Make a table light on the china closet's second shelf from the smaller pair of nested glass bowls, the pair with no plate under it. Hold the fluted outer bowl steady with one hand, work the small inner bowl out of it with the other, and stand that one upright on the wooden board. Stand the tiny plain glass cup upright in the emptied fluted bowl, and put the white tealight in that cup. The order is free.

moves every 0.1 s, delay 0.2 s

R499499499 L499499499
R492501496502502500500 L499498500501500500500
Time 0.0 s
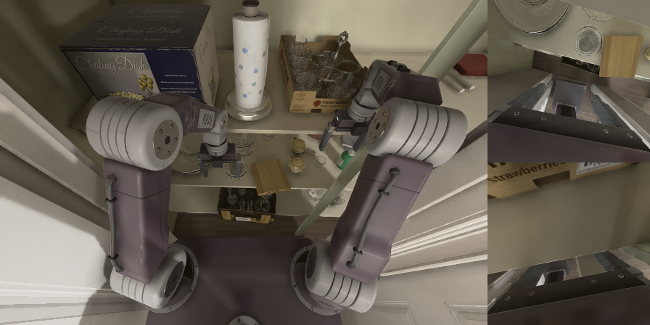C554 R584631355500600500600500499110e561552296 L479653342500600500600500499110e463548292

R482504491504506500500 L499495502502501500500
R469507485507509499500 L498491504504502500500
R458510481510512499500 L497488506506503500500
R451512478512508499500 L496486508508503499500
R451512478514501499500 L496484511509504499500
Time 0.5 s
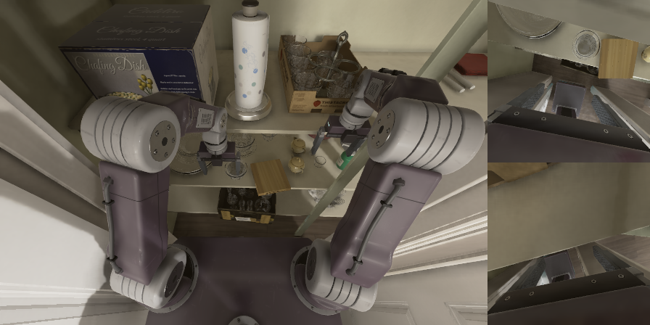C554 R575634351501600507599500489110e557547290 L479651344500600504600500497110e463547291

R453512481514494499500 L497482512509504499500
R456511484514489499500 L498481513510504499500
R458511490514487500500 L498482512510504499500
R459510497515486501500 L498482512510504500500
R458510504515486501500 L498482512509504499500
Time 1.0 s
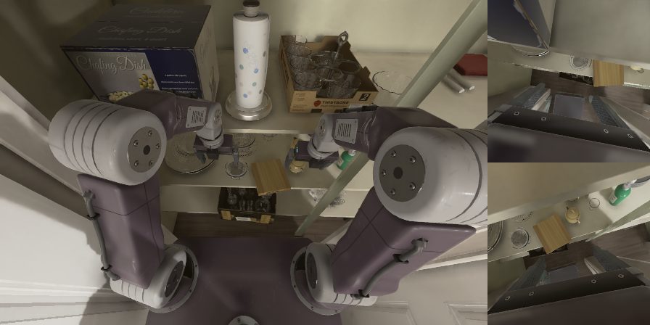C554 R551640342503595532600499494110e547539270 L478642350503598520599499490110e461544285

R458509509514486501500 L498484511508504499500
R455509514514486503500 L498486510507503499500
R452510518515486503500 L499488508506503499500
R450510521516487504500 L499491506505502499500
R449510524516488504500 L499494503503502499500
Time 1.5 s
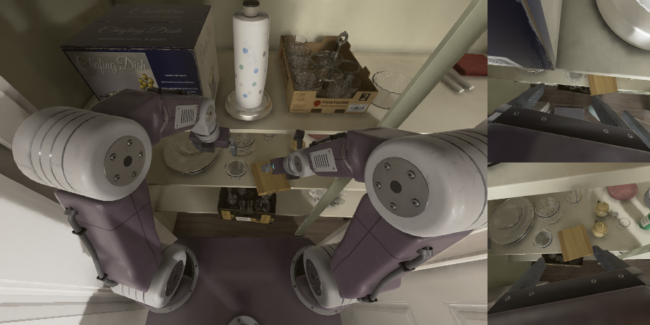C554 R530645347490583555598500518110e545539268 L477634356506594534599500483110e458541279

R449509525516488505500 L500496502502501500500
R452509524515489506500 L500498501
R460508520513491506500
R471506515510494505500
R483503509506496503500
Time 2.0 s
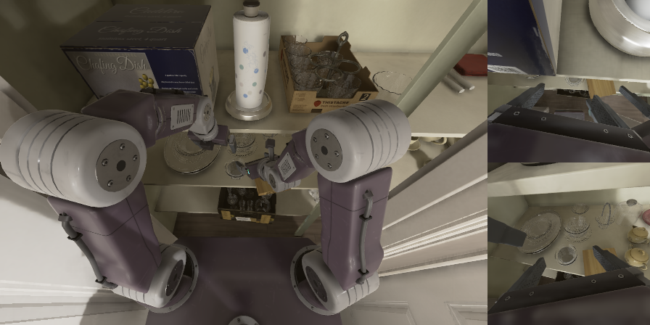C554 R505650359472564571593500537110e535546287 L477632358507592538598500481110e458541276

hold
hold
hold
R500500499
hold
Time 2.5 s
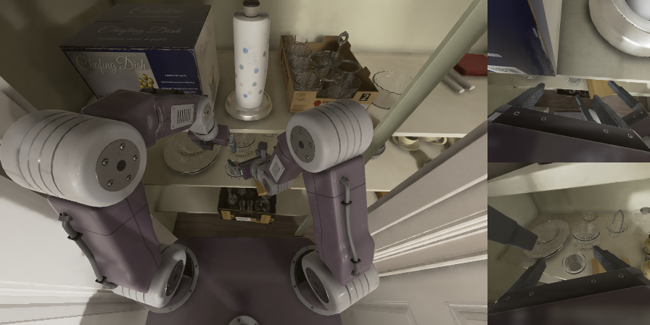C554 R499651362466558574591500541110e530551294 L477632358507592537598500481110e458541277

hold
L500499498
hold
hold
hold
hold
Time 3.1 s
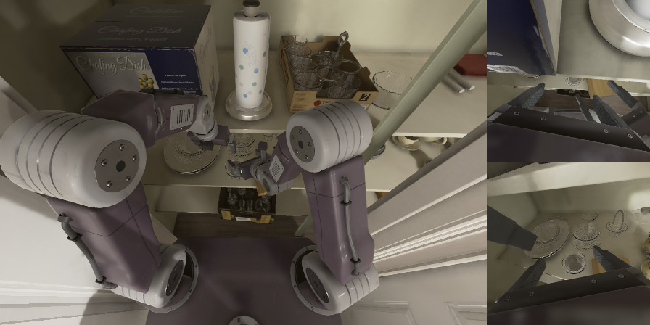C554 R499651362466558574591500541110e530551295 L477631357507592537598500481110e458541276

R500503499e500503500 L500502499e500503499
R500508499e500509500 L500507499e500508499
R500513499e500514500 L500513499e500514499
R500518499e500519500 L500518499e500519500
R501523499e499523502 L500523499e500522501
R501527499e497526505 L500528499e500523502
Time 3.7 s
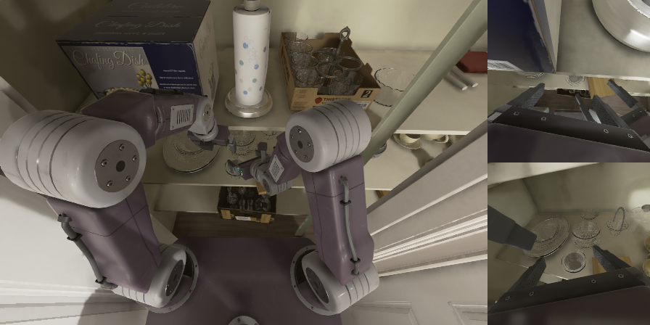C554 R499652362466558574591500541110e529550295 L477632357507592537598500481110e458540276

R500524500e498525504 L501525499e500522502
R500522499e499522501 L501521499e500521500
R500520499e500521500 L500519499e500521499
R500519498e500520499 L500519499e499521499
R500519499e500521499 L500520499e500521500
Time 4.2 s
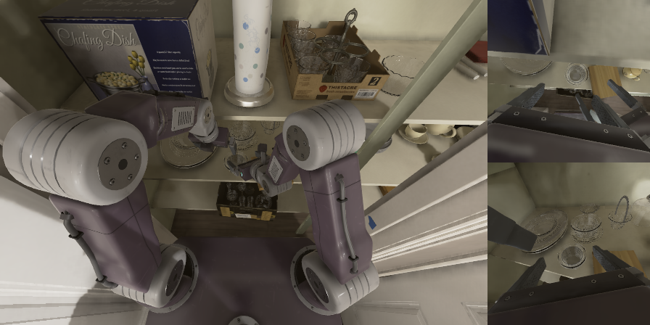C554 R499654362467558574591500541110e529551296 L477633357507592537598500481110e458540277

R501519499e500520499 L500519499e500521499
R501521500e500521500 L500520499e500521500
R500521499e499522501 L500521499e500521500
R500520499e499521500 L501520499e500521500
R500519499e500521499 L500520499e500521500
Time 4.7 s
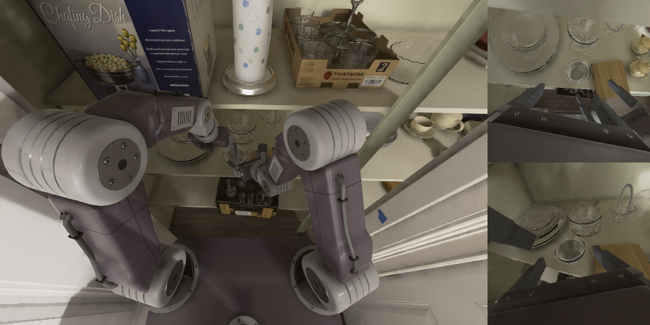C554 R499653362467558574591500541110e529551296 L477633357507592537598500481110e458540277

R500520499e500521499 L500519499e500521499
R500520499e500521499 L500520499e500521499
R500520499e500521499 L501520499e500521499
R501520499e500521500 L501521499e500521500
R501520499e500521500 L500520499e500521500
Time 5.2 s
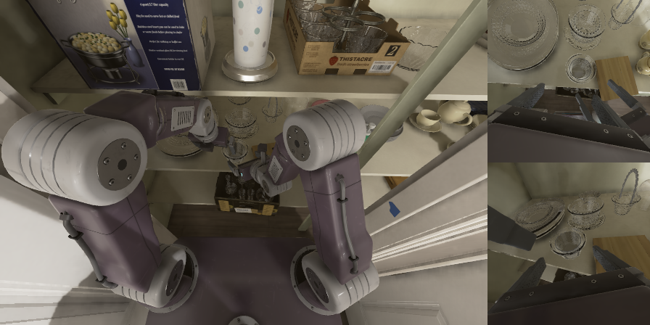C554 R499653362466558574591500541110e529551296 L477633357507592537598500481110e458540277

R500520499e500521500 L500520499e500521500
R500518499e501519497 L500517499e499521498
R500513499e502516494 L500512499e499519497
R500507499e502509496 L500506500e499512498
hold
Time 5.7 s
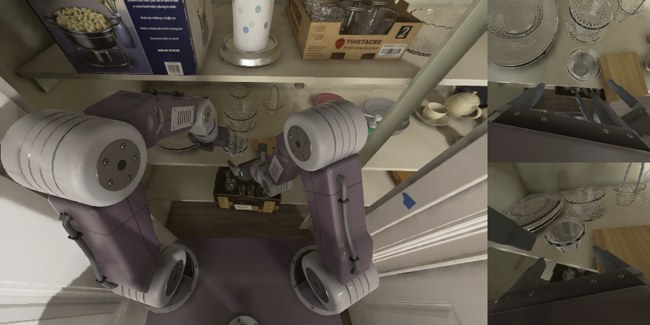C554 R499652362466558574591500541110e529551296 L477632357507592537598500481110e458540277

hold
hold
hold
hold
R497502508502500500497 L506504508500501500460
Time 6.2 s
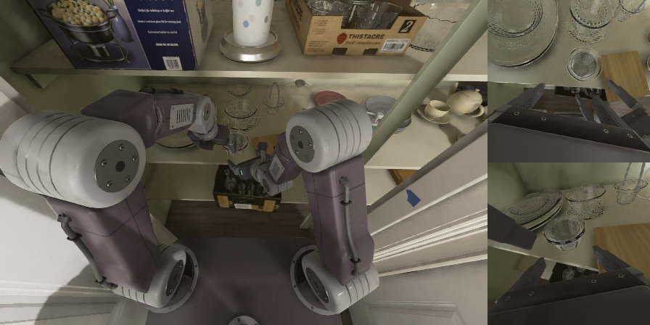C554 R499652362466558574591500541110e529551295 L477631357507592537598500481110e458541276

R493505518503500501493 L511507518501502500460
R490507525503500502500 L515510527501503500460
R489508526503501502500 L517512531501503499460
R491508521 L519512532501503499463
R493508515502500500500 L518512531501503500500
R494508512 L516511527501503500500
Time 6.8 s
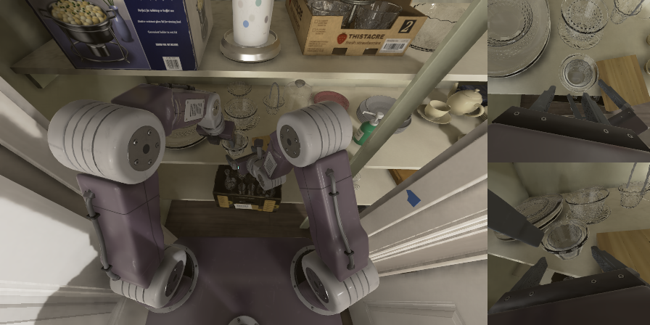C554 R495654371466554577591500540103e527557301 L482635367509592538597500477061e461544286

R494508511 L513512522
R495508510 L510513515501501499500
R496508508500500501480 L506515510
R498505504 L503516505
L501518502501501500500
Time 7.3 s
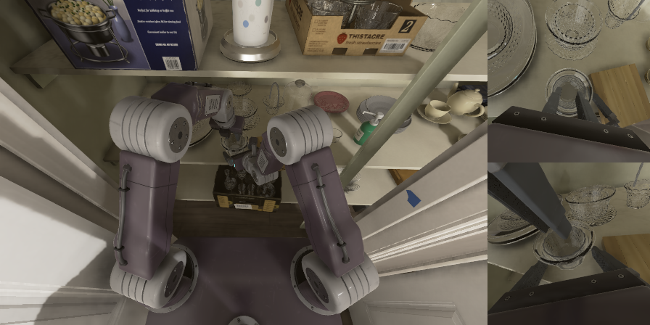C554 R492659378466553578591500540103e524563306 L490642380510592537596500474034e466553299

L501517501
L501515501501500500535
R500501499500500500493 L500509500
R500501499500500500504 L500504499
hold
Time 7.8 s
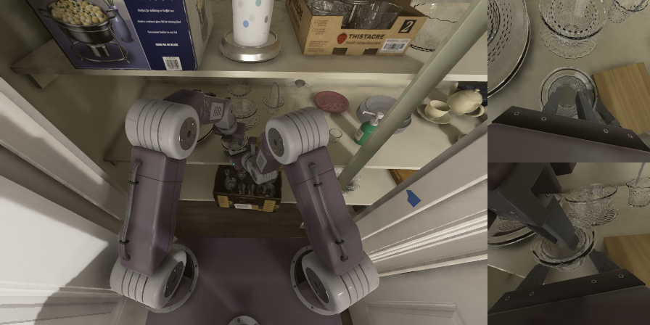C554 R491660380466553578591500540088e524564307 L491651383511592538596500473039e467557304

hold
hold
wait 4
L500493499501500500500
L500485499
L500477500503500500500
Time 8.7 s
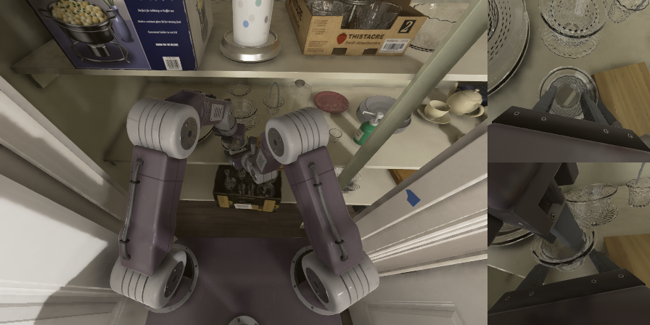C554 R491660380466553578591500540088e524565308 L491652383511592539596500473056e467557305

L500473500504500499500
L500471498506500498500
L499470497507500498500
L499473497507500498500
L499479498506500499500
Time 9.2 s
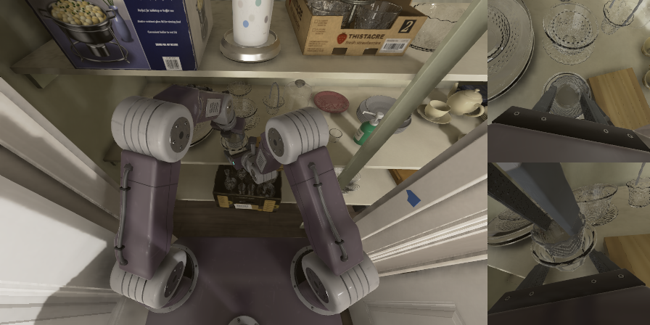C554 R491660380466553578591500540088e524564307 L491641383513589544596500473056e465552298

L500488499
hold
L500499499
hold
hold
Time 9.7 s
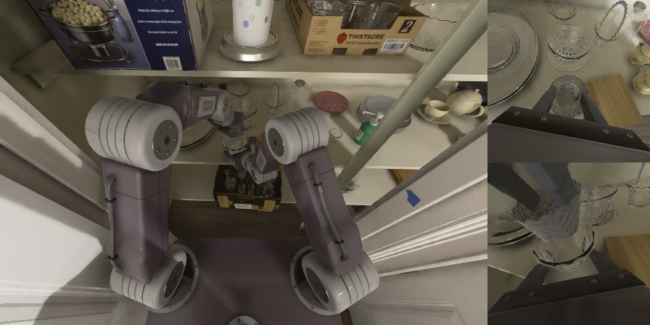C554 R491660380466553578591500540088e524565308 L491632382514585551596500473056e464548292

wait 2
R501500498500500500514
R501499496
R504494491
R507488483
R510483476499500499500
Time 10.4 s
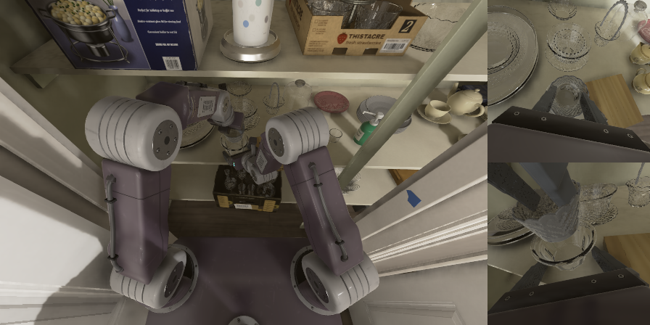C554 R492660379466553578591500540102e524564307 L490633382514585551596500473056e464548292

R512482471497500498500
R519481467494501497500
R527481466492503497500
R540484478493507498500
R550488492495511498500
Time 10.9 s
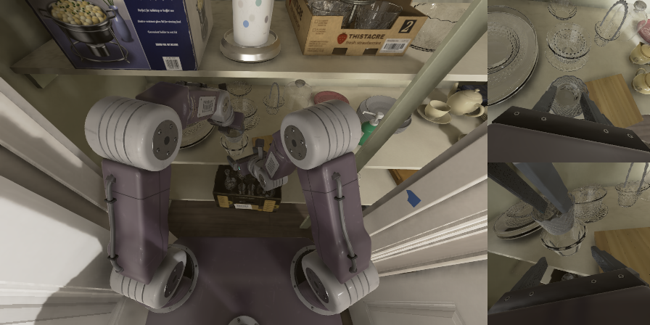C554 R499652365468558575592500539102e528554297 L490633382514585551596500473056e464548292

R556491502496514498500
R558492506497515499500 L502499500
R558492507497516499500 L513499498500503500500
R557491508496516499500 L526499496499506500500
R557489509496515499500 L541499494499509500500
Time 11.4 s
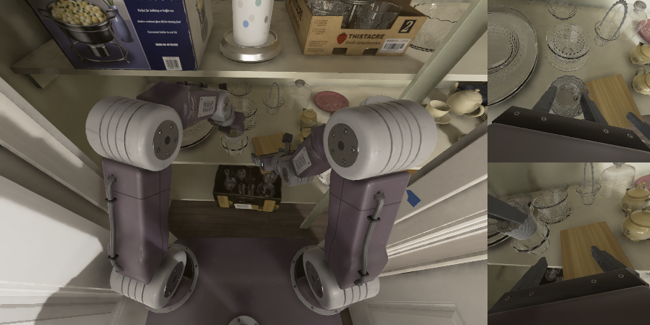C554 R525646363484565575598501520102e540545286 L491633382514585551596500473056e464548292

R557488511496515499500 L551500493498510501500
R556488513495515499500 L555503493497511501500
R554486515495514500500 L552507493496511501500
R552485517494513500500 L546515493495510502500
R551484519494513500500 L539520493495508502500
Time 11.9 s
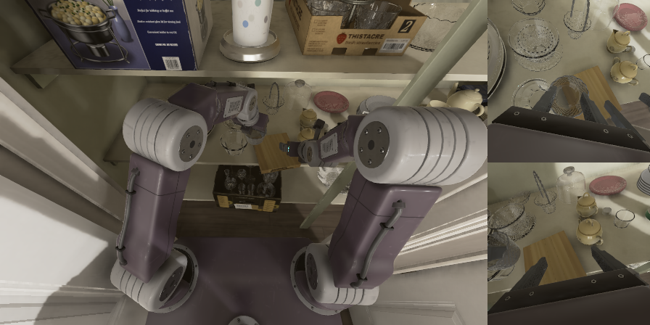C554 R553641369504571571600501494102e547543282 L514634379521587544590500457056e471552296

R551483520494512500500 L529520494496506502500
R551483521494511501490 L519516496497504501500
R549489525495509501500 L511513497498502501500
R544497531496507501471 L505510498498501500500
R536508537497505500500 L502509499
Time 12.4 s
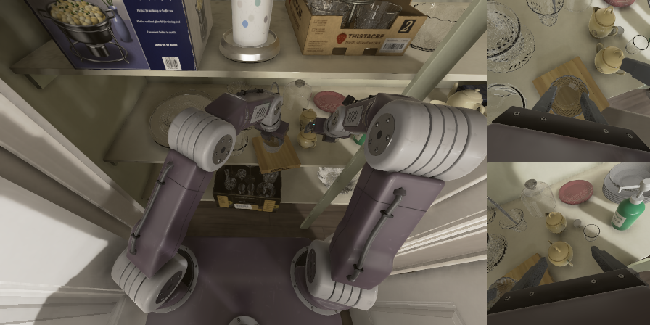C554 R578634380515578560597501475100e553545286 L531643377521591535585500447056e482561302

R527516541498503499481 L500509499
R519522541 L499506499
R514523538501501499492 L498502499500500500490
R510519530501501500500 L498502499500500501490
R507512520 L498502499500500501490
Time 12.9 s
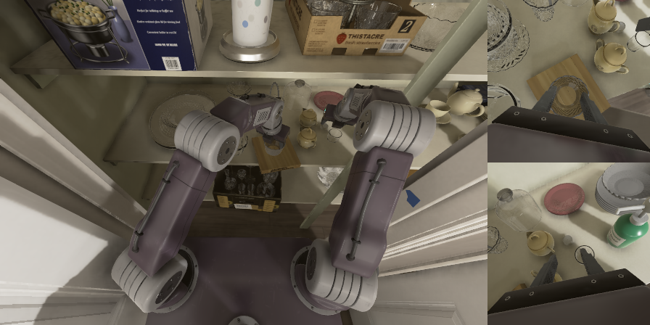C554 R593641400518581555595500469046e562559304 L532647377522592534585499447056e483564304

R503505510 L499500499500500500489
hold
hold
hold
L499499499
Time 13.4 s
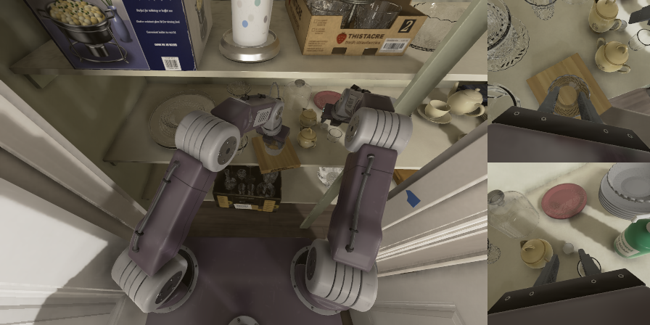C554 R596646407518581556595500468046e564568312 L532648376521592533585500447035e483564304

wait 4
R499498499
R499498498 L498498499
hold
R499498499 L499499499
hold
hold
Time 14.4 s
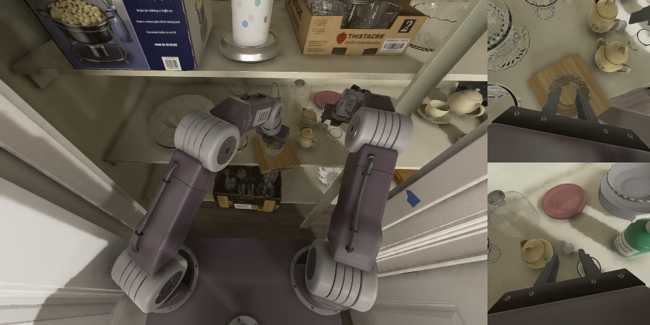C554 R596646407518581556595500468046e564568312 L531648376521592533585500447035e483564303

R500502502 L497488496501500499500
R501506506501499499500 L494477492502500499500
R502510510501498499500 L488472487502500499500
R503512513501498500497 L483473483502499499500
R503513514501498500497 L473475477502498499500
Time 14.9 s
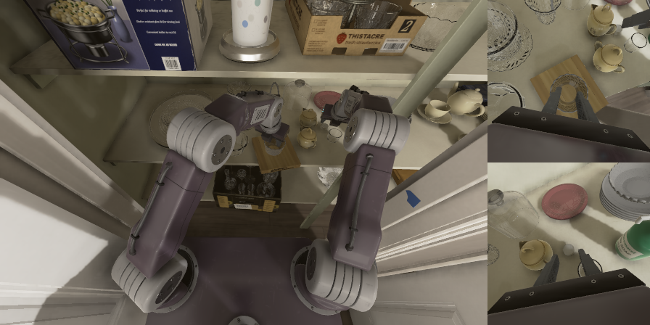C554 R596647409518581556595500469046e565570313 L530642374522591535585500447035e482561301

R503513513501498500500 L464478472501497499500
R502510511501498499500 L457479470500495499500
R502508509501498499500 L454481471500494500511
R501507506 L451484475499493501500
R501507505 L448486479498491502528
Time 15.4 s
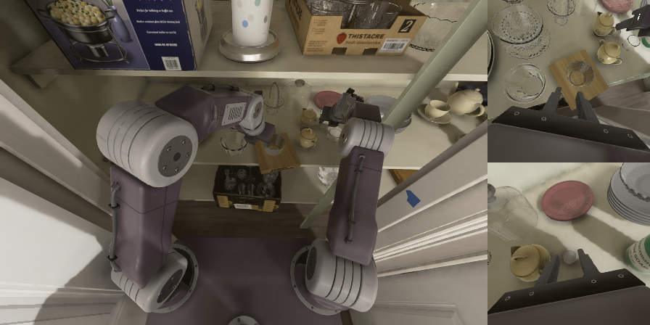C554 R598654416516580557596500473043e567580318 L514630362522589539587499451035e470546286

R500507504 L446487482497489502500
R500508503 L444489484497488502537
R500507502 L444490485496487502500
R500506501501500500497 L444490485496486502514
R500503501 L444489485496485501500
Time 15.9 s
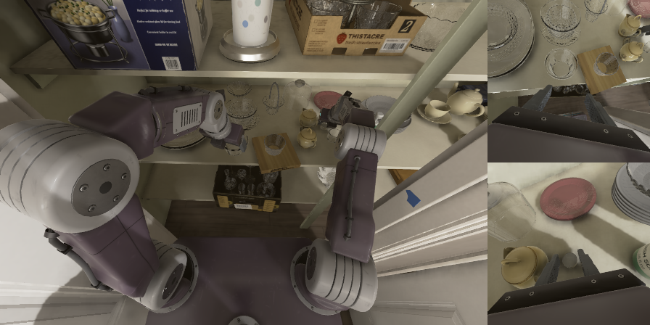C554 R599659419516580558596500474043e568586321 L487623353514591540594500467077e457539270

L444489485496485501513
R499500499500500500497 L445490485496484502500
L449491486497485502506
R500499499500500500497 L460493489498488501500
L472495493498491501500
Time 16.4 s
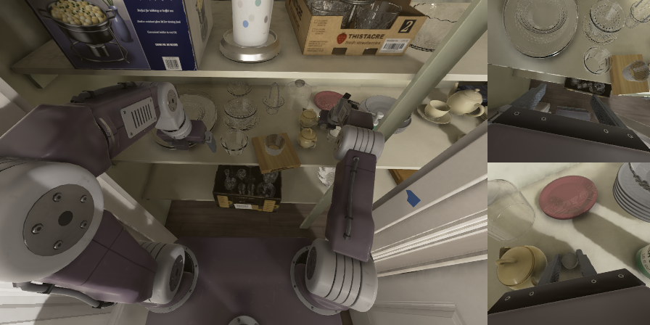C554 R599661419516580558596500474037e569588322 L459618345504593536600499493110e453538260

R500499499500500500497 L485497496
L494499498499498501500
hold
hold
hold
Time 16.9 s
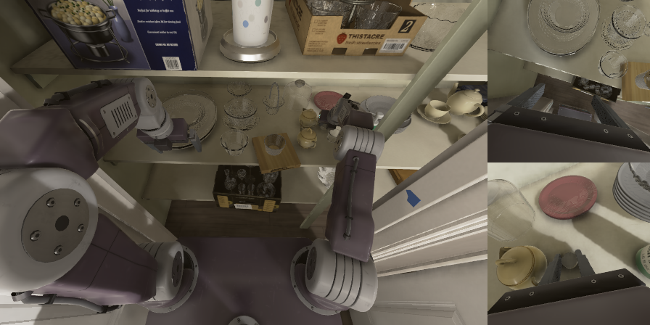C554 R599661419516580558596500474034e569588322 L449616343499594534600500503110e453538258

hold
hold
R500500499 L500500500
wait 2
L500499499
hold
R500498499
R501488496
R502475493
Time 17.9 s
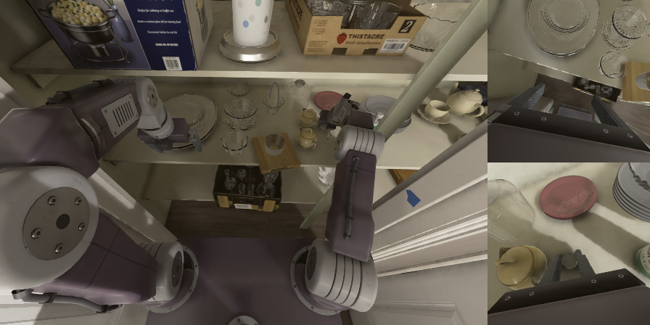C554 R599661419516580558596500474033e569588322 L450616343499594534600500503110e453538258

R503464486500501500500
R505462478500502500500
R507472467500505500500
R508486460500508500500
R507495464499507500500
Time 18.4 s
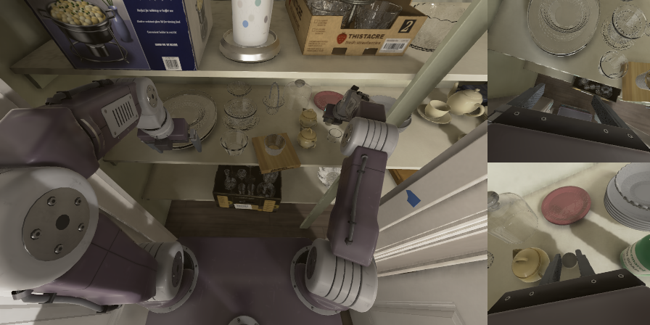C554 R601648414517580558596500472033e568577316 L449616343499594534600500503110e453538258

R505499473499506500500
R503500485
hold
hold
R499499499
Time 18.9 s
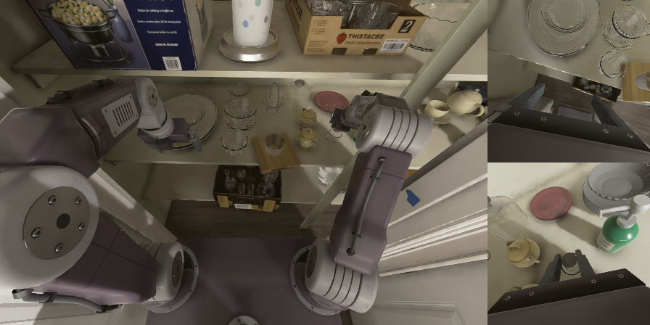C554 R604645399523580556593500462033e567563308 L449616343499594534600500503110e453538258

hold
R499501499500500500490
R500506499500500500490
R500509499500500500490
R500509499
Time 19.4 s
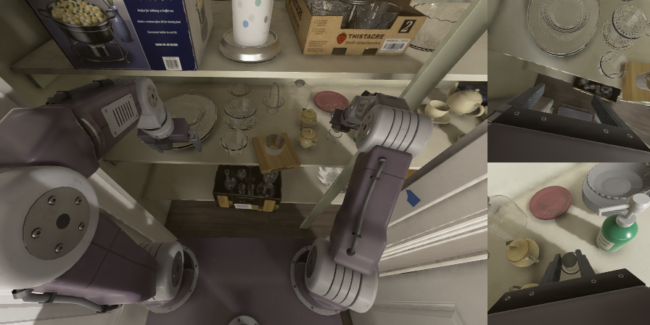C554 R604646399523580556593500462033e567563308 L450616343499594534600500503110e453538258

R500507499
R500506499
R499505499
R499502499
R499499499501500500539
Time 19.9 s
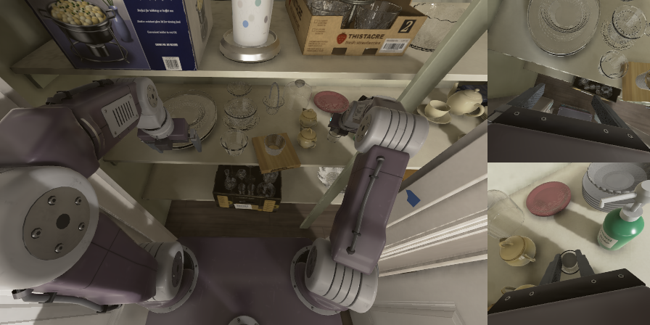C554 R604650399523580556593500462033e567565309 L449616343499594534600500503110e453538258

R500498499
R500498499500500500500
hold
hold
hold
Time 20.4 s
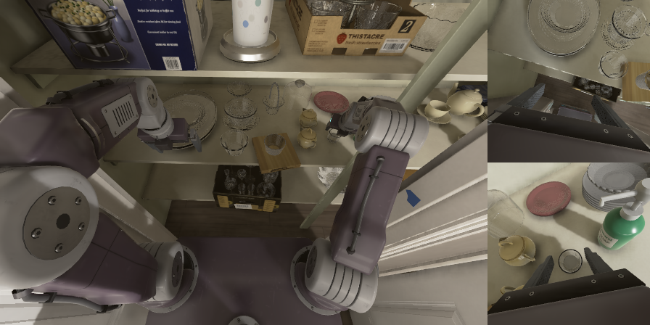C554 R604651399523580556593500462072e568565309 L449616343499594534600500503110e453538258

hold
hold
R500502500500500500497
R501506501499500500500
R501509501
R500508501499500500500
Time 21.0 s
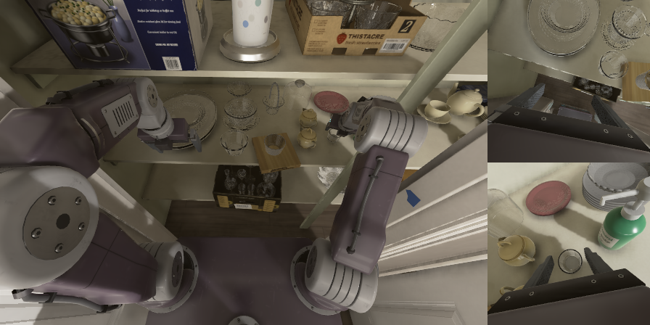C554 R604652399522580556593500462069e568566309 L450616343499594534600500503110e453538258

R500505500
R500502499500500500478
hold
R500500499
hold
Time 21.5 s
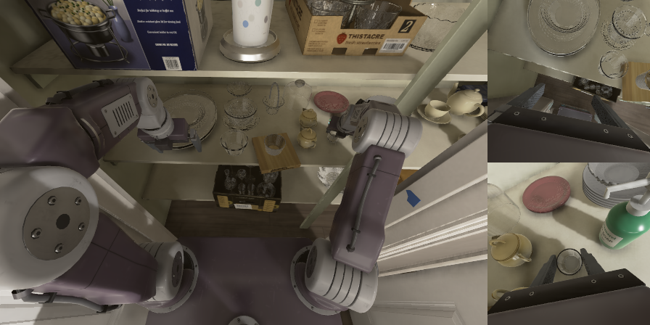C554 R605655400522581555593500462055e568568311 L450616343499594534600500503110e453538258

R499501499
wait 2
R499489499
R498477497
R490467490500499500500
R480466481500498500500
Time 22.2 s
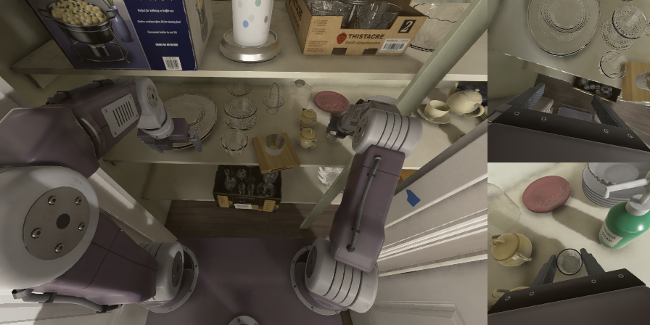C554 R604654400522581555593500462055e568568311 L449616343499594534600500503110e453538258

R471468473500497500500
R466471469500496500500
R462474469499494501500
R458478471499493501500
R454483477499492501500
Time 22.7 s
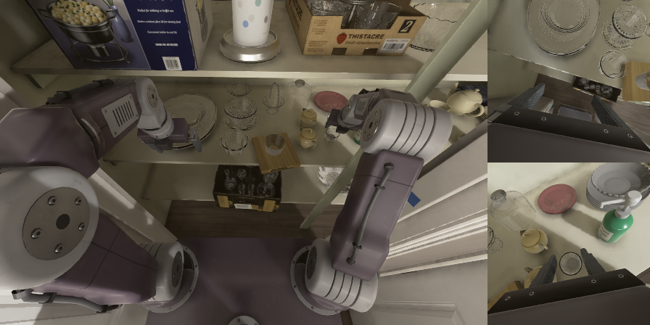C554 R594638390521580556594500466056e561553299 L450616343499594534600500503110e453538258

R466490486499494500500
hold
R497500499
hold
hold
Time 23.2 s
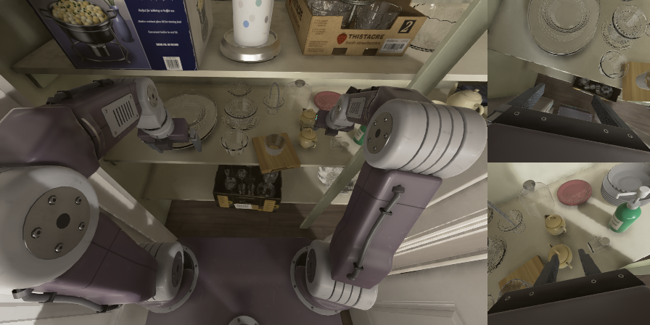C554 R577630381515581557597499475047e554545287 L450616344499594534600500503110e453538258

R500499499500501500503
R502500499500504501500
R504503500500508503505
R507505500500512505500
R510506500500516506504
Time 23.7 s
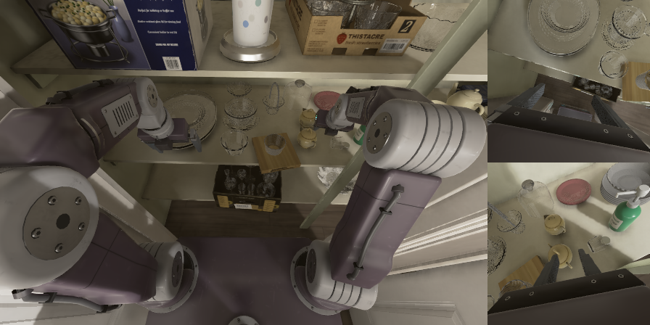C554 R578631381516581557596500473050e554545288 L450616343499594534600500503110e453538258

R511507500501518506500
R511507499501518506503
R510507499501517506500
R510507500501518506504
R510507500501518506500
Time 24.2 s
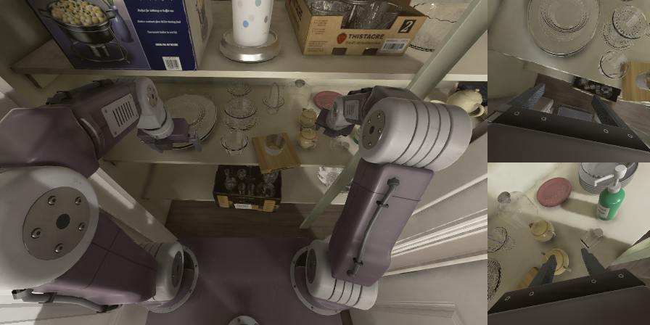C554 R582635381522583552585510448059e554547291 L450616343499594534600500503110e453538258

R510507500501518506504
R511507499501518506500
R511507500502518506504
R510507500502518506500
R510507500502518506503
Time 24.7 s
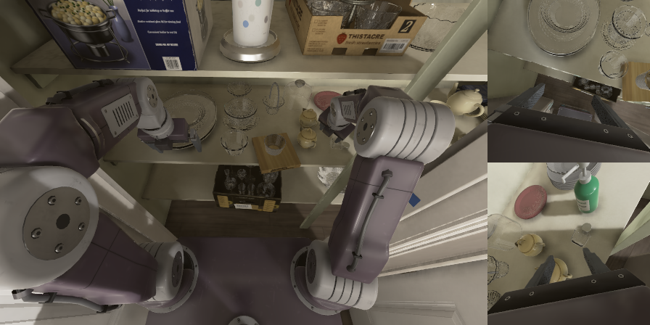C554 R588639381528585545562519424067e556550296 L450616343499594534600500503110e453538258

R510507500502518506500
R510508501502517507500
R511509502501517507500
R511509502501517508500
R511510503501516508500
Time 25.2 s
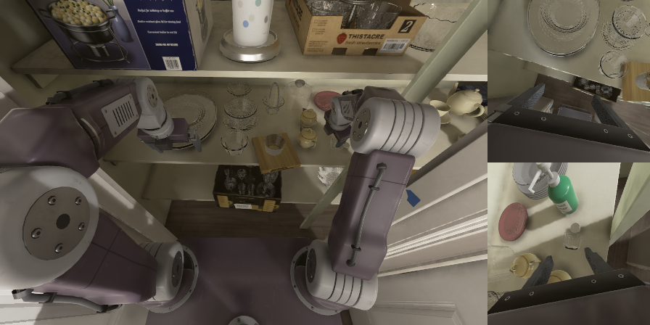C554 R593643382532587538532528409074e558554301 L450616343499594534600500503110e453538258

R510510504501514508500
R508508504501510506500
R505505503500507504500
R502502501500504502500
hold
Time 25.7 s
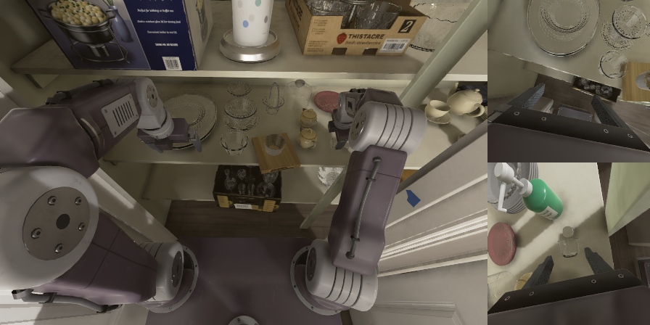C554 R599649384528591531503531405074e562561307 L449616343499594534600500503110e453538258

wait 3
R500498499
hold
R500498499
hold
hold
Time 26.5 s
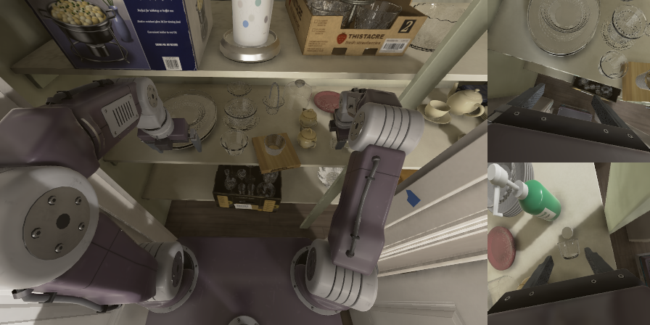C554 R599649384528591530499531405074e563562308 L450616343499594534600500503110e453538258

hold
R503504500497500502500
R505509502495500505497
R507513503493500507500
R508514503493501507500
R507514503494501505500
R506513502497500503500
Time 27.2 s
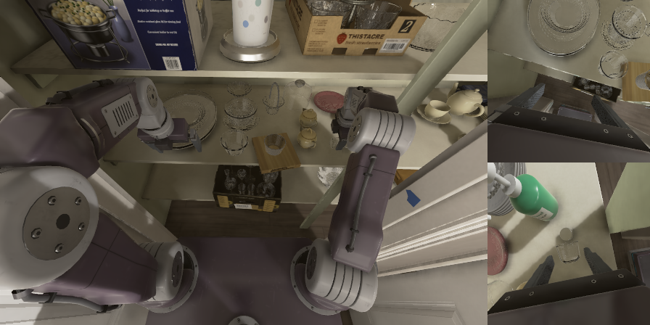C554 R602653385521595522497523403071e566568312 L449616343499594534600500503110e453538258

R504511501
R503510501500500500497
R502506501500500500500
R501503500
R500500500500500500497
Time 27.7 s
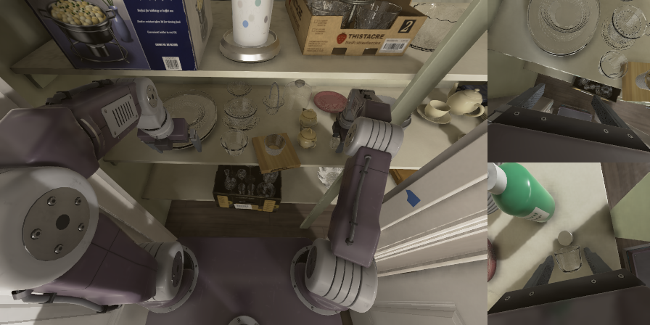C554 R604660387517597517496518402071e570578317 L449616343499594534600500503110e453538258

R500499499
R500499499500500500497
hold
R499499499500500500497
hold
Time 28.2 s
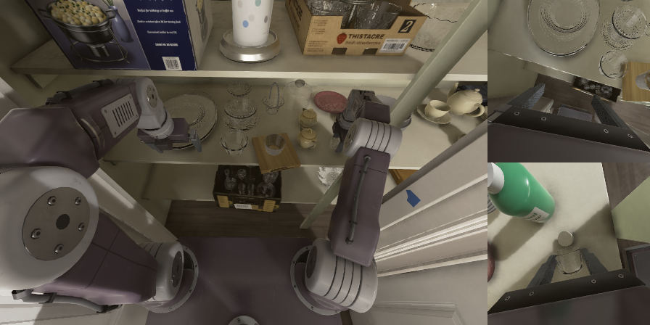C554 R605660387517597517496518402061e570579317 L449616343499594534600500503110e453538258

R499499499500500500497
hold
R500499499501500500497
hold
R500499499500500500497
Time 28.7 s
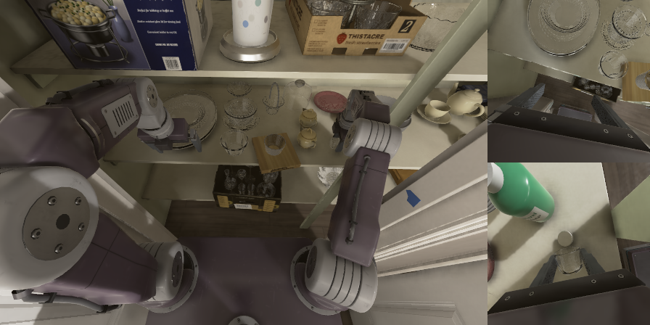C554 R604661387517597517496518402054e570580317 L449616343499594534600500503110e453538258

hold
R499499499500500500497
hold
R499499499500500500497
hold
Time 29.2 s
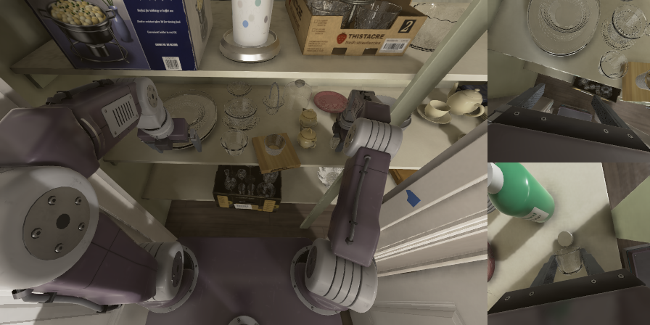C554 R604661387517597517496518402054e570579317 L449616343499594534600500503110e453538258

hold
R498489499501501498500
R496480498503501496500
R495475496505499491500
R496477494506497487500
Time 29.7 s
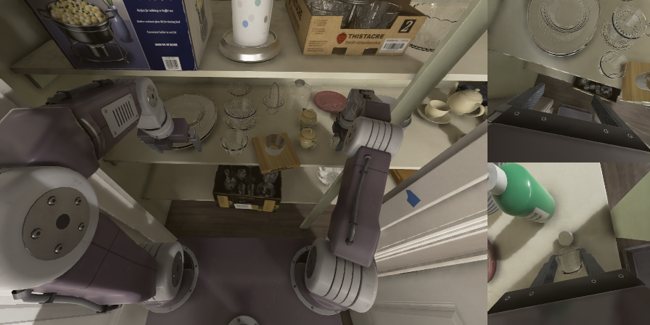C554 R604658387519597518495519402054e569578317 L449616343499594534600500503110e452538258

R498479494505495484500
R500482494505494482500
R500486495503492482500
R499488495502491483500
R500491496501490483500
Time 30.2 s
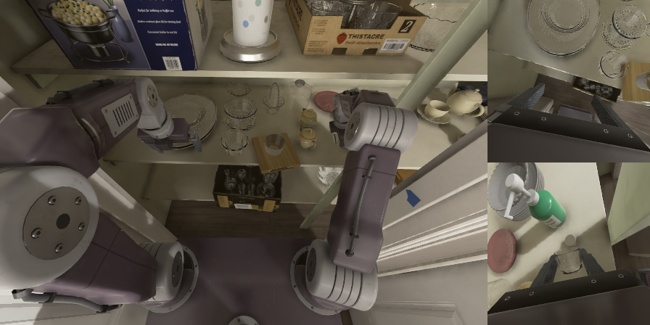C554 R603648384541587529509528404054e561563309 L450616343499594534600500503110e453538258

R500493496500489483500
R499495497499488484500
R499495498499488484500
R499497498499488484500
R499498499498488484500
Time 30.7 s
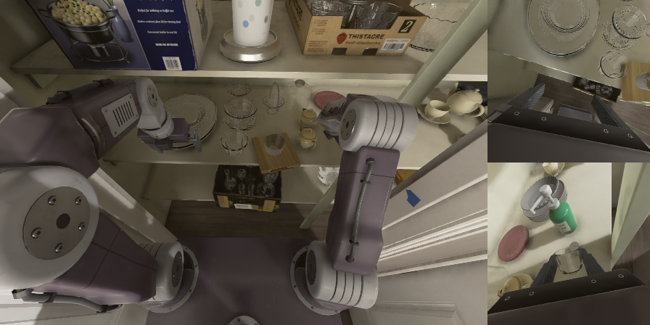C554 R603645383557572539535522409054e555558305 L450616343499594534600500503110e453538258

R499499499498488484500
R499501499499488484500
R499502500500488484500
R499503500501488484500
R499505500502488484500
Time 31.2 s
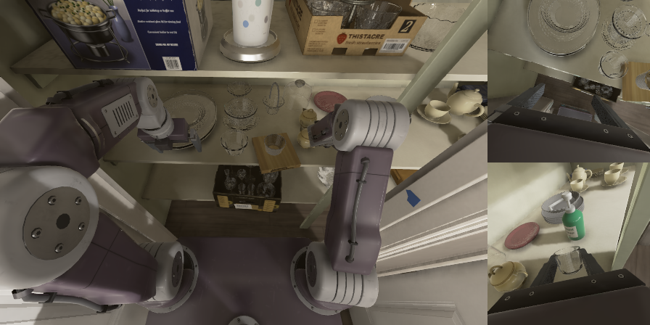C554 R602645382566555551558506419054e553558306 L450616343499594534600500503110e453538258

R499507500503488484500
R500508501504488485500
R500509501504489485500
R500510501505489485500
R499510501505489487500
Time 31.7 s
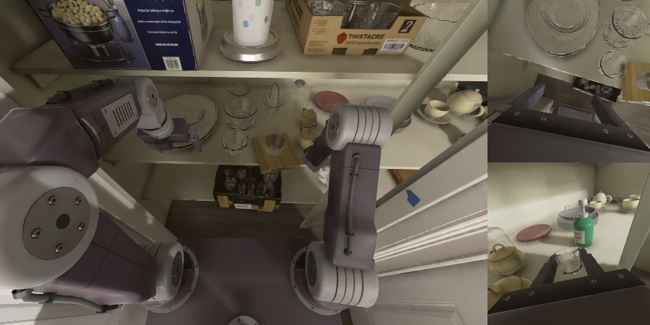C554 R602649383566534567574490433054e554565313 L450616343499594534600500503110e453538258

R500510500505492490500
R500509500504494492500
R500509499
R499509499501499498500
R499505499
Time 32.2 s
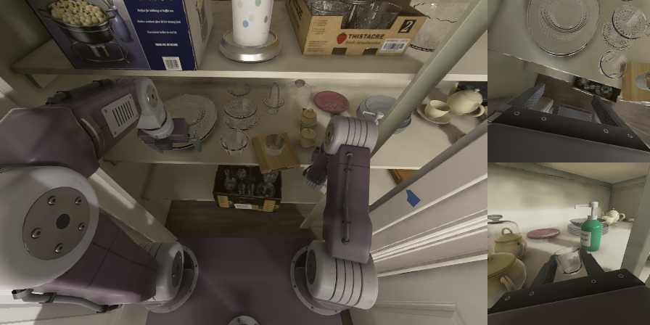C554 R602654384560516579580480444054e559579321 L449616343499594534600500503110e453538258

R500501499500500500521
R500498499
hold
R500498499
hold
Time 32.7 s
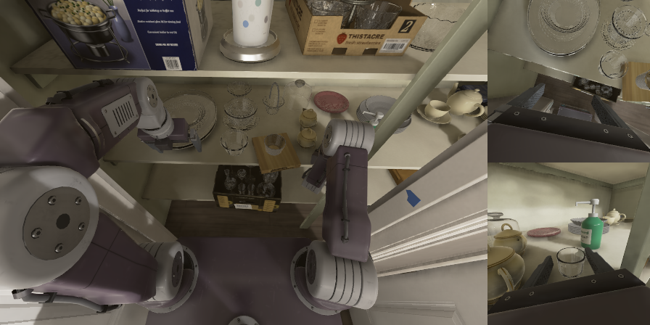C554 R602656384559516579580479444075e560583322 L450616343499594534600500503110e453538258

hold
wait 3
R499494499499502503500
R500488498498504507500
R501483498496506511500
R502483497494507514500
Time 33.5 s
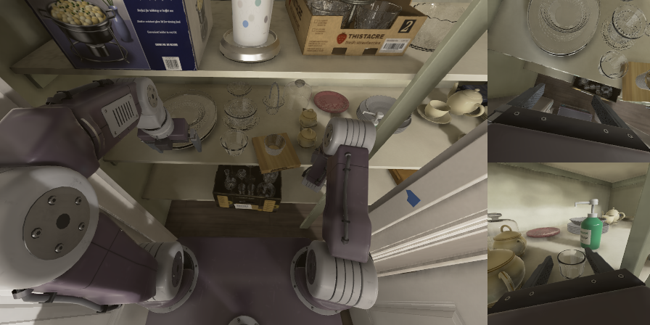C554 R602655383560518578580481443075e559581321 L449616343499594534600500503110e453538258

R502486497492508515500
R501489497491509514500
R501492498491509514500
R501494498491508514500
R502495497491508515500
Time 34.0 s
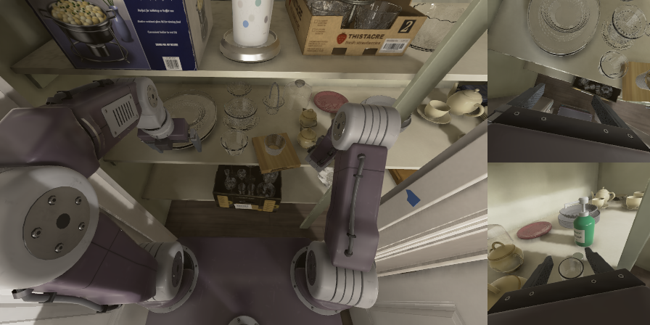C554 R603648383563542565574492433075e556564311 L450616343499594534600500503110e453538258

R501496496491507515500
R499498497490505515500
R498501497489502515497
R497505498489498514500
R497508498490495512500
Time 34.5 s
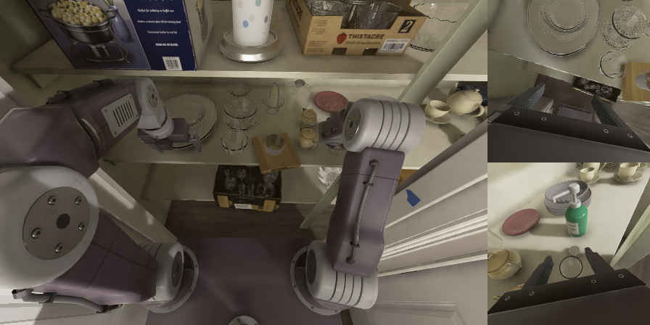C554 R603646382555568549567499426075e556556304 L450616343499594534600500503110e453538258

R498508497492495508500
R498506497495496505500
R498503498497497503500
hold
hold
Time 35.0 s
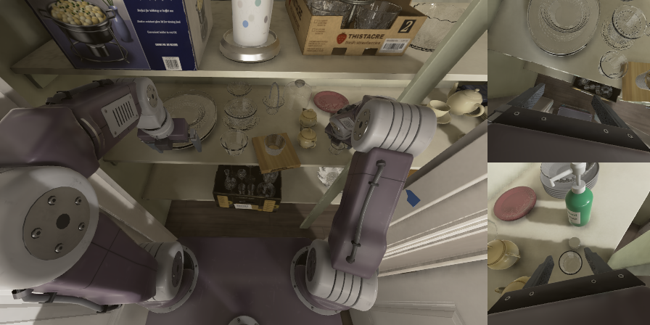C554 R602650381540581542572500430072e560557303 L449616343499594534600500503110e453538258

hold
hold
R500504499500500500497
R500508499500501500496
R501509500
R501508501
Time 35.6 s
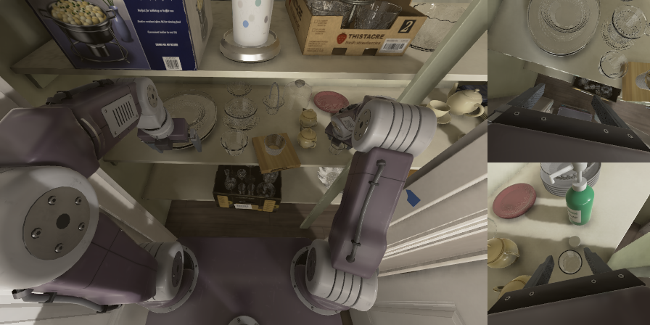C554 R602651381540582541572500431068e560557304 L450616343499594534600500503110e453538258

R501506500
R500503499500500500479
hold
hold
R500501499
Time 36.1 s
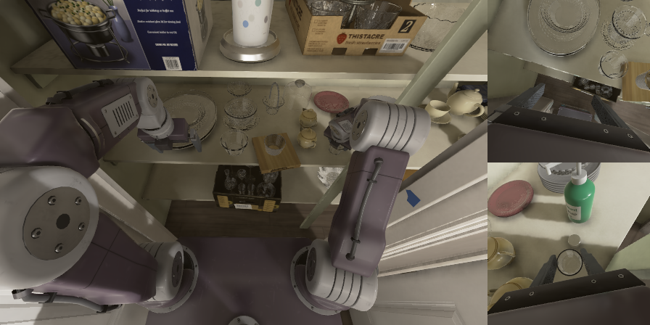C554 R603655381540582541572500430055e561559305 L450616343499594534600500503110e453538258

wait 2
R499488499
R496475498500499500500
R484463497500497500500
R471460494500494500500
R459462493500491500500
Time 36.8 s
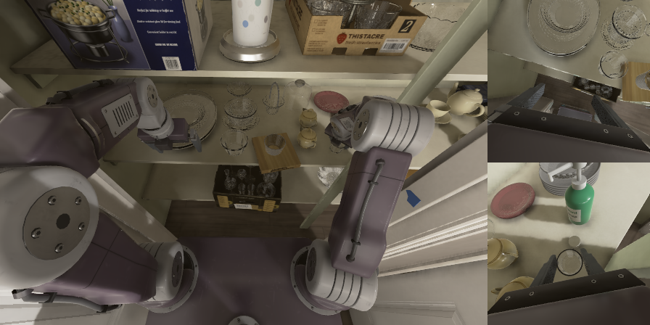C554 R602650381540582541572500431055e560557303 L449617343499594534600500503110e453538258

R452469494500488500500
R448479495500484500500
R445487495500481500500
R445492495500480501500
R445495496499480501500
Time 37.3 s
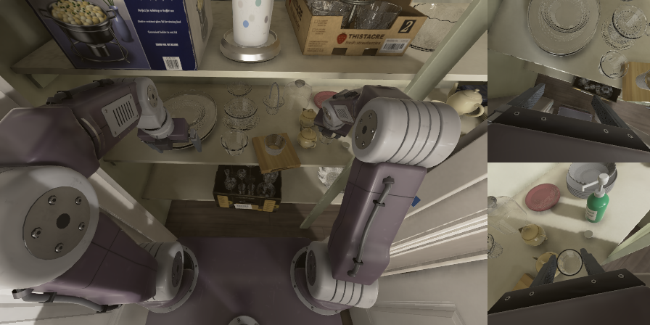C554 R582633379532582548583500445055e552547291 L450616343499594534600500503110e453538258

R446497496499479501500
R446497496500479501500
R447497495500479501500
R446497495500479500500
R445497497500479500500
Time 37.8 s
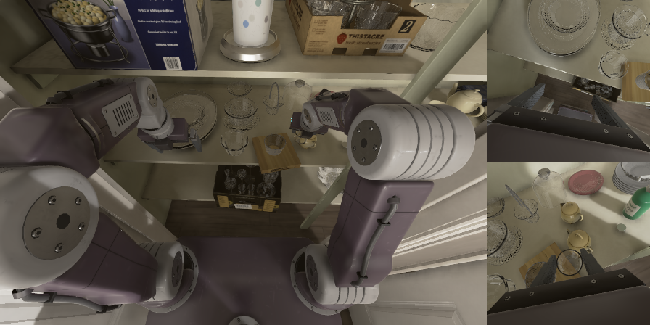C554 R554630377513582556597500477055e546543283 L450616343499594534600500503110e453538258

R443499499500479501500
R441501501500480501500
R440502504500481501500
R440505509500483501500
R442507512500485501500
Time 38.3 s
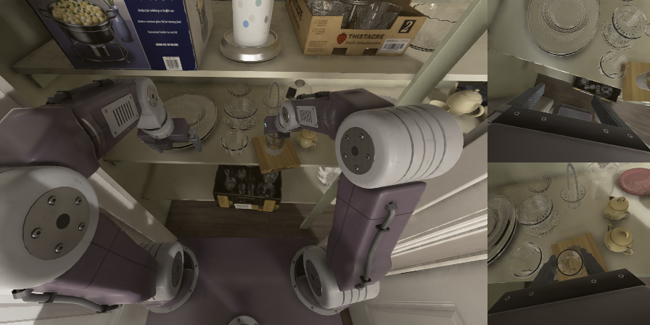C554 R526630376493582557599499513055e541543283 L450616343499594534600500503110e453538258

R444508514500488501500
R449508514501490501500
R460507511501493501500
R473504508501495501500
R486501504
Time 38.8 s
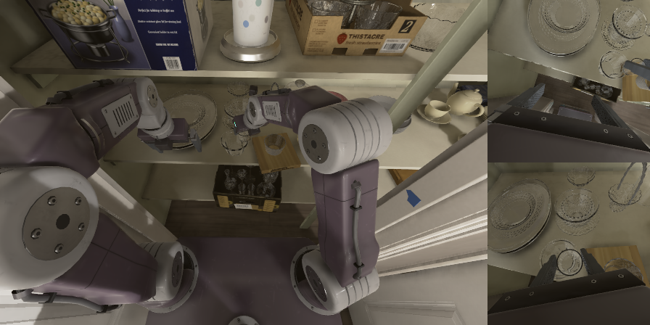C554 R497633382480582553593500536055e532549293 L450616343499594534600500503110e453538258

hold
hold
hold
R500499499
R500501499
R500508499
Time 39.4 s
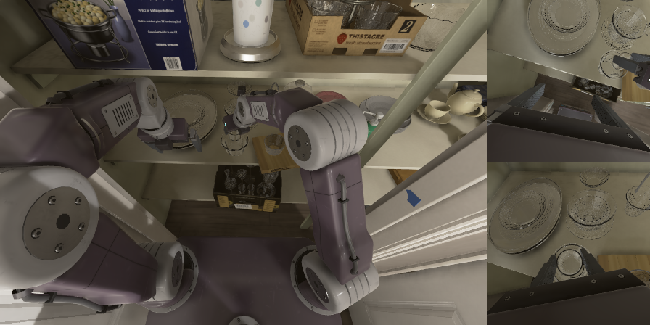C554 R490635385477582553591500540055e529552296 L450616343499594534600500503110e453538258

R500516499
R500521499
R501524499
R501524499
R501522499
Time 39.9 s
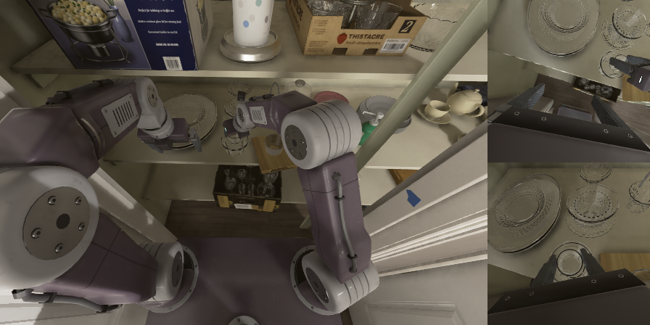C554 R489641385477582553592500540055e528554298 L450616343499594534600500503110e453538258

R500516499
R500512499
R500509499
R501508499
hold
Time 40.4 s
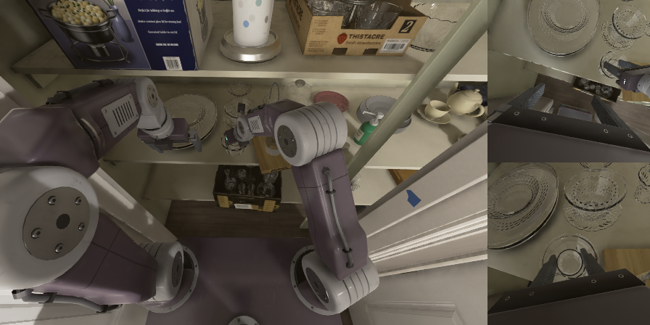C554 R489651385477582553592500540055e526558302 L450617343499594534600500503110e453538258

R501501499500500500510
R501500499500500500505
hold
hold
hold
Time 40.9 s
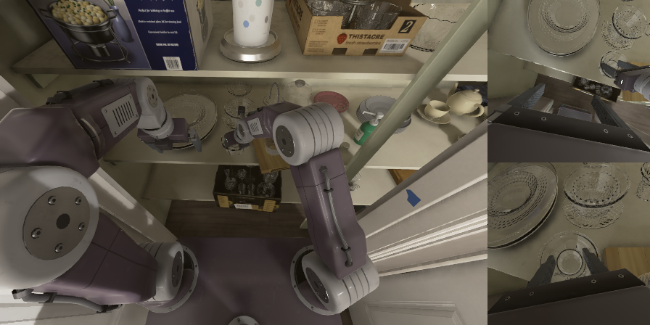C554 R490653385477582553591500540064e526559303 L450616343499594534600500503110e453538258

hold
hold
R500491499
R501483497
R502477495
R503475493499500499500
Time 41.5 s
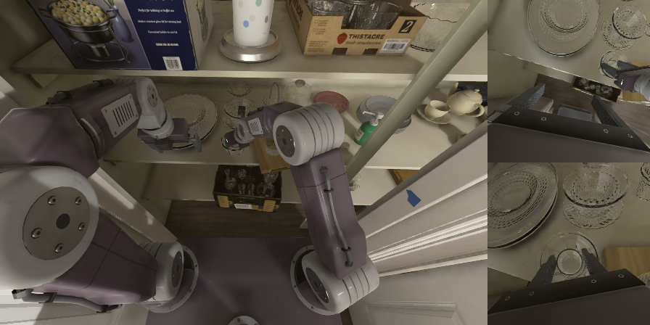C554 R490652385477582553592500540060e526558302 L450617343499594534600500503110e453538258

R508470489499501499500
R515467485498504499497
R530474485498510500500
R543484488499515500500
R551493490499519500500
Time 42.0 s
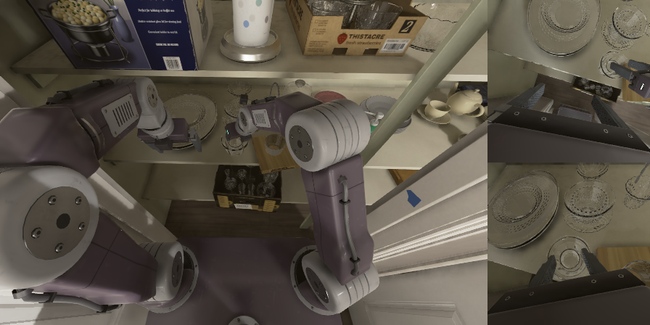C554 R493638380479583552592500538060e530551294 L450617343499594534600500503110e453538258

R552497491499520499495
R552498491499521499500
R551497492500521499500
R551498493500521499500
R552500494500521499496
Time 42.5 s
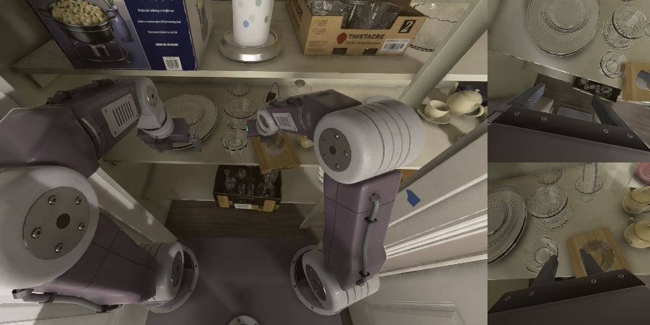C554 R517634375495583555600500508052e537545285 L450616343499594534600500503110e453538258

R552501497501521500500
R553502499502521499500
R554502502502521498500
R556504504503521498500
R557506507504520498500
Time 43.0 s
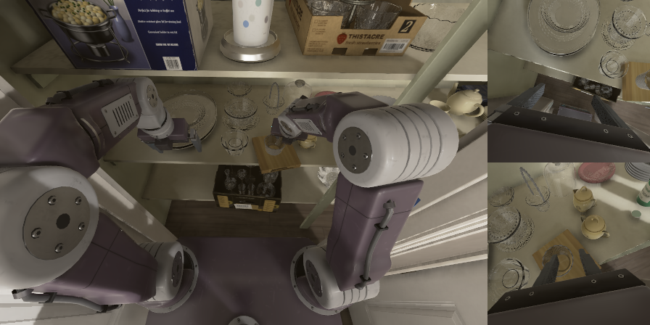C554 R543634373515583554596501472048e542543283 L450616343499594534600500503110e453538258

R559506510505520497500
R559507511504519496500
R559508511504519496500
R559508511505518496500
R558509510505517495500
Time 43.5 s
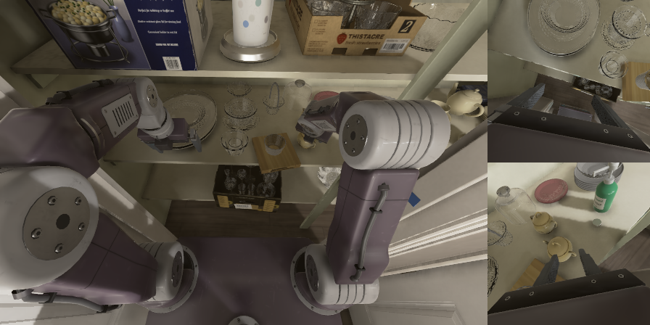C554 R572637377537579550580500440048e547547291 L450616343499594534600500503110e453538258

R553513510505515495500
R547517510504513494500
R541522510505511493500
R537525510505509493500
R528522508504506495500
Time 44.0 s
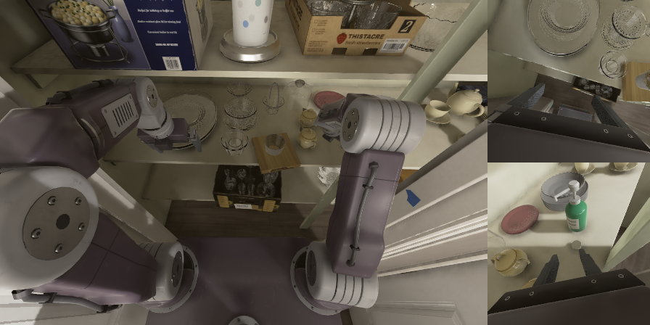C554 R600643382556572542560500420048e554556303 L450616343499594534600500503110e453538258

R520516505503504496500
R510508502
hold
R500500499
hold
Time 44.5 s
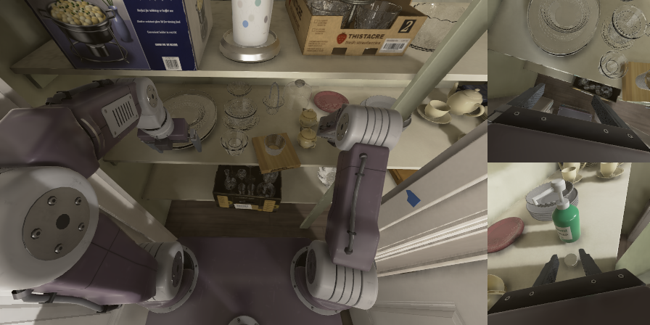C554 R613653386565565539552500414048e558566312 L449616343499594534600500503110e453538258

hold
hold
R503505501501500498500
R507510502502500496497
R507512503502500497500
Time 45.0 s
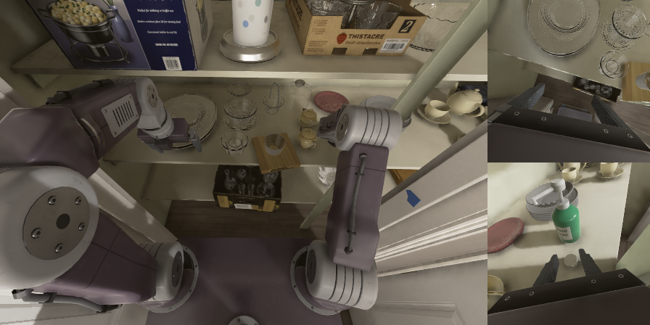C554 R614653386565564540552500414048e559566313 L450616343499594534600500503110e453538258

R505511502502500498500
R503510501
R502508500501500499497
R501505499
R500502499500500500497
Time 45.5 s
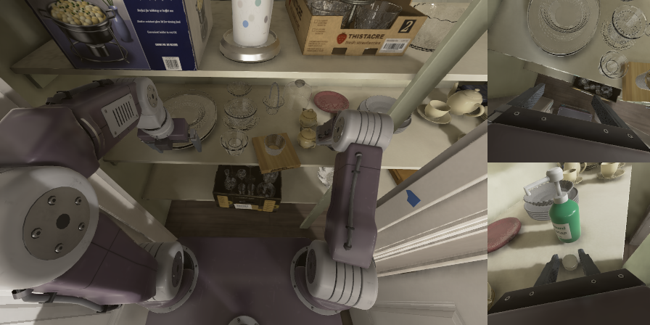C554 R616659387568560541552500414045e560572316 L449616343499594534600500503110e453538258

hold
R499499499500500500497
hold
R499499499500500500497
hold
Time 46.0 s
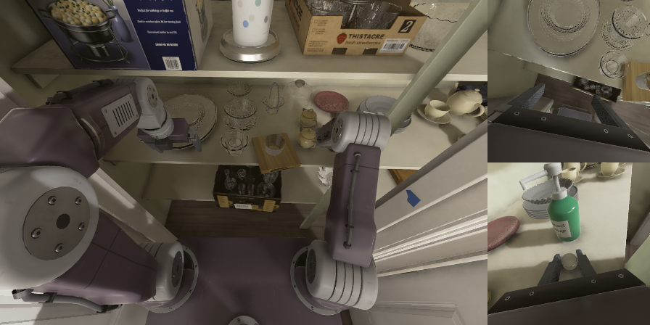C554 R617661387568560541552500414036e560573317 L450616343499594534600500503110e453538258

R500499499500500500497
hold
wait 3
R498492498499499499500
R496485497498498498500
R493480496496495497500
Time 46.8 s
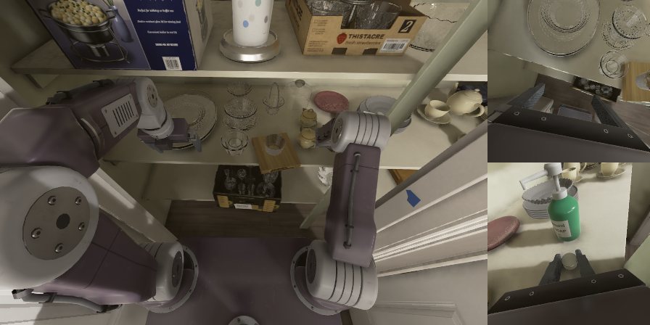C554 R617661387568560541552500414033e560573317 L450616343499594534600500503110e453538258

R491479494493491495500
R487480492492487493500
R483482491493484492500
R481484491493483492500
R482485491493484492500
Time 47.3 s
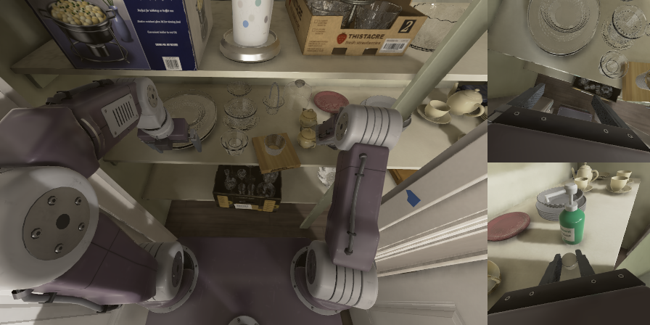C554 R612651384567559546564486424033e558565312 L450616343499594534600500503110e453538258

R486488492492485491500
R490492494490485490500
R495496497486484486500
R499498499481482482500
R500499500475478477500
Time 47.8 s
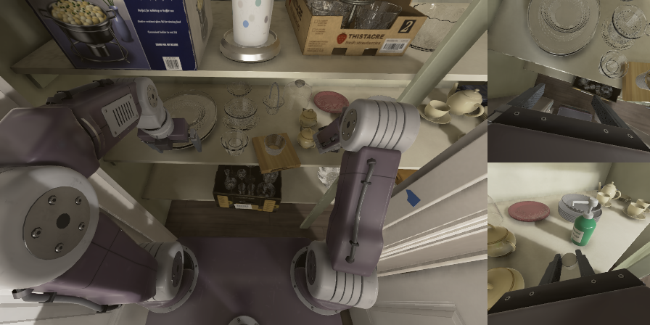C554 R604645381561556556578464449033e555557305 L450616343499594534600500503110e453538258

R500499499471474474500
R500499499468471471500
R500499499467470470500
R500499499467470469500
R500499499467470469500
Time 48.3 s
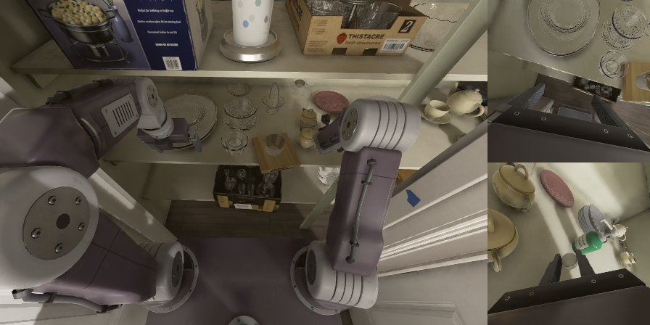C554 R604645381562556556560421513033e555557305 L450616343499594534600500503110e453538258

R500499499467470470500
R500499499469472472500
R500499499473475475500
R499500499477479478500
R498501499483483482500
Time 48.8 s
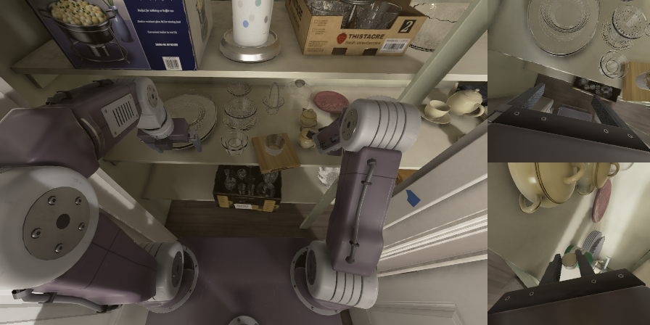C554 R604645381562556556494433574033e555557305 L450616343499594534600500503110e453538258

R496503499490486485500
R495506498495487486500
R494508496497487486500
R493509496498487486500
R492511497498487485500
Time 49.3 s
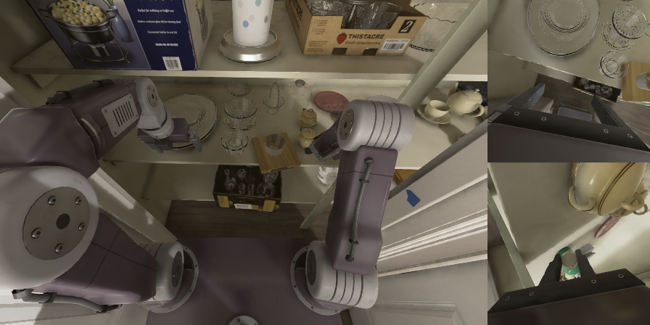C554 R603648380562550561455459579033e555558306 L450616343499594534600500503110e453538258

R493512498498488485500
R495513499498489485500
R497514499498490485500
R499514499497492485500
R500512499496494487500
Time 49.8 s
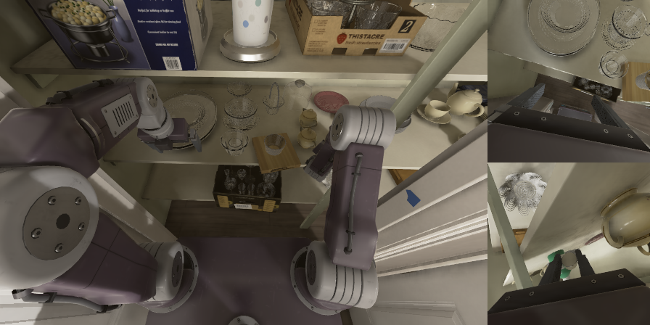C554 R600654380559536572430478568033e556566313 L450616343499594534600500503110e453538258

R500509500495495489500
R500508499496496493500
R500507499497498495500
R500504499
R500501499499500499517
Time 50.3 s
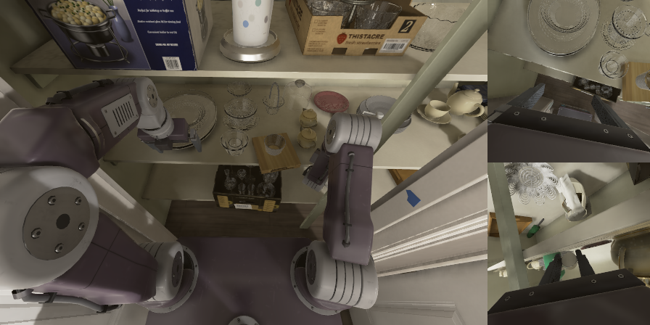C554 R600660380558531576421497561033e558576319 L450616343499594534600500503110e453538258

R500498499
hold
hold
hold
hold
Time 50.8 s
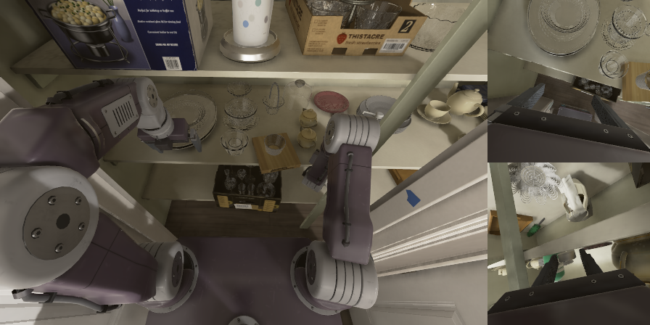C554 R600661380558531575421500561050e558577320 L450616343499594534600500503110e453538258

hold
R500497498497502503500
R501495498494504505500
R500493497491507508500
R500492495488508510500
R499492495487508512500
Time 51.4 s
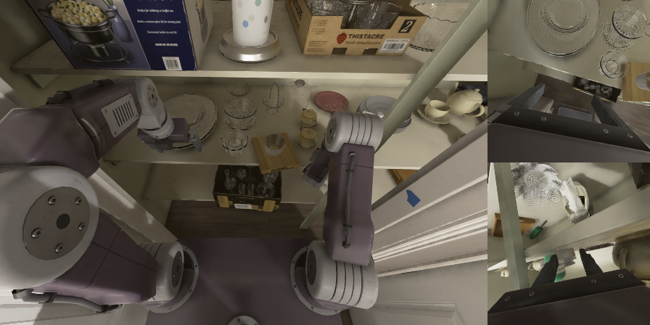C554 R600660379559536572423499563050e557573317 L449616343499594534600500503110e453538258

R499494495486506513500
R498497496486503514500
R497499495486500514497
R497502496488498513500
R497503497490497511500
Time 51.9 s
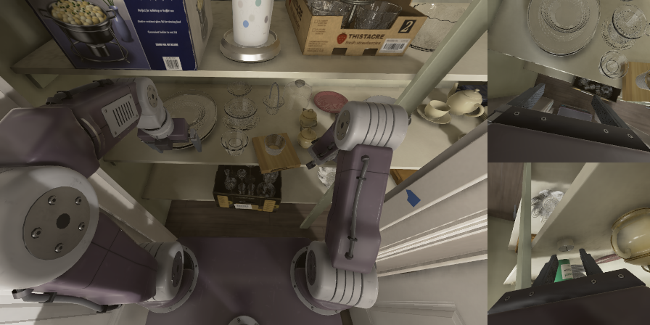C554 R600657378556563554431500572050e556560308 L450616343499594534600500503110e453538258

R497506498493497507500
R498508499496498503497
R500507499
R500503499500500501497
hold
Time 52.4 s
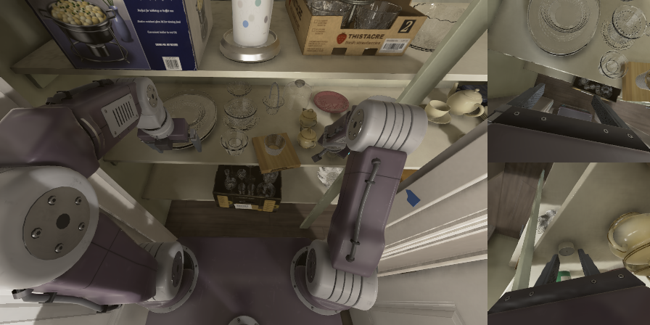C554 R598659377543578545428499569044e559558305 L449616343499594534600500503110e453538258

R500499498500500500497
hold
R500499499500500500497
hold
R500499499500500500497
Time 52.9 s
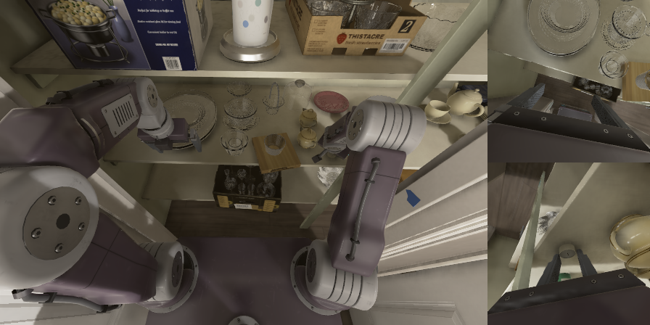C554 R598660377542579545428499569038e559559306 L450616343499594534600500503110e453538258

hold
hold
R499499500500500500497
hold
R500497499
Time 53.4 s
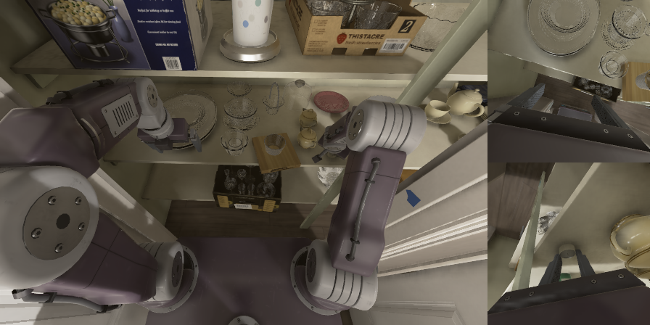C554 R599660376542579545428499569034e559559305 L450616343499594534600500503110e453538258

R500488499
R498477498
R491467497500498500500
R482462494500496500500
R472462493500493500500
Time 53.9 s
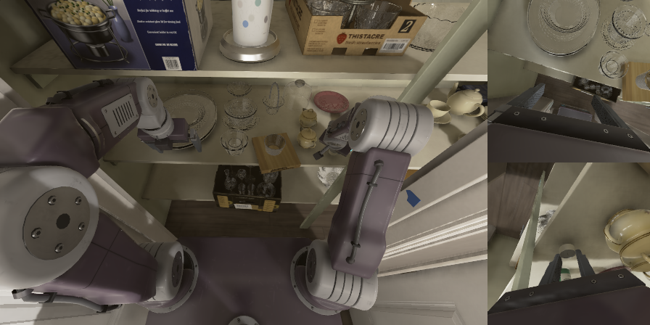C554 R598654376542579545428499569033e558556303 L449616343499594534600500503110e453538258

R462466493500490500500
R453474495500487500500
R448483497500486500500
R445491499499485500500
R443496499499484500500
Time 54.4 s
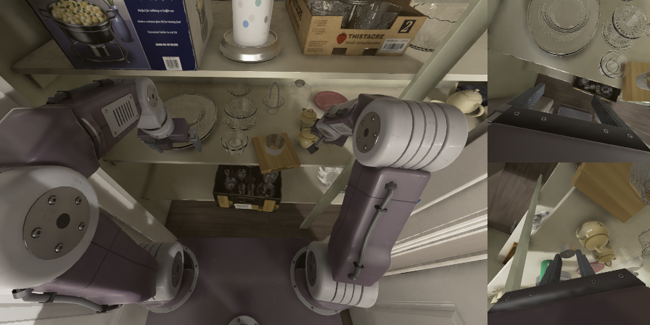C554 R580637374534578552417499556033e551546290 L450616343499594534600500503110e453538258

R442498500500483500500
R442498500500483501500
R442498500500483501500
R442498500500483501500
R443499501500483501500
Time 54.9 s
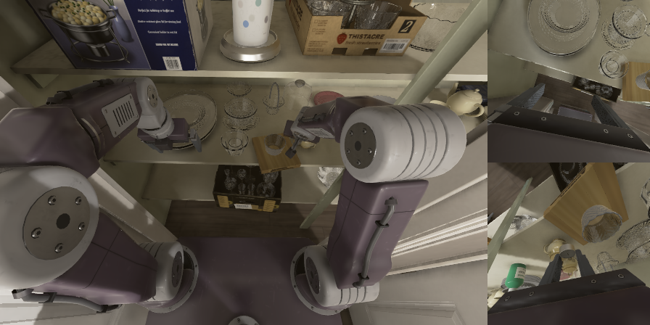C554 R551635374519578559405500531033e544543284 L450616343499594534600500503110e453538258

R443500502499483501500
R443503505499484500500
R443504508500484500500
R443506510500485501500
R445507512500486501500
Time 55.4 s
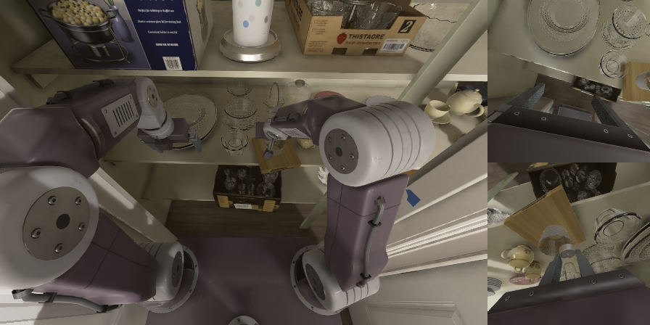C554 R521635376502579561400501503033e538544284 L450616343499594534600500503110e453538258

R448508513500487501500
R452508512500489501500
R463506509501491501500
R474504506501494501500
R487502503
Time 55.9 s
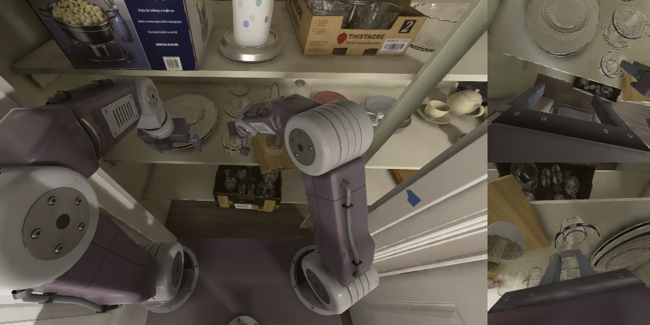C554 R495639383488579560402500481033e529550293 L450616343499594534600500503110e453538258

hold
hold
R501499499500499500500
hold
hold
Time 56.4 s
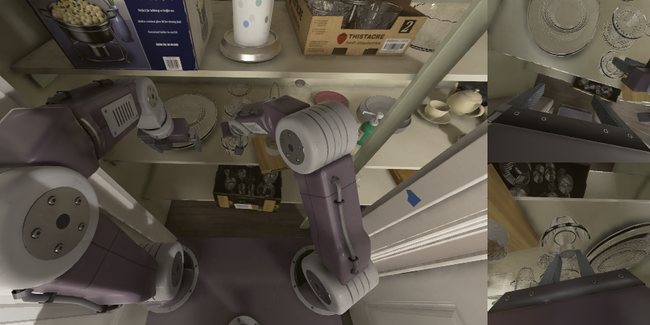C554 R490640384486579560403500477033e526553295 L450616343499594534600500503110e453538258

R500499500
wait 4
R501499499
hold
hold
R501500499
hold
hold
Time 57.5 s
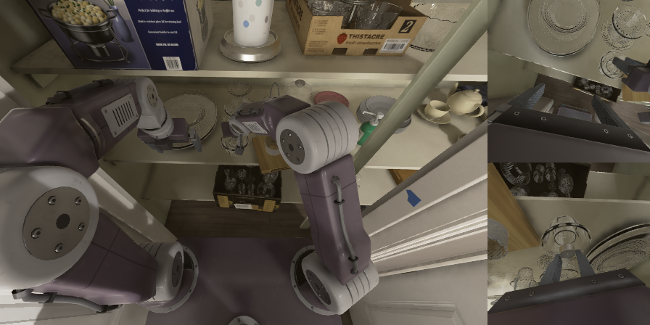C554 R490639384485579560403500476033e526553295 L450616343499594534600500503110e453538258

R500508501
R500517502
R501518502
R501514501
R501512499
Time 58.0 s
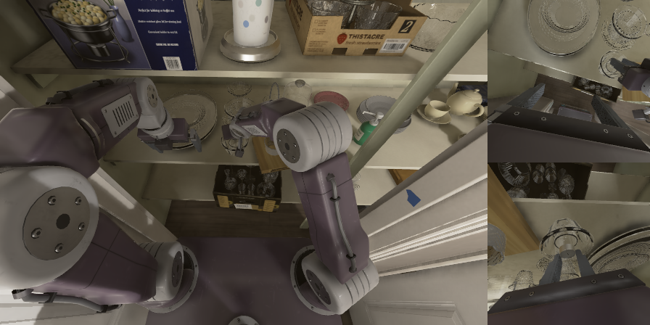C554 R490644385485579560403500476033e525554297 L450616343499594534600500503110e453538258

R500510499
hold
R500501499500500500511
hold
hold
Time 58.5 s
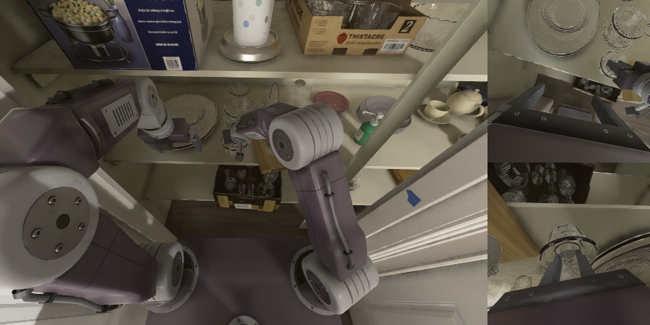C554 R490649385485579560403500476033e524557300 L450617343499594534600500503110e453538258

hold
hold
hold
R501490496
R502479492500500500503
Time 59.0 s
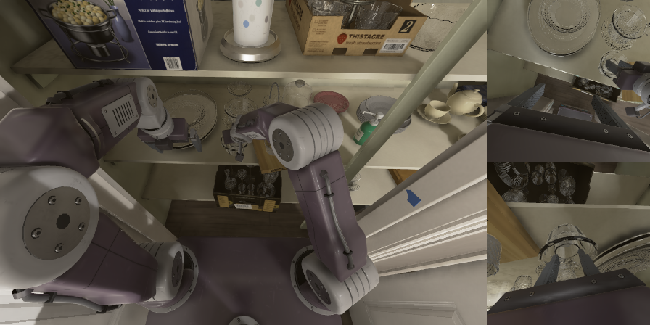C554 R490649385485579560403500476044e524557300 L450616343499594534600500503110e453538258

R504472486
R506472479499500500532
R508475468498500500500
R510478459497500499524
R512480455496500499500
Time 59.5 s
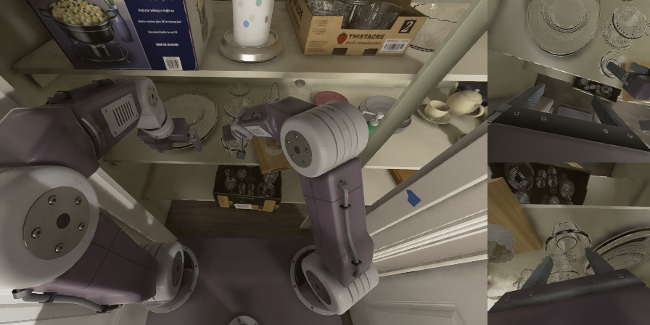C554 R492638378485579559403500476076e527551292 L450617343499594534600500503110e453538258

R511482457496499499510
R509487466497499499500
R506491476497500499500
R503496488
R501499496
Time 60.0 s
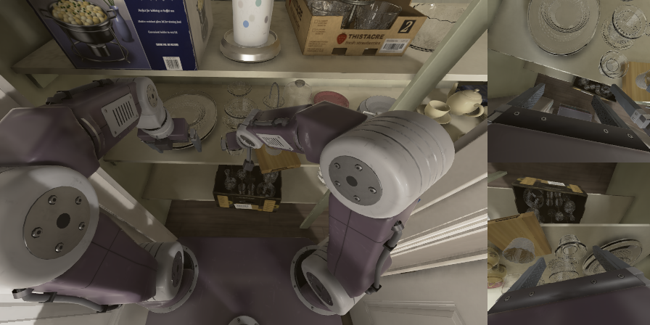C554 R497629359486582556403500475110e535541275 L450616344499594534600500503110e453538259

hold
hold
hold
hold
hold
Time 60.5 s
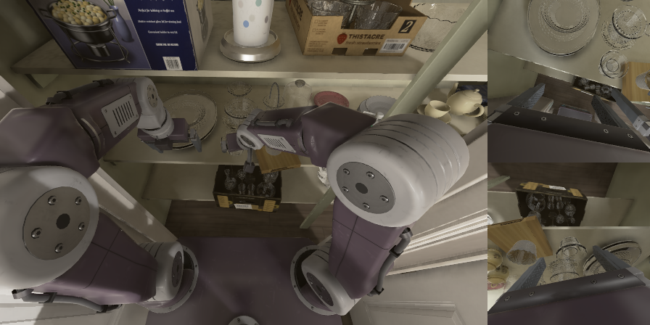C554 R497629357486583554403500476110e536541273 L450616343499594534600500503110e453538258

hold
hold
hold
hold
hold
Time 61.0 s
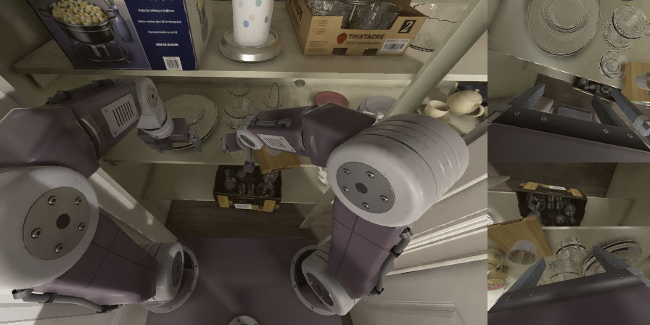C554 R497629357486583554403500476110e536541273 L450616343499594534600500503110e453538258

done
